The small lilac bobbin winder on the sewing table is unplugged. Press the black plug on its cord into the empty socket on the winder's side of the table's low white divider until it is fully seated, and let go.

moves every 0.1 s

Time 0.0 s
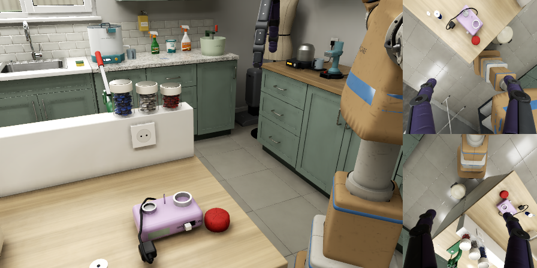C525 R548523474500600500463500407126t500426646i500574647e606459494 L530523388500600500537500593126t500575646i500426647e567457346

R502499501 L502499501
L501499501
L497499500501499502500
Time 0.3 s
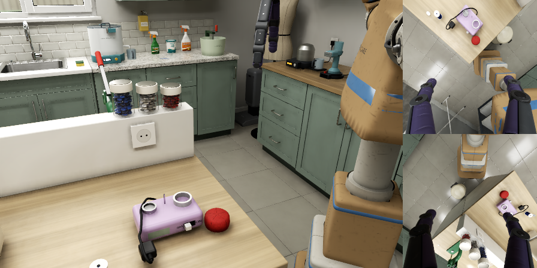C525 R548523474500600500463500407126t500426646i500574647e606459494 L530524388500600500537500593126t500575646i500426647e567457346

L490499499504497504500
L483500498507495507500
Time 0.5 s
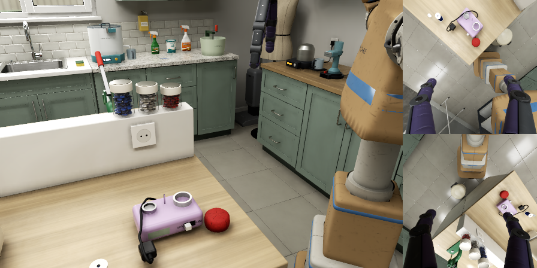C525 R548523474500600500463500407126t500426646i500574647e606459494 L528524388498600502535498594126t500575646i500426647e567457345

L474501497510493509500
L467501496512491512500e497516476
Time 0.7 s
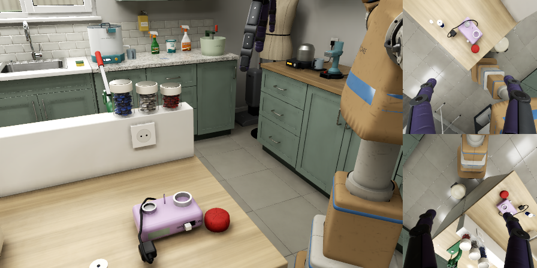C525 R548523474500600500463500407126t500426646i500574647e606459494 L524524387493600507532496594126t500575646i500426647e566460340

L459500495516488514500e498521471
L452498495520485516500e497527466
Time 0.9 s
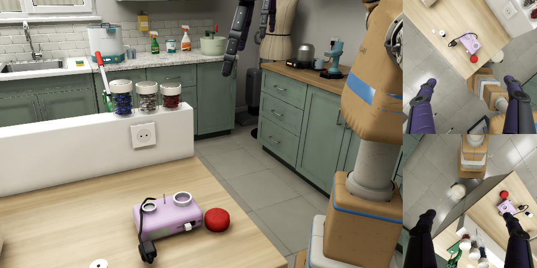C525 R548523474500600500463500407126t500426646i500574647e606459494 L513524386482597518524486596126t500575646i500426647e566464335

L447497493523482517500e496534464
L443495491527478518500e496541462
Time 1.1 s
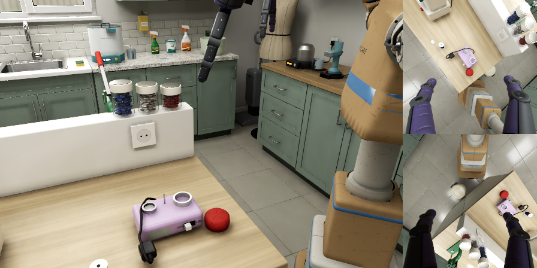C525 R548523474500600500463500407126t500426646i500574647e606459494 L501524385468590530514473595126t500575646i500426647e565470328

L440493487531474518500e497548462
L439491482535470517500e497555465
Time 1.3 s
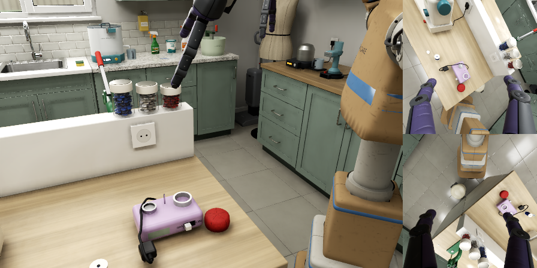C525 R548523474500600500463500407126t500426646i500574647e606459494 L488523383452578541502455589126t500575646i500426647e564479320

L438492475539466516500e497562469
L440493467543462515500
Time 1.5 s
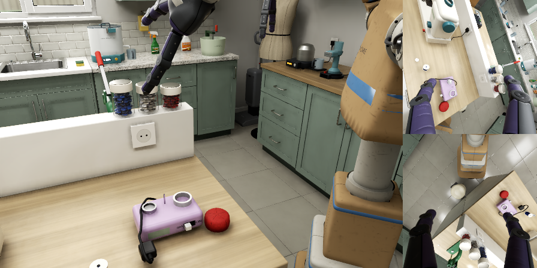C525 R548523474500600500463500407126t500426646i500574647e606459494 L475521378435560547489432572126t500575646i500426647e564491314

L446487460548458513500
L454475451555455512500
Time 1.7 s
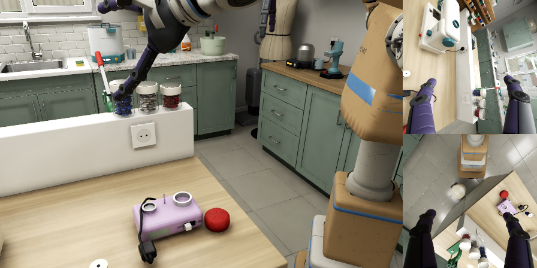C525 R548523474500600500463500407126t500426646i500574647e606459494 L462519369418539542479411541126t500575646i500426647e563505310

L466468444560454512500
L478473439565455512500e495558503
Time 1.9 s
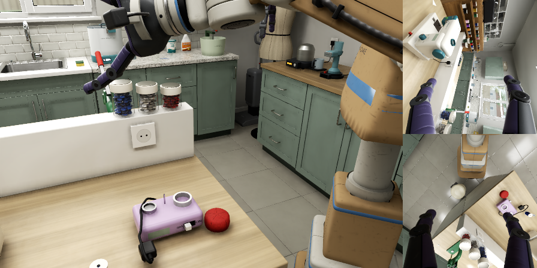C525 R548523474500600500463500407126t500426646i500574647e606459495 L453512357405518525480402494126t500575646i500426647e563517309

L491484438566458512500e492558509
L501497439568460512500e489555516
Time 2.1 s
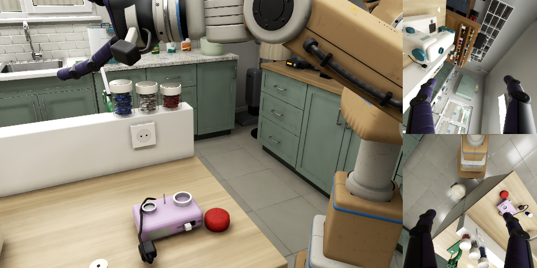C525 R548523474500600500463500407126t500426646i500574647e606459495 L451508344400505501495415448126t500575646i500426647e561528310

L509511443568462512500e489548519
L516523454565465511500e488542522
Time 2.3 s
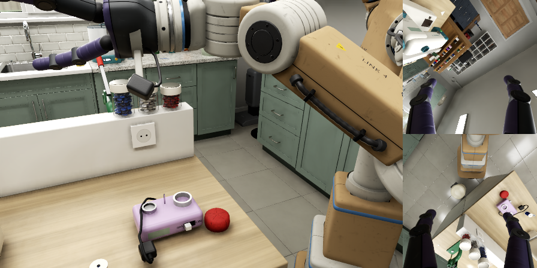C525 R548523474500600500463500407126t500426646i500574647e606459494 L451510331403503477519449416126t500575646i500426647e559538314

L520537466563466509500
L516550482553469503500
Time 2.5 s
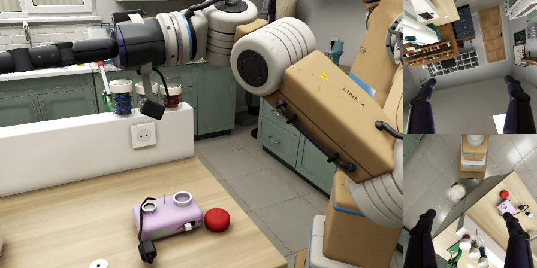C525 R548523474500600500463500407126t500426646i500574647e606459494 L455518323410512458541491409126t500575646i500426647e556548320

L509562501542474493500
L502564519531482486500
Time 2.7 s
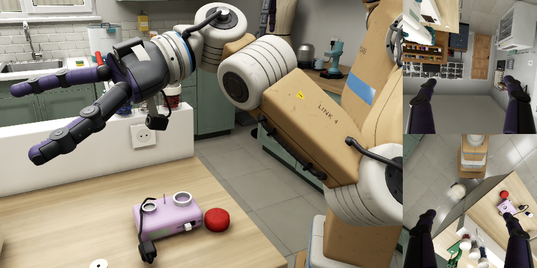C525 R548523474500600500463500407126t500426646i500574647e606459494 L457531322419530449557517420126t500575646i500426647e552554327

L500555533523490483500e477515539
L501545539518495484500
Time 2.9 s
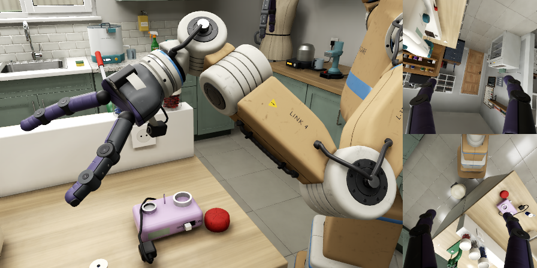C525 R548523474500600500463500407126t500426646i500574647e606459494 L457544328428548450565523428126t500575646i500426647e548558335

L503534540514498486500
L504524535511499489500
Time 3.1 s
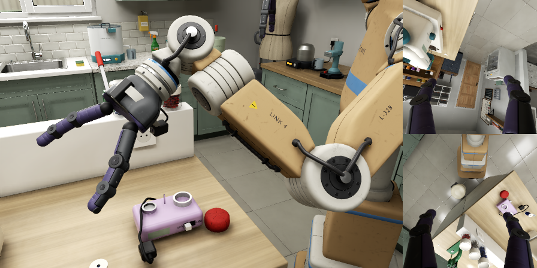C525 R548523474500600500463500407126t500426646i500574647e606459494 L457551334433557453568523431126t500575646i500426647e545559342

L504515528508500491500
L503508518505500494500
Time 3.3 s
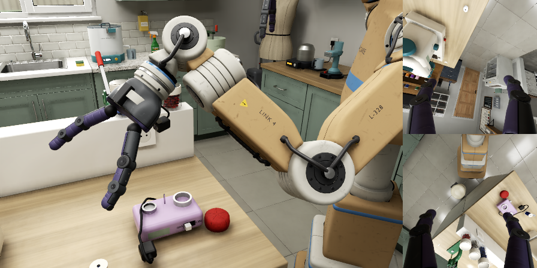C525 R548523474500600500463500407126t500426646i500574647e606459494 L458557343439567458571523433126t500575646i500426647e542560347

L502502509
hold
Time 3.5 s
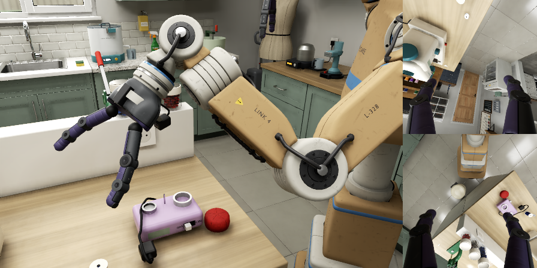C525 R548523474500600500463500407126t500426646i500574647e606459494 L458558345440569459571522433126t500575646i500426647e542560348

hold
L502498500
hold
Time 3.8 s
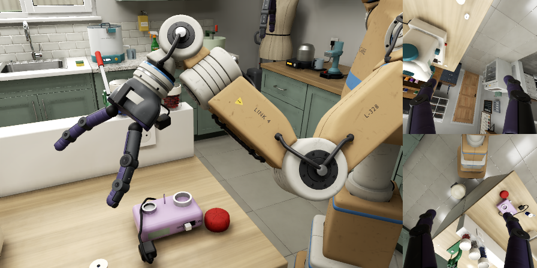C525 R548523474500600500463500407126t500426646i500574647e606459494 L458558345440569459571522433126t500575646i500426647e542560348

R502500501 L502499501
R502504501e496508498 L501503501e500503499
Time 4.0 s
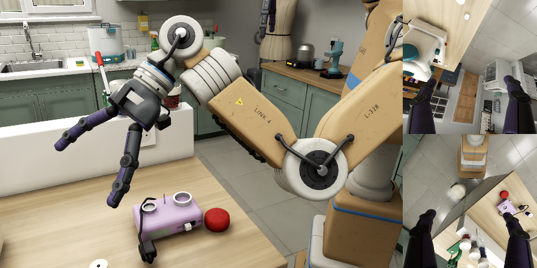C525 R548523474500600500463500407126t500426646i500574647e606459494 L458558345440569459571522433126t500575646i500426647e542560348

R503512501e495516497 L501510500e499511500
R503520501e495524497 L502518500e500520501
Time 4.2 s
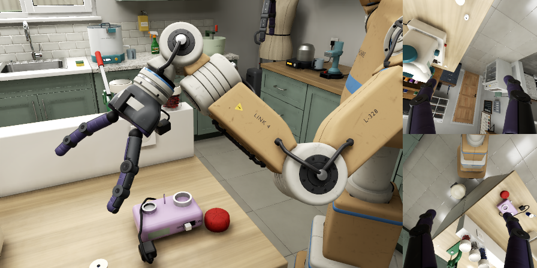C525 R548527474500600500463500407126t500426646i500574647e605462494 L458561345440569459571522433126t500575646i500426647e542562348

R502525500e494528499 L502524501e501525501
R502527500e493528500 L502526501e501525501
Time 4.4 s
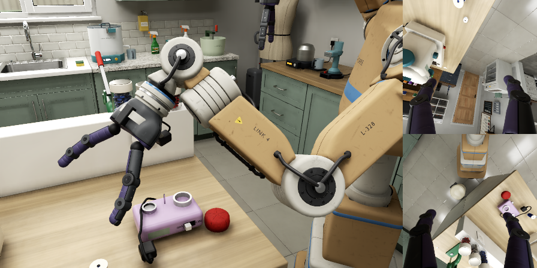C525 R548532474500600500463500407126t500426646i500574647e604467495 L458567345440569459571522433126t500575646i500426647e542567348

R503524501e495526499 L502523500e500523501
R503521502e496525497 L502520501e499522501
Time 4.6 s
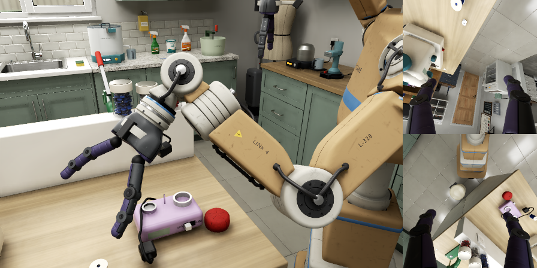C525 R548537474500600500463500407126t500426646i500574647e603472495 L458572345440569459571522433126t500575646i500426647e542572348

R503521501e496525497 L502519501e499521501
R503520500e497525496 L502519501e499521501
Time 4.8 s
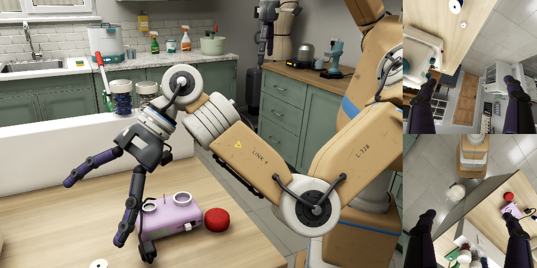C525 R548542474500600500463500407126t500426646i500574647e603477495 L458577345440569459571522433126t500575646i500426647e542577348

R502519501e497524496 L502518500e499521501
R502520501e497525496 L502519500e499521502
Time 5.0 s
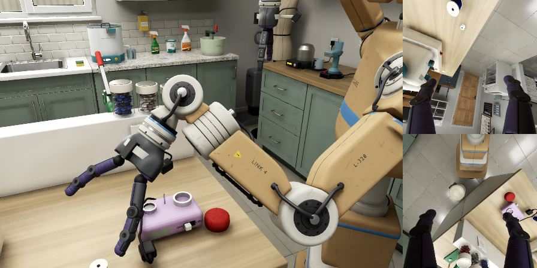C525 R548546474500600500463500407126t500426646i500574647e603481495 L458581345440569459571522433126t500575646i500426647e542581349

R502519501e498524495 L502517501e498520502
R503513501e500522491 L501511501e496517502
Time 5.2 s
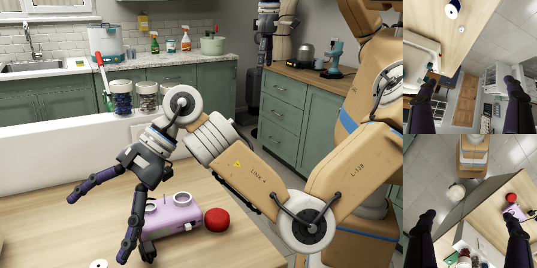C525 R548550474500600500463500407126t500426646i500574647e602486495 L458585345440569459571522433126t500575646i500426647e542586349

L502504501
hold
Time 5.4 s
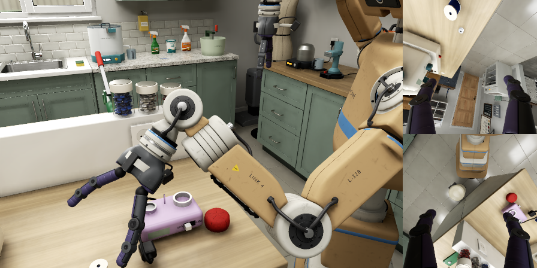C525 R548550474500600500463500407126t500426646i500574647e603489493 L458585345440569459571522433126t500575646i500426647e541588349

hold
hold
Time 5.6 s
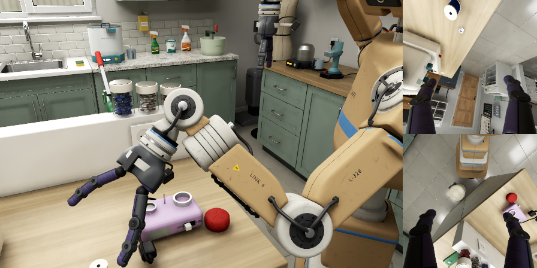C525 R548550474500600500463500407126t500426646i500574647e603489493 L458585345440569459571522433126t500575646i500426647e541588349

hold
L503503505500501500500t500493500i500507500
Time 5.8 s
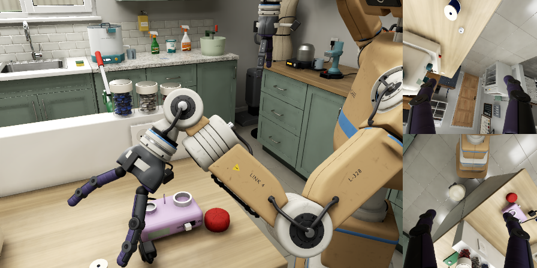C525 R548551474500600500463500407126t500426646i500574647e603489493 L458585345440569459571522433126t500574646i500426647e541588349

L506508511500502499500t500488500i500512500
L510513518499503498500t500489500i500512500
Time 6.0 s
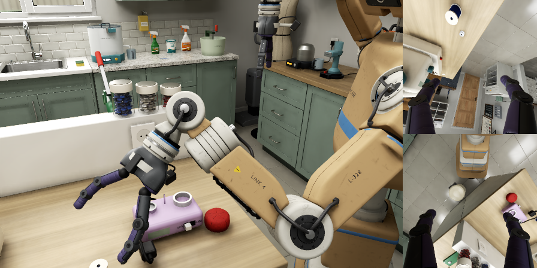C525 R548551474500600500463500407126t500426646i500574647e603489493 L459588348440569460570522432114t500566646i500435647e542589350

L513518523498504497500t500491500i500511500
L516524530497506497500t500493500i500511500
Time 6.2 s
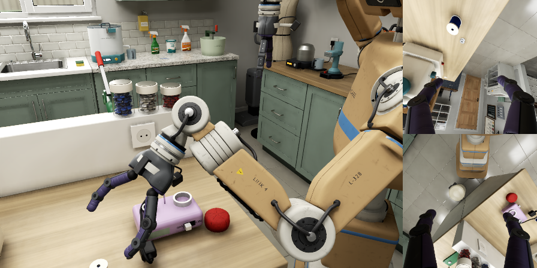C525 R548551474500600500463500407126t500426646i500574647e603489493 L462592353440570461568519429103t500561646i500441647e544591350

L517529535497507497500i500511500
L518531537498507496500t500495500i500511500
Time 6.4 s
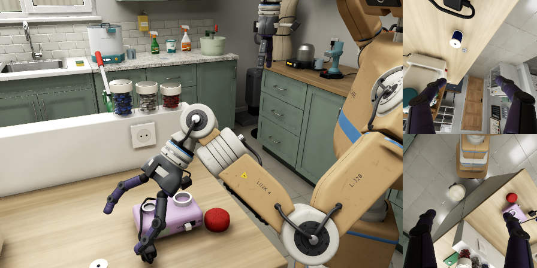C525 R548551474500600500463500407126t500426646i500574647e603489493 L465599360440570462565516425093t500557646i500448647e546594350

L519531537498507495500t500494500i500511500
L519531537498507496500t500493500i500511500
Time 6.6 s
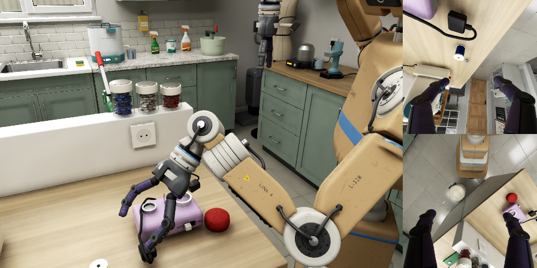C525 R548551474500600500463500407126t500426646i500574647e603489493 L468604366440571464562513423086t500555646i500452647e549597351

L518531537497507496500t500492500i500511500
L517527533498506496500t500492500i500511500
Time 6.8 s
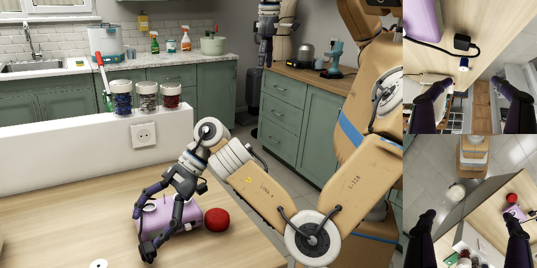C525 R548551474500600500463500407126t500426646i500574647e603489493 L472612376440572465558509419072t500549646i500460647e550599352

L514522527498506497500t500492500i500505500
L511516520499504498500t500492500i500505500
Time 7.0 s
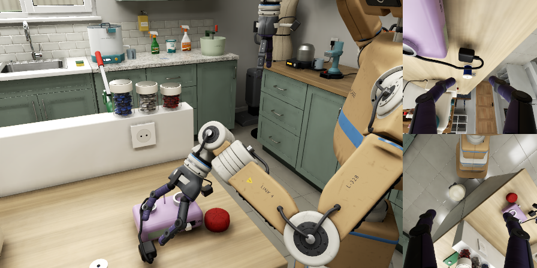C525 R548551474500600500463500407126t500426646i500574647e603489493 L474617381440573466555507417063t500544646i500464647e551600353

L508511514499503498500t500492500
L505505508t500499500i500502500
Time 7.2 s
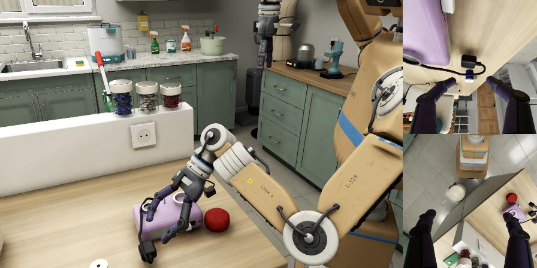C525 R548551474500600500463500407126t500426646i500574647e603489493 L476619383441573467554506416057t500539646i500466647e551600354

Lt500492499i500515497
Lt500495500i500501500
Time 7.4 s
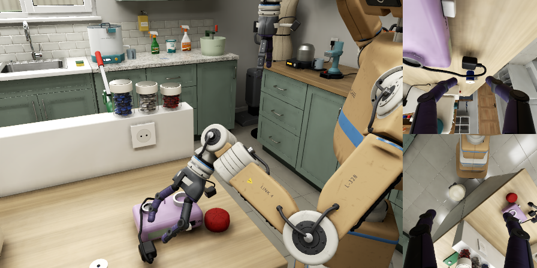C525 R548551474500600500463500407126t500426646i500574647e603489493 L476619383441574467554506416049t500537646i500472646e551600354

Li500499500
hold
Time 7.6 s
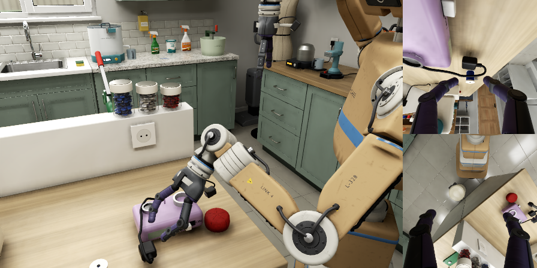C525 R548551474500600500463500407126t500426646i500574647e603489493 L476619383441574467554506416048t500534646i500469647e551600354

hold
L502497501
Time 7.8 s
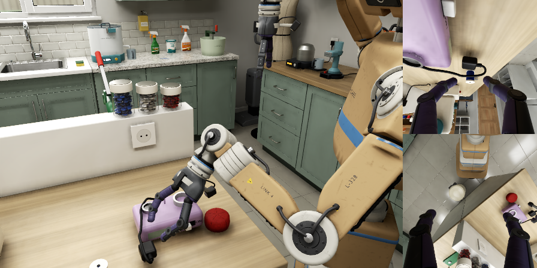C525 R548551474500600500463500407126t500426646i500574647e603489493 L476619383441574467554506416050t500534646i500468647e551600354

hold
L502497501
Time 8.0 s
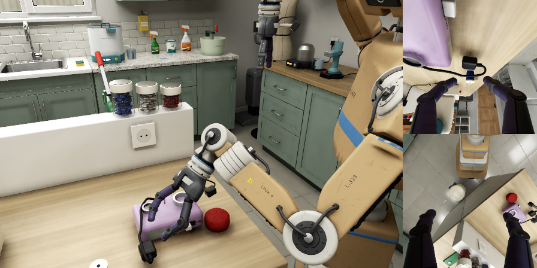C525 R548551474500600500463500407126t500426646i500574647e603489493 L476619383441574467554506416050t500534646i500467647e551600354

hold
hold
L500503499502500499500
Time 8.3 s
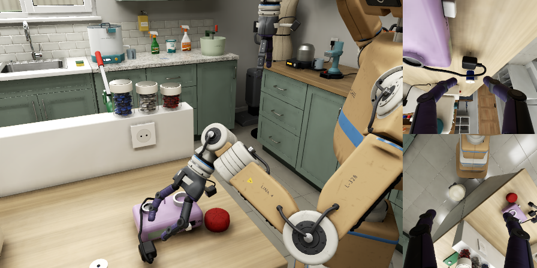C525 R548551474500600500463500407126t500426646i500574647e603489493 L476619383441574467554506416050t500534646i500467647e551600354

L498509497505500498500
L495516494507499496500
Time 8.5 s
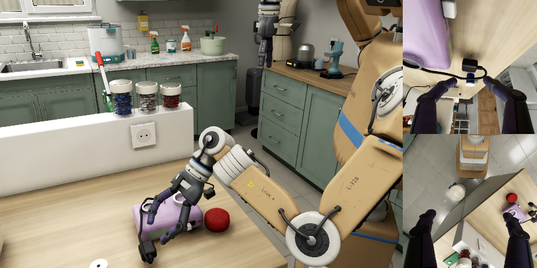C525 R548551474500600500463500407126t500426646i500574647e603489493 L475622382443577471554508416050t500534646i500467647e553602355

L493520493507499496500
L494520495
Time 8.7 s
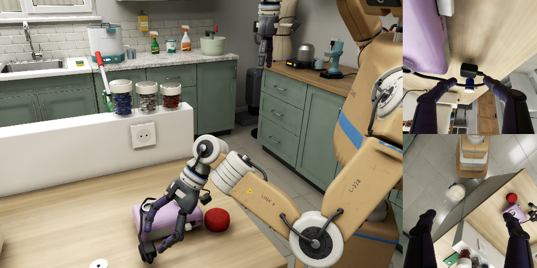C525 R548551474500600500463500407126t500426646i500574647e603489493 L473627381446580474555511417050t500534646i500467647e555604356

L496517497
L497512498500500500500
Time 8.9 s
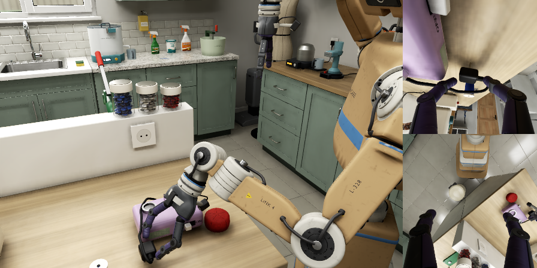C525 R548551474500600500463500407126t500426646i500574647e603489493 L472631380446580474555511417050t500534646i500467647e555604356

L498509499
hold
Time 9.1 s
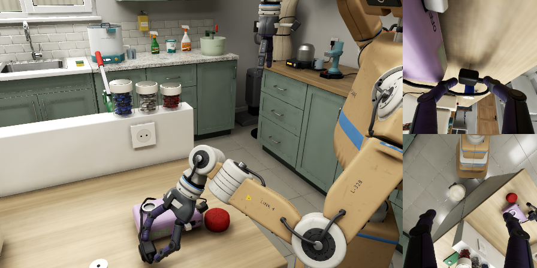C525 R548550474500600500463500407126t500426646i500574647e603489493 L472631380445580475555512418048t500534646i500469646e555604356

R501500501 L501503501
Lt500494499i500499500
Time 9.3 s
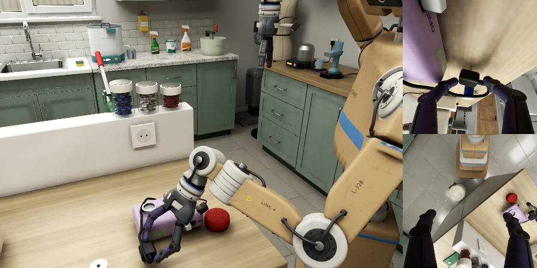C525 R548551474500600500463500407126t500426646i500574647e603489493 L472632380445580475555512418047t500534646i500470646e556604356

hold
L501500502t500494500
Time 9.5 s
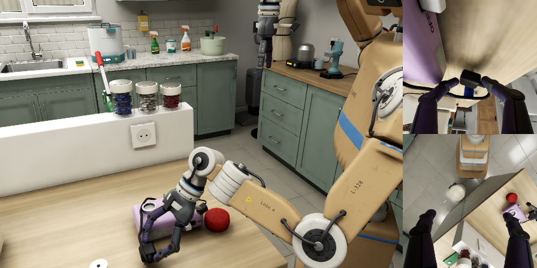C525 R548551474500600500463500407126t500426646i500574647e603489493 L472632380445580475555512418041t500529646i500471646e556604356

Lt500496500
Lt500495499i500507499
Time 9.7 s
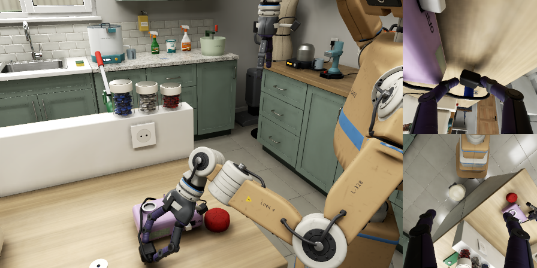C525 R548551474500600500463500407126t500426646i500574647e603489493 L472632380445580475555512418040t500528646i500471646e556604356

Lt500482494i500527491
Lt500471488i500542480
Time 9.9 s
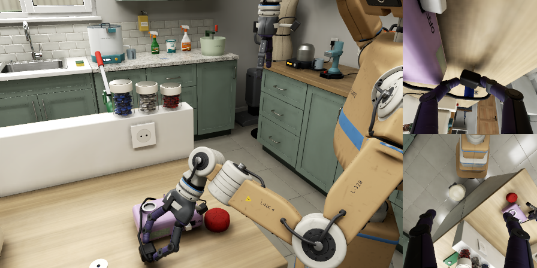C525 R548551474500600500463500407126t500426646i500574647e603489493 L471632380445580475555511417036t500527646i500474646e556604356

Lt500468485i500545476
Lt500466485i500546475
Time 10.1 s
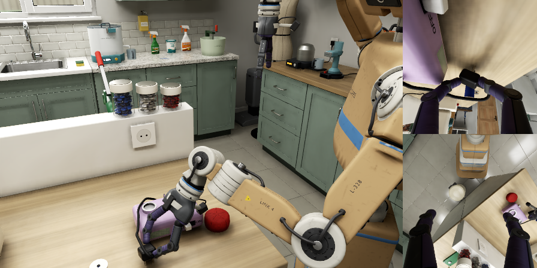C525 R548551474500600500463500407126t500426646i500574647e603489493 L471632380446580474555511417030t500522644i500476646e555604356

Li500545474
Lt500472487i500547472
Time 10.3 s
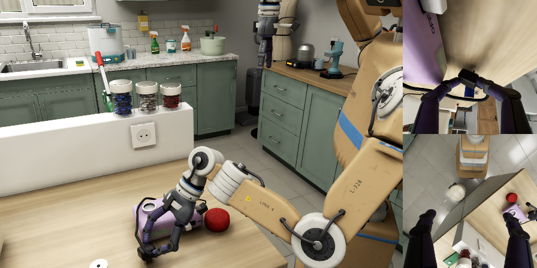C525 R548551474500600500463500407126t500426646i500574647e603489493 L471632380446580474555511417029t500519643i500474647e555604356

Lt500474488i500549470
hold
Lt500487495i500528489
L503499500t500499500i500499500
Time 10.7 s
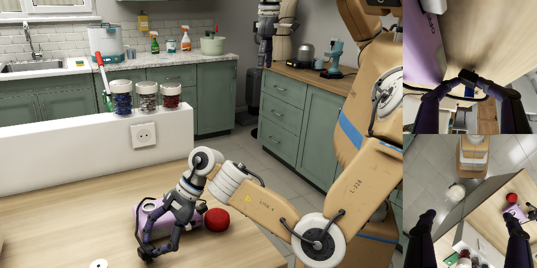C525 R548551474500600500463500407126t500426646i500574647e603489493 L471632380446580474555511417029t500520643i500474647e555604356

L504499499t500502500i500498500
L504499499t500504500i500496500
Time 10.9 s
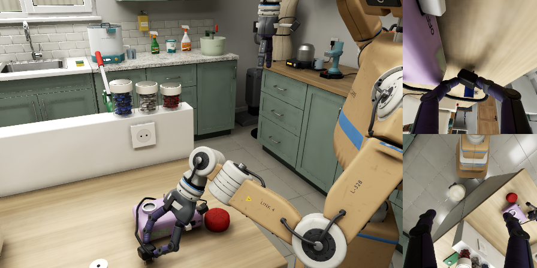C525 R548551474500600500463500407126t500426646i500574647e603489493 L472633380446580474555511417031t500520643i500472647e556604355

Lt500510501i500494500
L502498500t500511502i500493500
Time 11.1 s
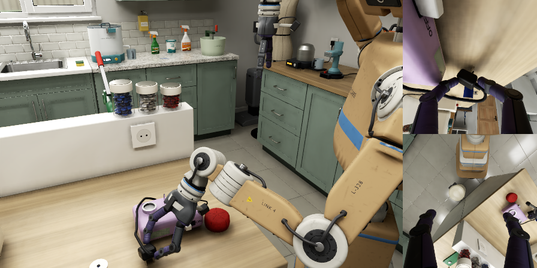C525 R548551474500600500463500407126t500426646i500574647e603489493 L472633380446580474555511417037t500524644i500470647e556604355

Li500494499
Lt500505501i500494499
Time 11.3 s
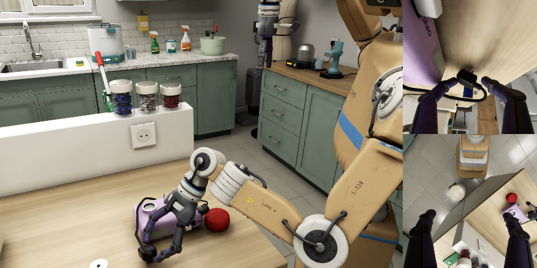C525 R548551474500600500463500407126t500426646i500574647e603489493 L472633380446580474555511417045t500530645i500469647e556604355

Lt500502501
Li500494500
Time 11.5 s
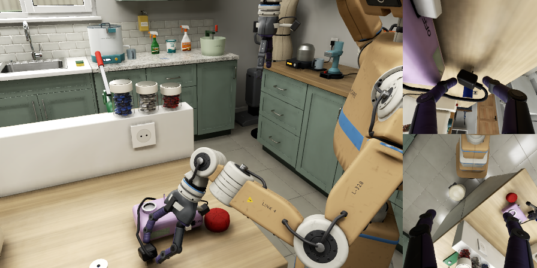C525 R548551474500600500463500407126t500426646i500574647e603489493 L472633380446580474555511417049t500533646i500467646e556604355

L501498501
hold
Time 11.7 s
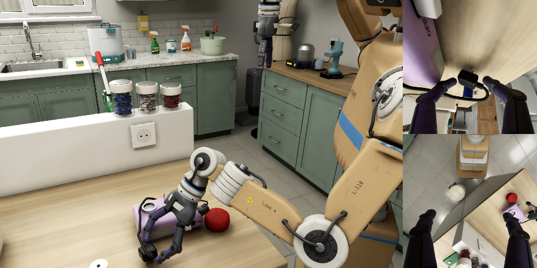C525 R548551474500600500463500407126t500426646i500574647e603489493 L472633380446580474555511417050t500533646i500467646e556604355

hold
L500503502502501502500
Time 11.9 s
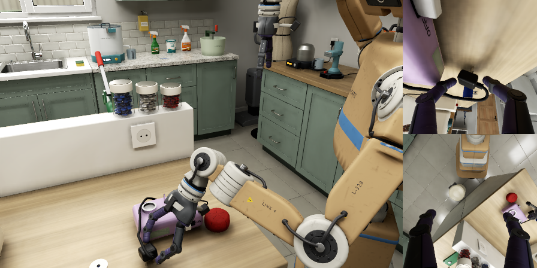C525 R548551474500600500463500407126t500426646i500574647e603489493 L472633380445580475555511417050t500533646i500466646e556604355

L499507502504502503500i500496501
L500509500
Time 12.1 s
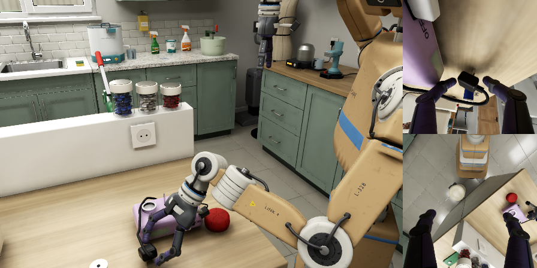C525 R548551474500600500463500407126t500426646i500574647e603489493 L472635380443579478554515417051t500533646i500466646e558605354

L501508499500500500500t500501500
L502503499496499498500
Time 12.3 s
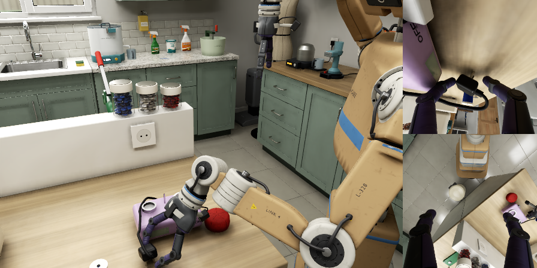C525 R548551474500600500463500407126t500426646i500574647e603489493 L472636379444580477554515417052t500533646i500465647e559606354

L502498500493498496500t500498500i500502500
L501494501492497494500t500493499i500509499
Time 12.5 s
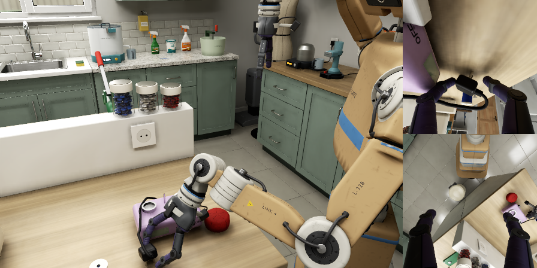C525 R548551474500600500463500407126t500426646i500574647e603489493 L472636379447580473556509417050t500533646i500466647e557604354

L501493502491496493500t500484496i500522494
L502492502490496493500t500478493i500532489
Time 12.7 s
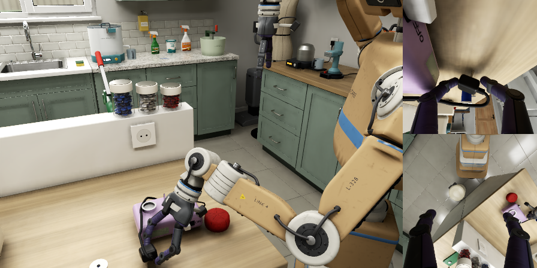C525 R548551474500600500463500407126t500426646i500574647e603489493 L472635379451581466558501419039t500528645i500472646e553602356

L502493500491496494500t500504501i500497501
L501495500495497496500t500505501
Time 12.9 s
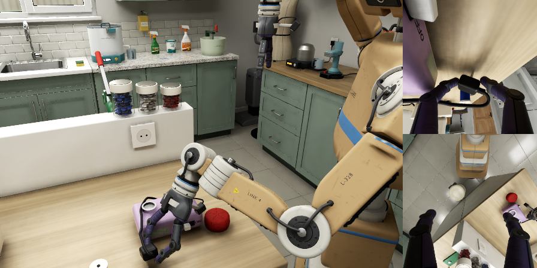C525 R548551474500600500463500407126t500426646i500574647e603489493 L472634379456580461560494420041t500529646i500472646e550600358

L501497500498499498500t500506501i500495501
Li500496500
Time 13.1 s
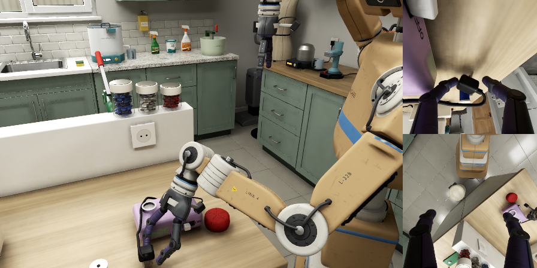C525 R548551474500600500463500407126t500426646i500574647e603489493 L472634379456581460560493421046t500533646i500470647e549600359

L502498501t500501500i500496500
Lt500499500
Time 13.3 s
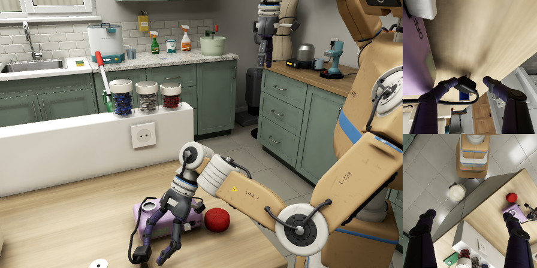C525 R548551474500600500463500407126t500426646i500574647e603489493 L473634379457581460560493421048t500533646i500469647e549600359

Lt500498500
hold
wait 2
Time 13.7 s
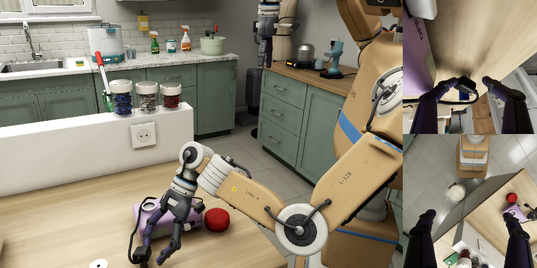C525 R548551474500600500463500407126t500426646i500574647e603489493 L473634379457581460560493421046t500532646i500469647e549600359

hold
hold
L500498501499505498500
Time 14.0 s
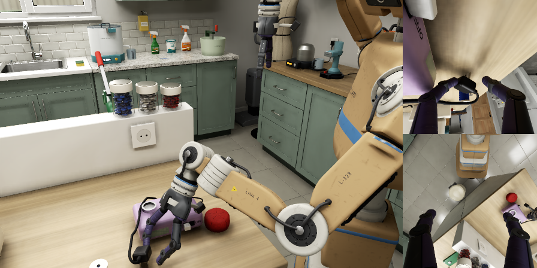C525 R548551474500600500463500407126t500426646i500574647e603489493 L473634379457581460560493421046t500532646i500469647e549600359

L500498500498510496500
L499498499496515495500i500497499
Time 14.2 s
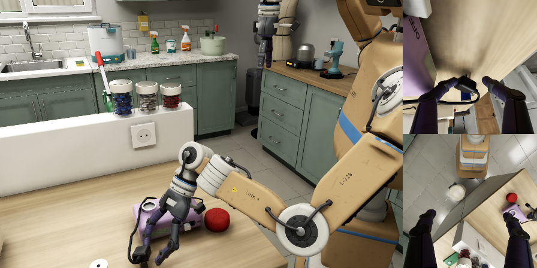C525 R548551474500600500463500407126t500426646i500574647e603489493 L472634378456582462555491417046t500532646i500469647e550601359

L499497498495518494500
L498497498495519493500
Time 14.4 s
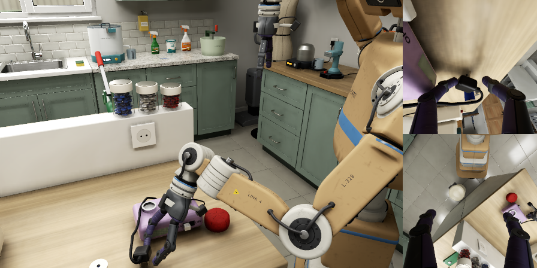C525 R548551474500600500463500407126t500426646i500574647e603489493 L472633378455582465544486411046t500532646i500469646e551602360

L498497498495519492500
L497497499495519492500i500498500
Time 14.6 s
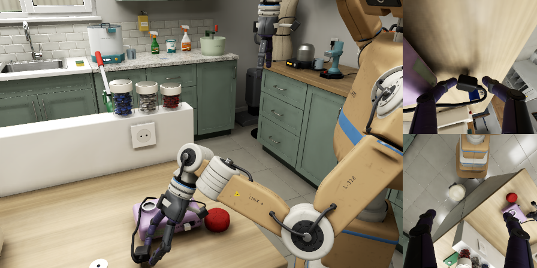C525 R548551474500600500463500407126t500426646i500574647e603489493 L471633378455584468531481407047t500532646i500468646e552603361

L497496499495518493500
L498496499496516494500i500500501
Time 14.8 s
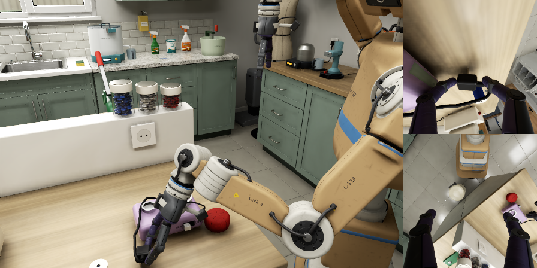C525 R548551474500600500463500407126t500426646i500574647e603489493 L470633378456585471517477404049t500532646i500467646e552603363

L499497499496514495500i500501501
L500498500497510496500i500503500
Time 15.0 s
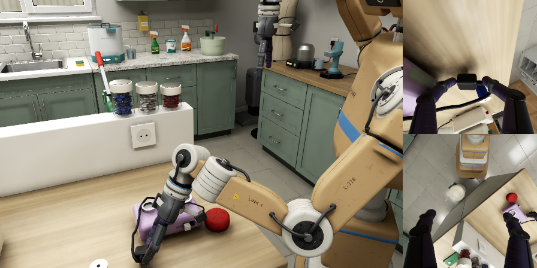C525 R548551474500600500463500407126t500426646i500574647e603489493 L469633377456586474506474404049t500532646i500466647e552603364

L500498500498507497500
hold
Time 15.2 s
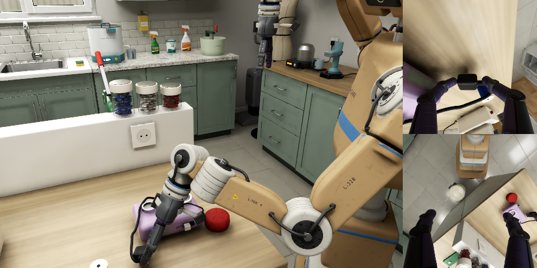C525 R548551474500600500463500407126t500426646i500574647e603489493 L469633377457587475500472404047t500532646i500468647e551603365

hold
Li500501500
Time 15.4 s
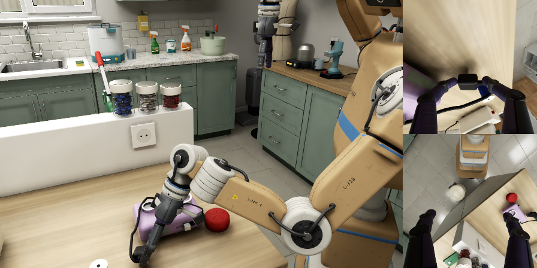C525 R548551474500600500463500407126t500426646i500574647e603489493 L469633377457587475499472404047t500532646i500468646e551603365

hold
L501498500500501500500t500495500i500505500
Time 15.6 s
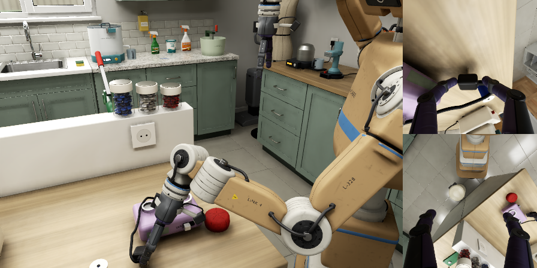C525 R548551474500600500463500407126t500426646i500574647e603489493 L469633377457587475499472404047t500532646i500468646e551603365

L501498502
L502499503t500495500i500501500
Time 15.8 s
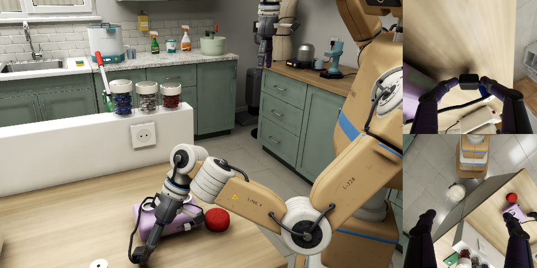C525 R548551474500600500463500407126t500426646i500574647e603489493 L469633378457587476498472404040t500527646i500471647e551603365

Lt500495500i500498500
Lt500495500
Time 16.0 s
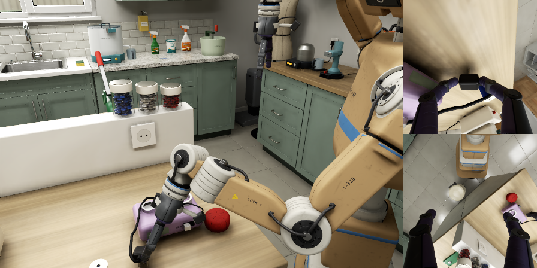C525 R548551474500600500463500407126t500426646i500574647e603489493 L469633378457587476498472404039t500525646i500470647e552603365

L501498501t500495500
L501498501t500494498i500511498
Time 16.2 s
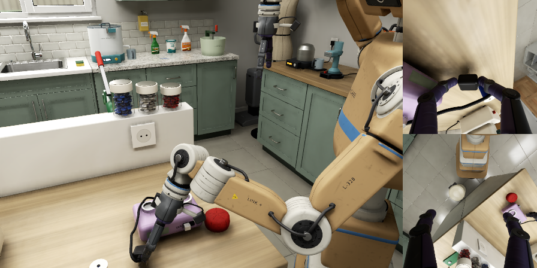C525 R548551474500600500463500407126t500426646i500574647e603489493 L469633378457587476498472404038t500523646i500468647e551603365

Lt500482493i500531490
Lt500470485i500546478
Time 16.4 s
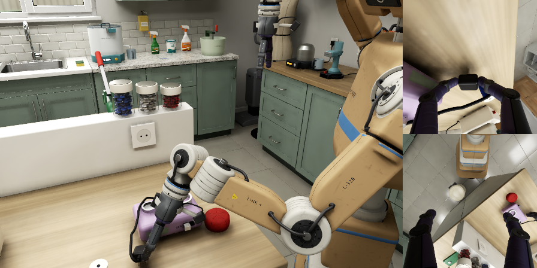C525 R548551474500600500463500407126t500426646i500574647e603489493 L469633378457587476498472404034t500522646i500472646e551603365

L502497500t500467483i500548474
L503490500i500548474
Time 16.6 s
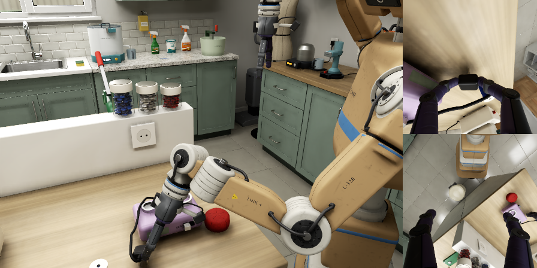C525 R548551474500600500463500407126t500426646i500574647e603489493 L469633378457587476498472404033t500521645i500472646e551603365

L504483501500499500500
L507475507503497500500
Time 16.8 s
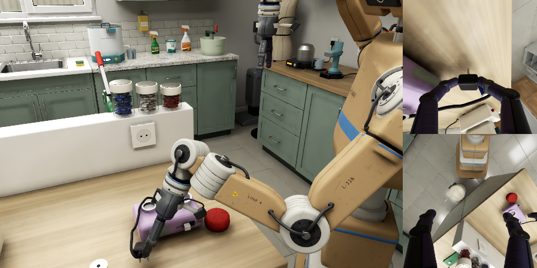C525 R548551474500600500463500407126t500426646i500574647e603489493 L470629378458587476499473404033t500521645i500472646e551603366

L510471515507495500500
L514470527513491501500
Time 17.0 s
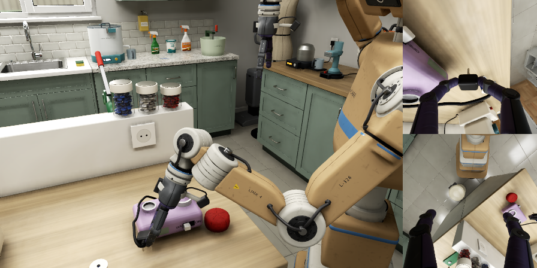C525 R548551474500600500463500407126t500426646i500574647e603489493 L472623382458589480503479402033t500521645i500472646e551603370

L518470536518487501500
L519472544522484502500
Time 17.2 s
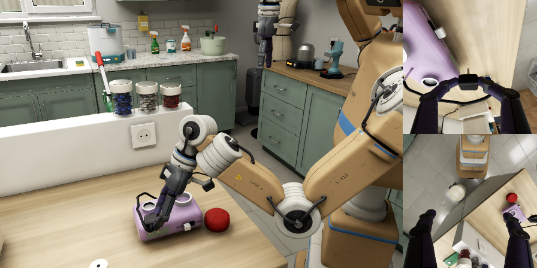C525 R548551474500600500463500407126t500426646i500574647e603489493 L476617390459590488513493401033t500521645i500472646e551603377

L519476548524483503500
L517480549525484505500
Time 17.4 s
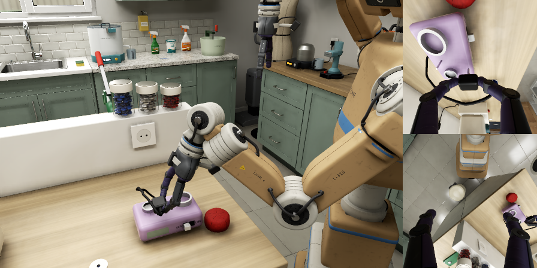C525 R548551474500600500463500407126t500426646i500574647e603489493 L479613400457590499525511404033t500521645i500472646e552604383

L515482550526484507500
L512483551526485509500
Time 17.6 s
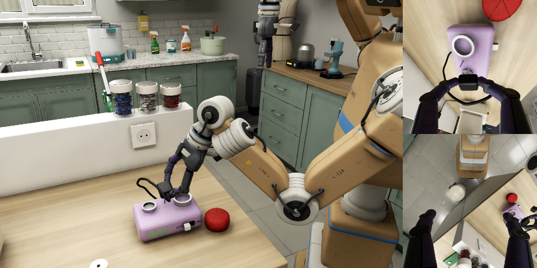C525 R548551474500600500463500407126t500426646i500574647e603489493 L482609411452587510535530411033t500521645i500472646e555605388

L509486550525486510500
L506488549524488511500
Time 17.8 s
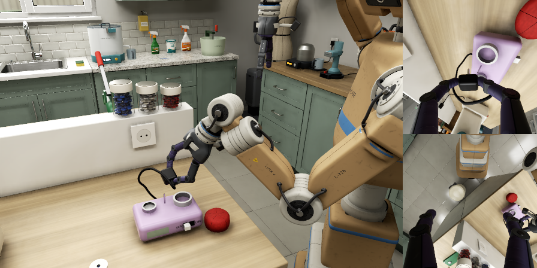C525 R548551474500600500463500407126t500426646i500574647e603489493 L483607421444580520540547422033t500521645i500472646e559607390

L502491548524489513500
L498494547524491514500
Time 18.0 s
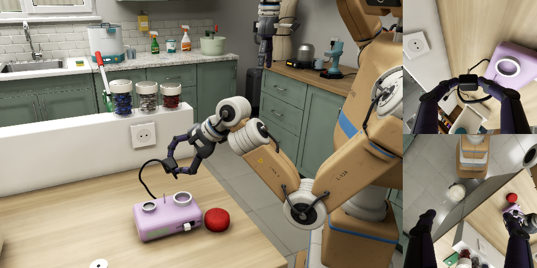C525 R548551474500600500463500407126t500426646i500574647e603489492 L482605431435571527541563434033t500521645i500472646e561609388

L495496546524493515500
L491499545523496516500
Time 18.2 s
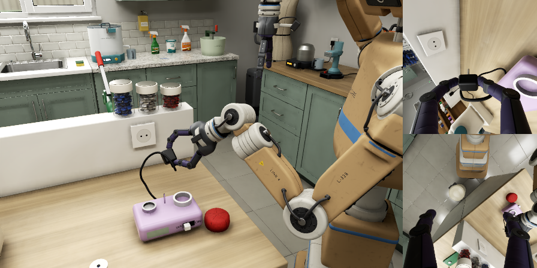C525 R548551474500600500463500407126t500426646i500574647e603489492 L481604441427559534537577448033t500521645i500472646e560609380

L488503544523498516500e479488465
L484507540522501516500e492494489
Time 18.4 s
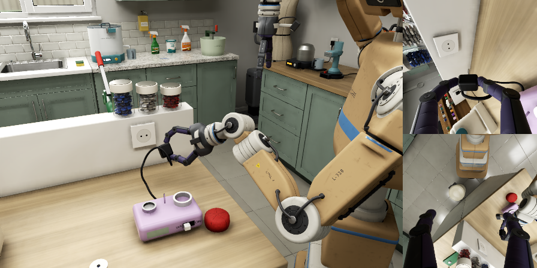C525 R548551474500600500463500407126t500426646i500574647e603489492 L477605450421545541529588461033t500521645i500472646e554606372

L481508539522502517500e503502507
L478509535521504517500e505504515
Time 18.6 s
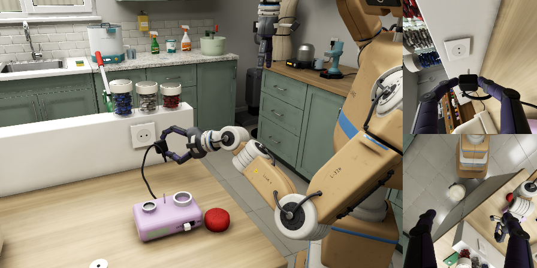C525 R548551474500600500463500407126t500426646i500574647e603489493 L472606458417529548518595475033t500521645i500472646e554606373

L476511533520505517500e503502521
L477512527517506514500
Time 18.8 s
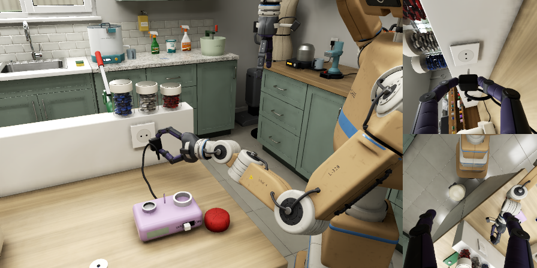C525 R548551474500600500463500407126t500426646i500574647e603489493 L467609465417512554507599488033t500521645i500472646e555606377

L480510521514506512500
L485507515510505509500
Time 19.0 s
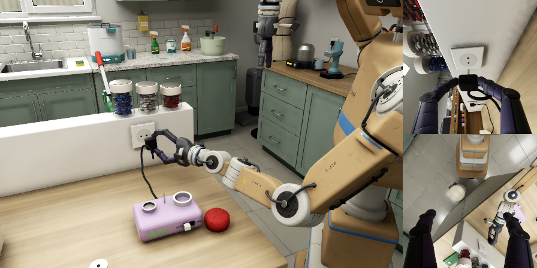C525 R548551474500600500463500407126t500426646i500574647e603489492 L463611469418501558499600497033t500521645i500472646e554605382

L490505510507504506500
L495502505504502503500
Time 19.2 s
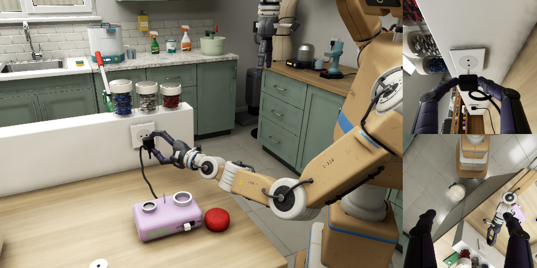C525 R548551474500600500463500407126t500426646i500574647e603489492 L461611471419497559496600501033t500521645i500472646e554604386

hold
L501498500500501501500
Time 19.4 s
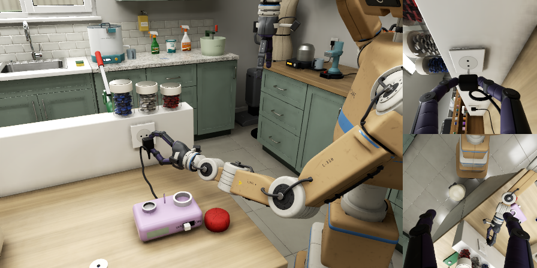C525 R548551474500600500463500407126t500426646i500574647e603489492 L461612471420495560496600503033t500521645i500472646e553604387

hold
hold
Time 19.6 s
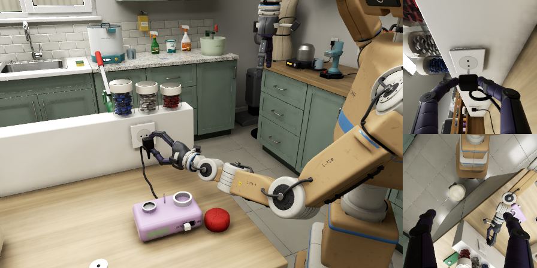C525 R548551474500600500463500407126t500426646i500574647e603489492 L461612471420495560495600503033t500521645i500472646e553604387

L501498501
hold
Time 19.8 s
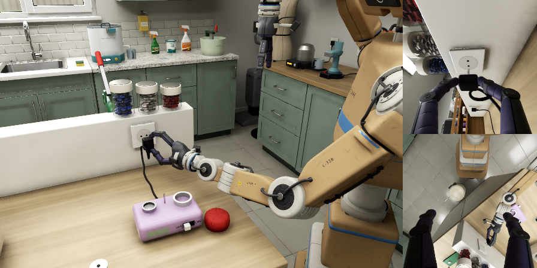C525 R548551474500600500463500407126t500426646i500574647e603489492 L461612471420495560495600502033t500521645i500472646e553604387

hold
hold
L500497504
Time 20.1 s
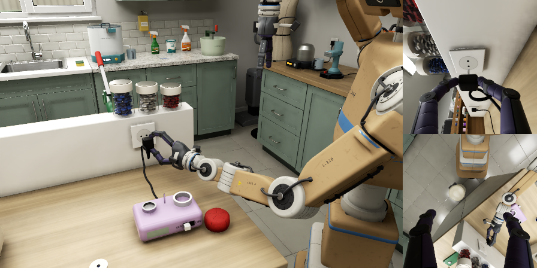C525 R548551474500600500463500407126t500426646i500574647e603489492 L461612471420495560495600502033t500521645i500472646e553604387

L498497508
L497497511500501501500
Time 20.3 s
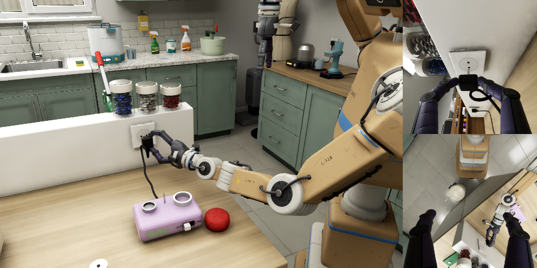C525 R548551474500600500463500407126t500426646i500574647e603489492 L460612473420494560495600502033t500521645i500472646e553603389

L498497511
L498497509501502500500
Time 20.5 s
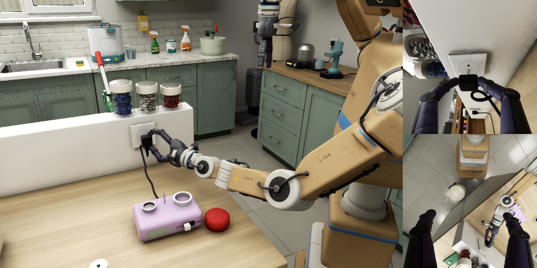C525 R548551474500600500463500407126t500426646i500574647e603489492 L459611475421494561494600503033t500521645i500472646e552602391

L499497507
hold
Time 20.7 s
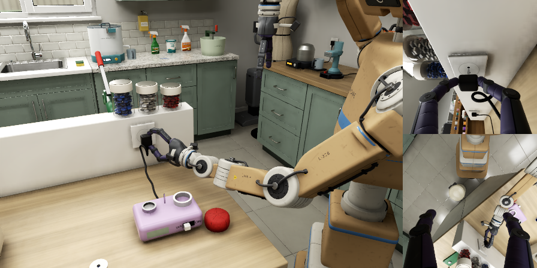C525 R548551474500600500463500407126t500426646i500574647e603489492 L459611476422494562495600503033t500521645i500472646e551601393

hold
hold
L500498503499501501500
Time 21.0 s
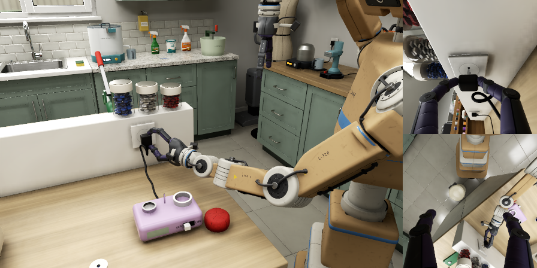C525 R548551474500600500463500407126t500426646i500574647e603489492 L459611476422494562495600503033t500521645i500472646e551601393

L499497505499502501500
L499497508
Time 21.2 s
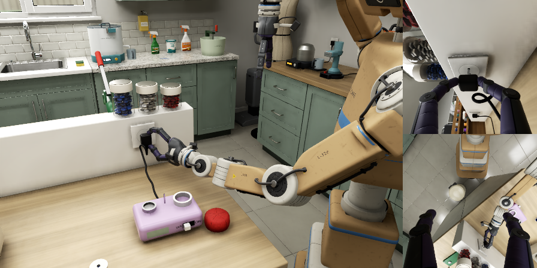C525 R548551474500600500463500407126t500426646i500574647e603489492 L458611477422494563494600503033t500521645i500472646e551600394

L498498509
L497497510
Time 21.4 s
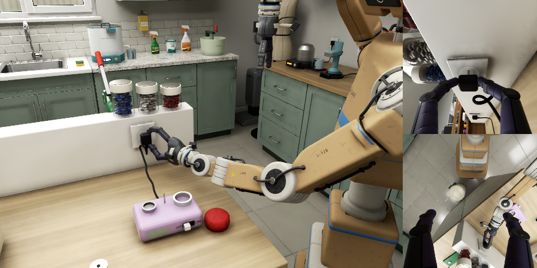C525 R548551474500600500463500407126t500426646i500574647e603489492 L458611479423494563494600503033t500521645i500472646e550599396

L495497511
L494497513
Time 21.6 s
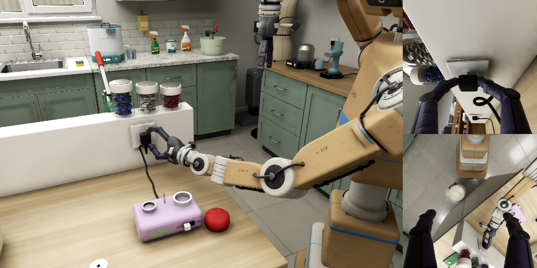C525 R548551473500600500463500407126t500426646i500574647e603489492 L457611480423494563494600503033t500521645i500472646e550597399

L494497513
L492496515
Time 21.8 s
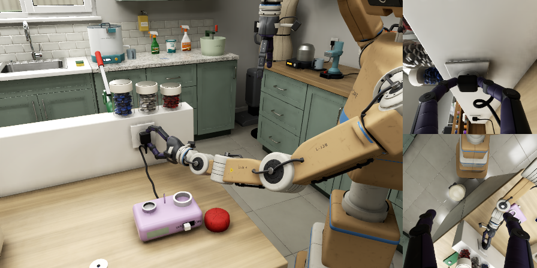C525 R549551473500600500463500407126t500426646i500574647e603489492 L457612481422494563494600503033t500520644i500471646e549595401

L492496516
R500500503 L494495513
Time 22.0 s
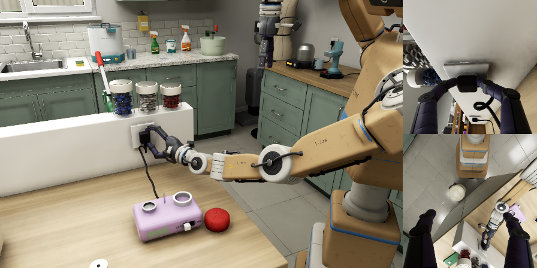C525 R549551473500600500463500407126t500426646i500574647e602489493 L456612482422493563494600503032t500519643i500470645e549592406

L494494511
L496494507
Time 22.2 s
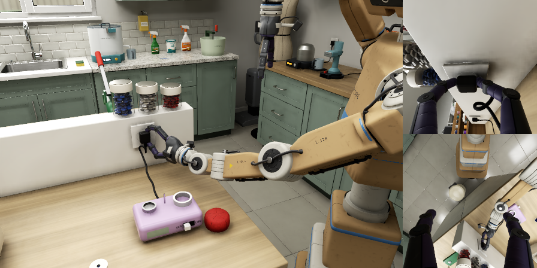C525 R549550473500600500463500407126t500426646i500574647e602489493 L456612482422493563494600503032t500518643i500469645e549591406

L500494503
L502495500
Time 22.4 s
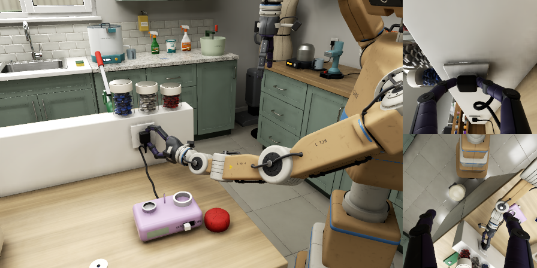C525 R548551474500600500463500407126t500426646i500574647e602489493 L456612482422494563494600503033t500519644i500470645e549594403

L504495498
hold
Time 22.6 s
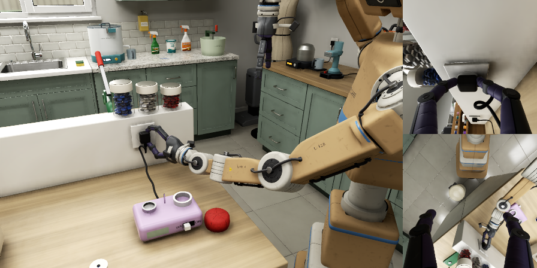C525 R548551474500600500463500407126t500426646i500574647e602489493 L456612482423494563495600503033t500520644i500470645e549596400

R504498499
L503496500
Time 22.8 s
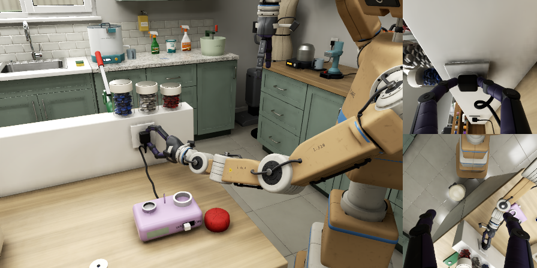C525 R548551474500600500463500407126t500426646i500574647e603489493 L456612482423494563495600503033t500521645i500471645e549596400

hold
R503499500 Li500548476
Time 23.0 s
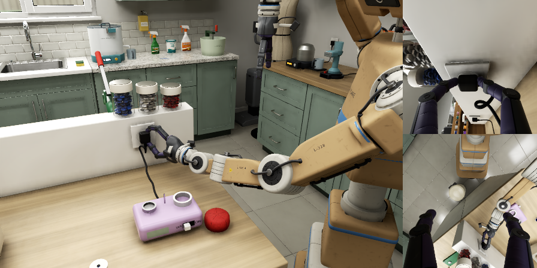C525 R548551474500600500463500407126t500426646i500574647e603489493 L456611482423494563495600503033t500521645i500471645e549596400

Lt500476489i500538484
L503497500t500491497i500514497
Lt500501500i500499500
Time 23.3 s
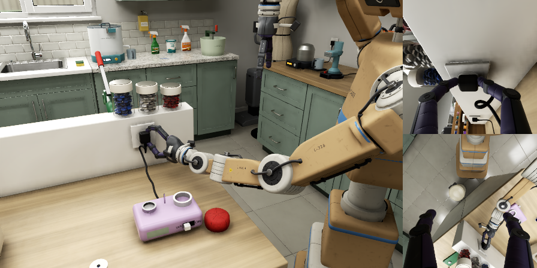C525 R548551474500600500463500407126t500426646i500574647e603489492 L456611482423494563495600503034t500522645i500471646e550596399

Lt500503500i500497500
L502498500t500504500i500495500
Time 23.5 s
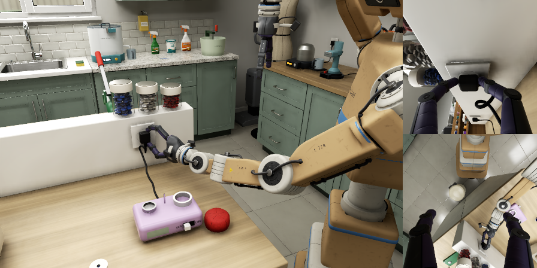C525 R548551474500600500463500407126t500426646i500574647e603489493 L457611481423494563494600503038t500524645i500470646e550596399

Lt500511500i500491500
Lt500513500i500494500
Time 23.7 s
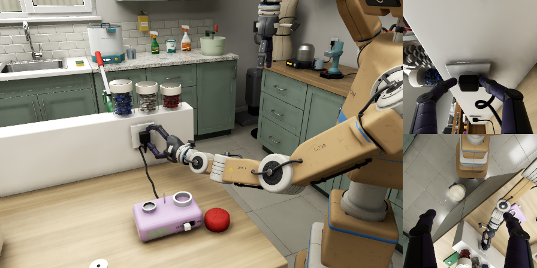C525 R548551474500600500463500407126t500426646i500574647e603489493 L457611482423494563494600503044t500528645i500467646e549596400

R502499500 Lt500508501i500498501
L502498498
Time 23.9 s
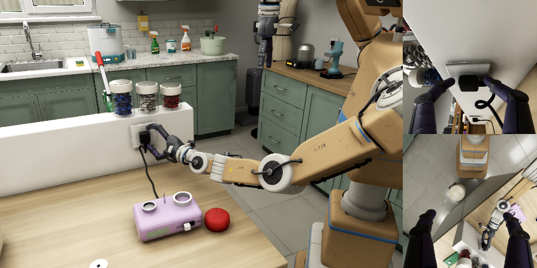C525 R548551474500600500463500407126t500426646i500574647e603489492 L457611482423494563494600503056t500536645i500463646e549596400

L506498495
L510499490
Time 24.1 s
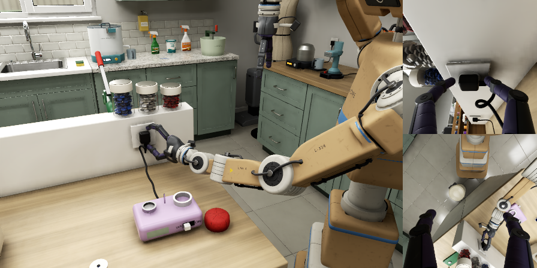C525 R548551474500600500463500407126t500426646i500574647e603489492 L457611481423494563494600503055t500536646i500464647e550597398

L515498484i500501500e503512474
L520496479t500506500i500494500
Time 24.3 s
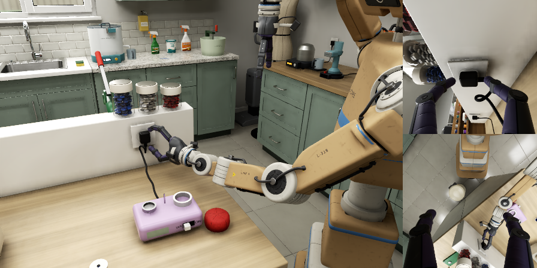C525 R548551474500600500463500407126t500426646i500574647e603489492 L460611478423494563495600502054t500536646i500465647e551600393

L524492474t500510500i500490500
L527489471
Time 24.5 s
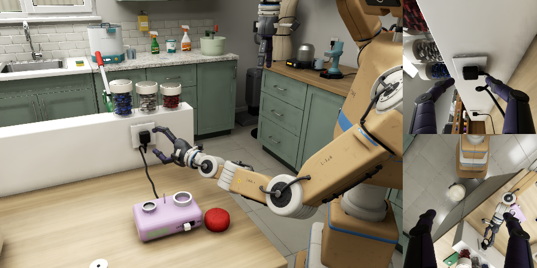C525 R548551474500600500463500407126t500426646i500574647e603489492 L464610473423495563495600502063t500540646i500461647e553604384

L524489475
L518491482t500502500
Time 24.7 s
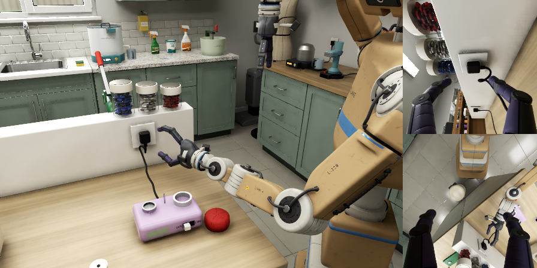C525 R548551474500600500463500407126t500426646i500574647e603489492 L469608467423495563495600502073t500545646i500456647e555606376

L510494491
hold
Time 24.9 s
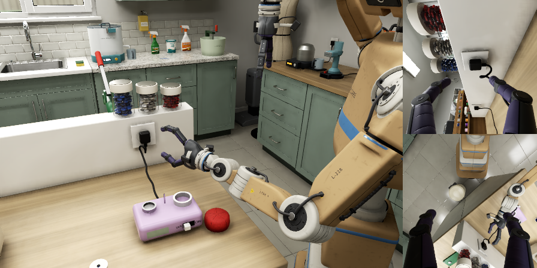C525 R548551474500600500463500407126t500426646i500574647e603489492 L472607464423495563495600502074t500546646i500455647e556607373

hold
hold
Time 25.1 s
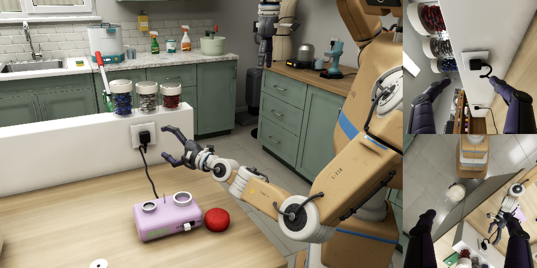C525 R548551474500600500463500407126t500426646i500574647e603489492 L471607465423494563495600503074t500546646i500455647e556607373

L502498500
hold
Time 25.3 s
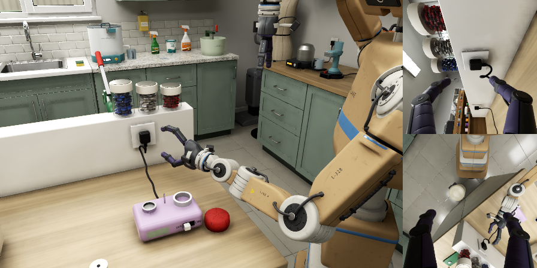C525 R548551474500600500463500407126t500426646i500574647e603489492 L472607465423494563494600503074t500546646i500455647e556607373

hold
hold
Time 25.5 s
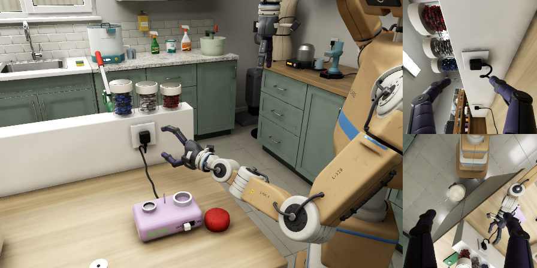C525 R548551474500600500463500407126t500426646i500574647e603489492 L472607464423494563494600503074t500546646i500455647e556607373

hold
hold
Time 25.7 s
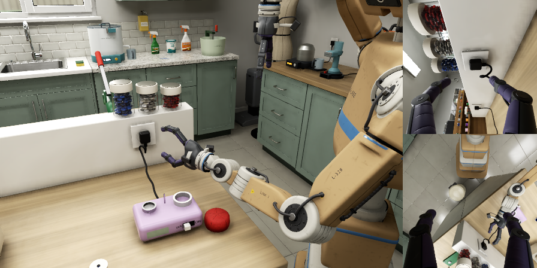C525 R548551474500600500463500407126t500426646i500574647e603489492 L472607464423494563494600503074t500546646i500455647e556607373

hold
hold
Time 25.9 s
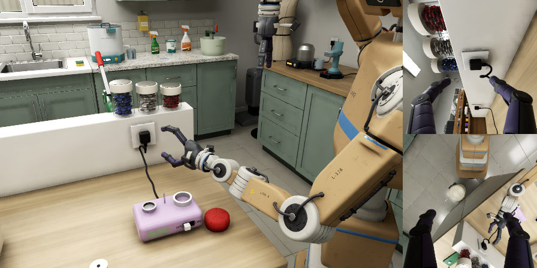C525 R548551474500600500463500407126t500426646i500574647e603489492 L472607464423494563494600503074t500546646i500455647e556607373

hold
hold
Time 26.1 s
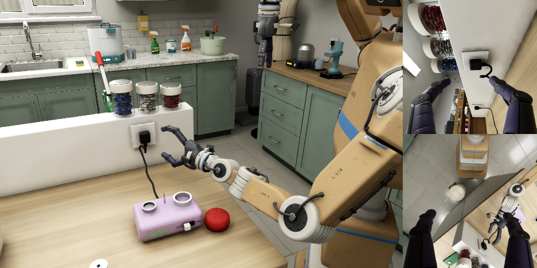C525 R548551474500600500463500407126t500426646i500574647e603489492 L472607464423494563494600503074t500546646i500455647e556607373

done
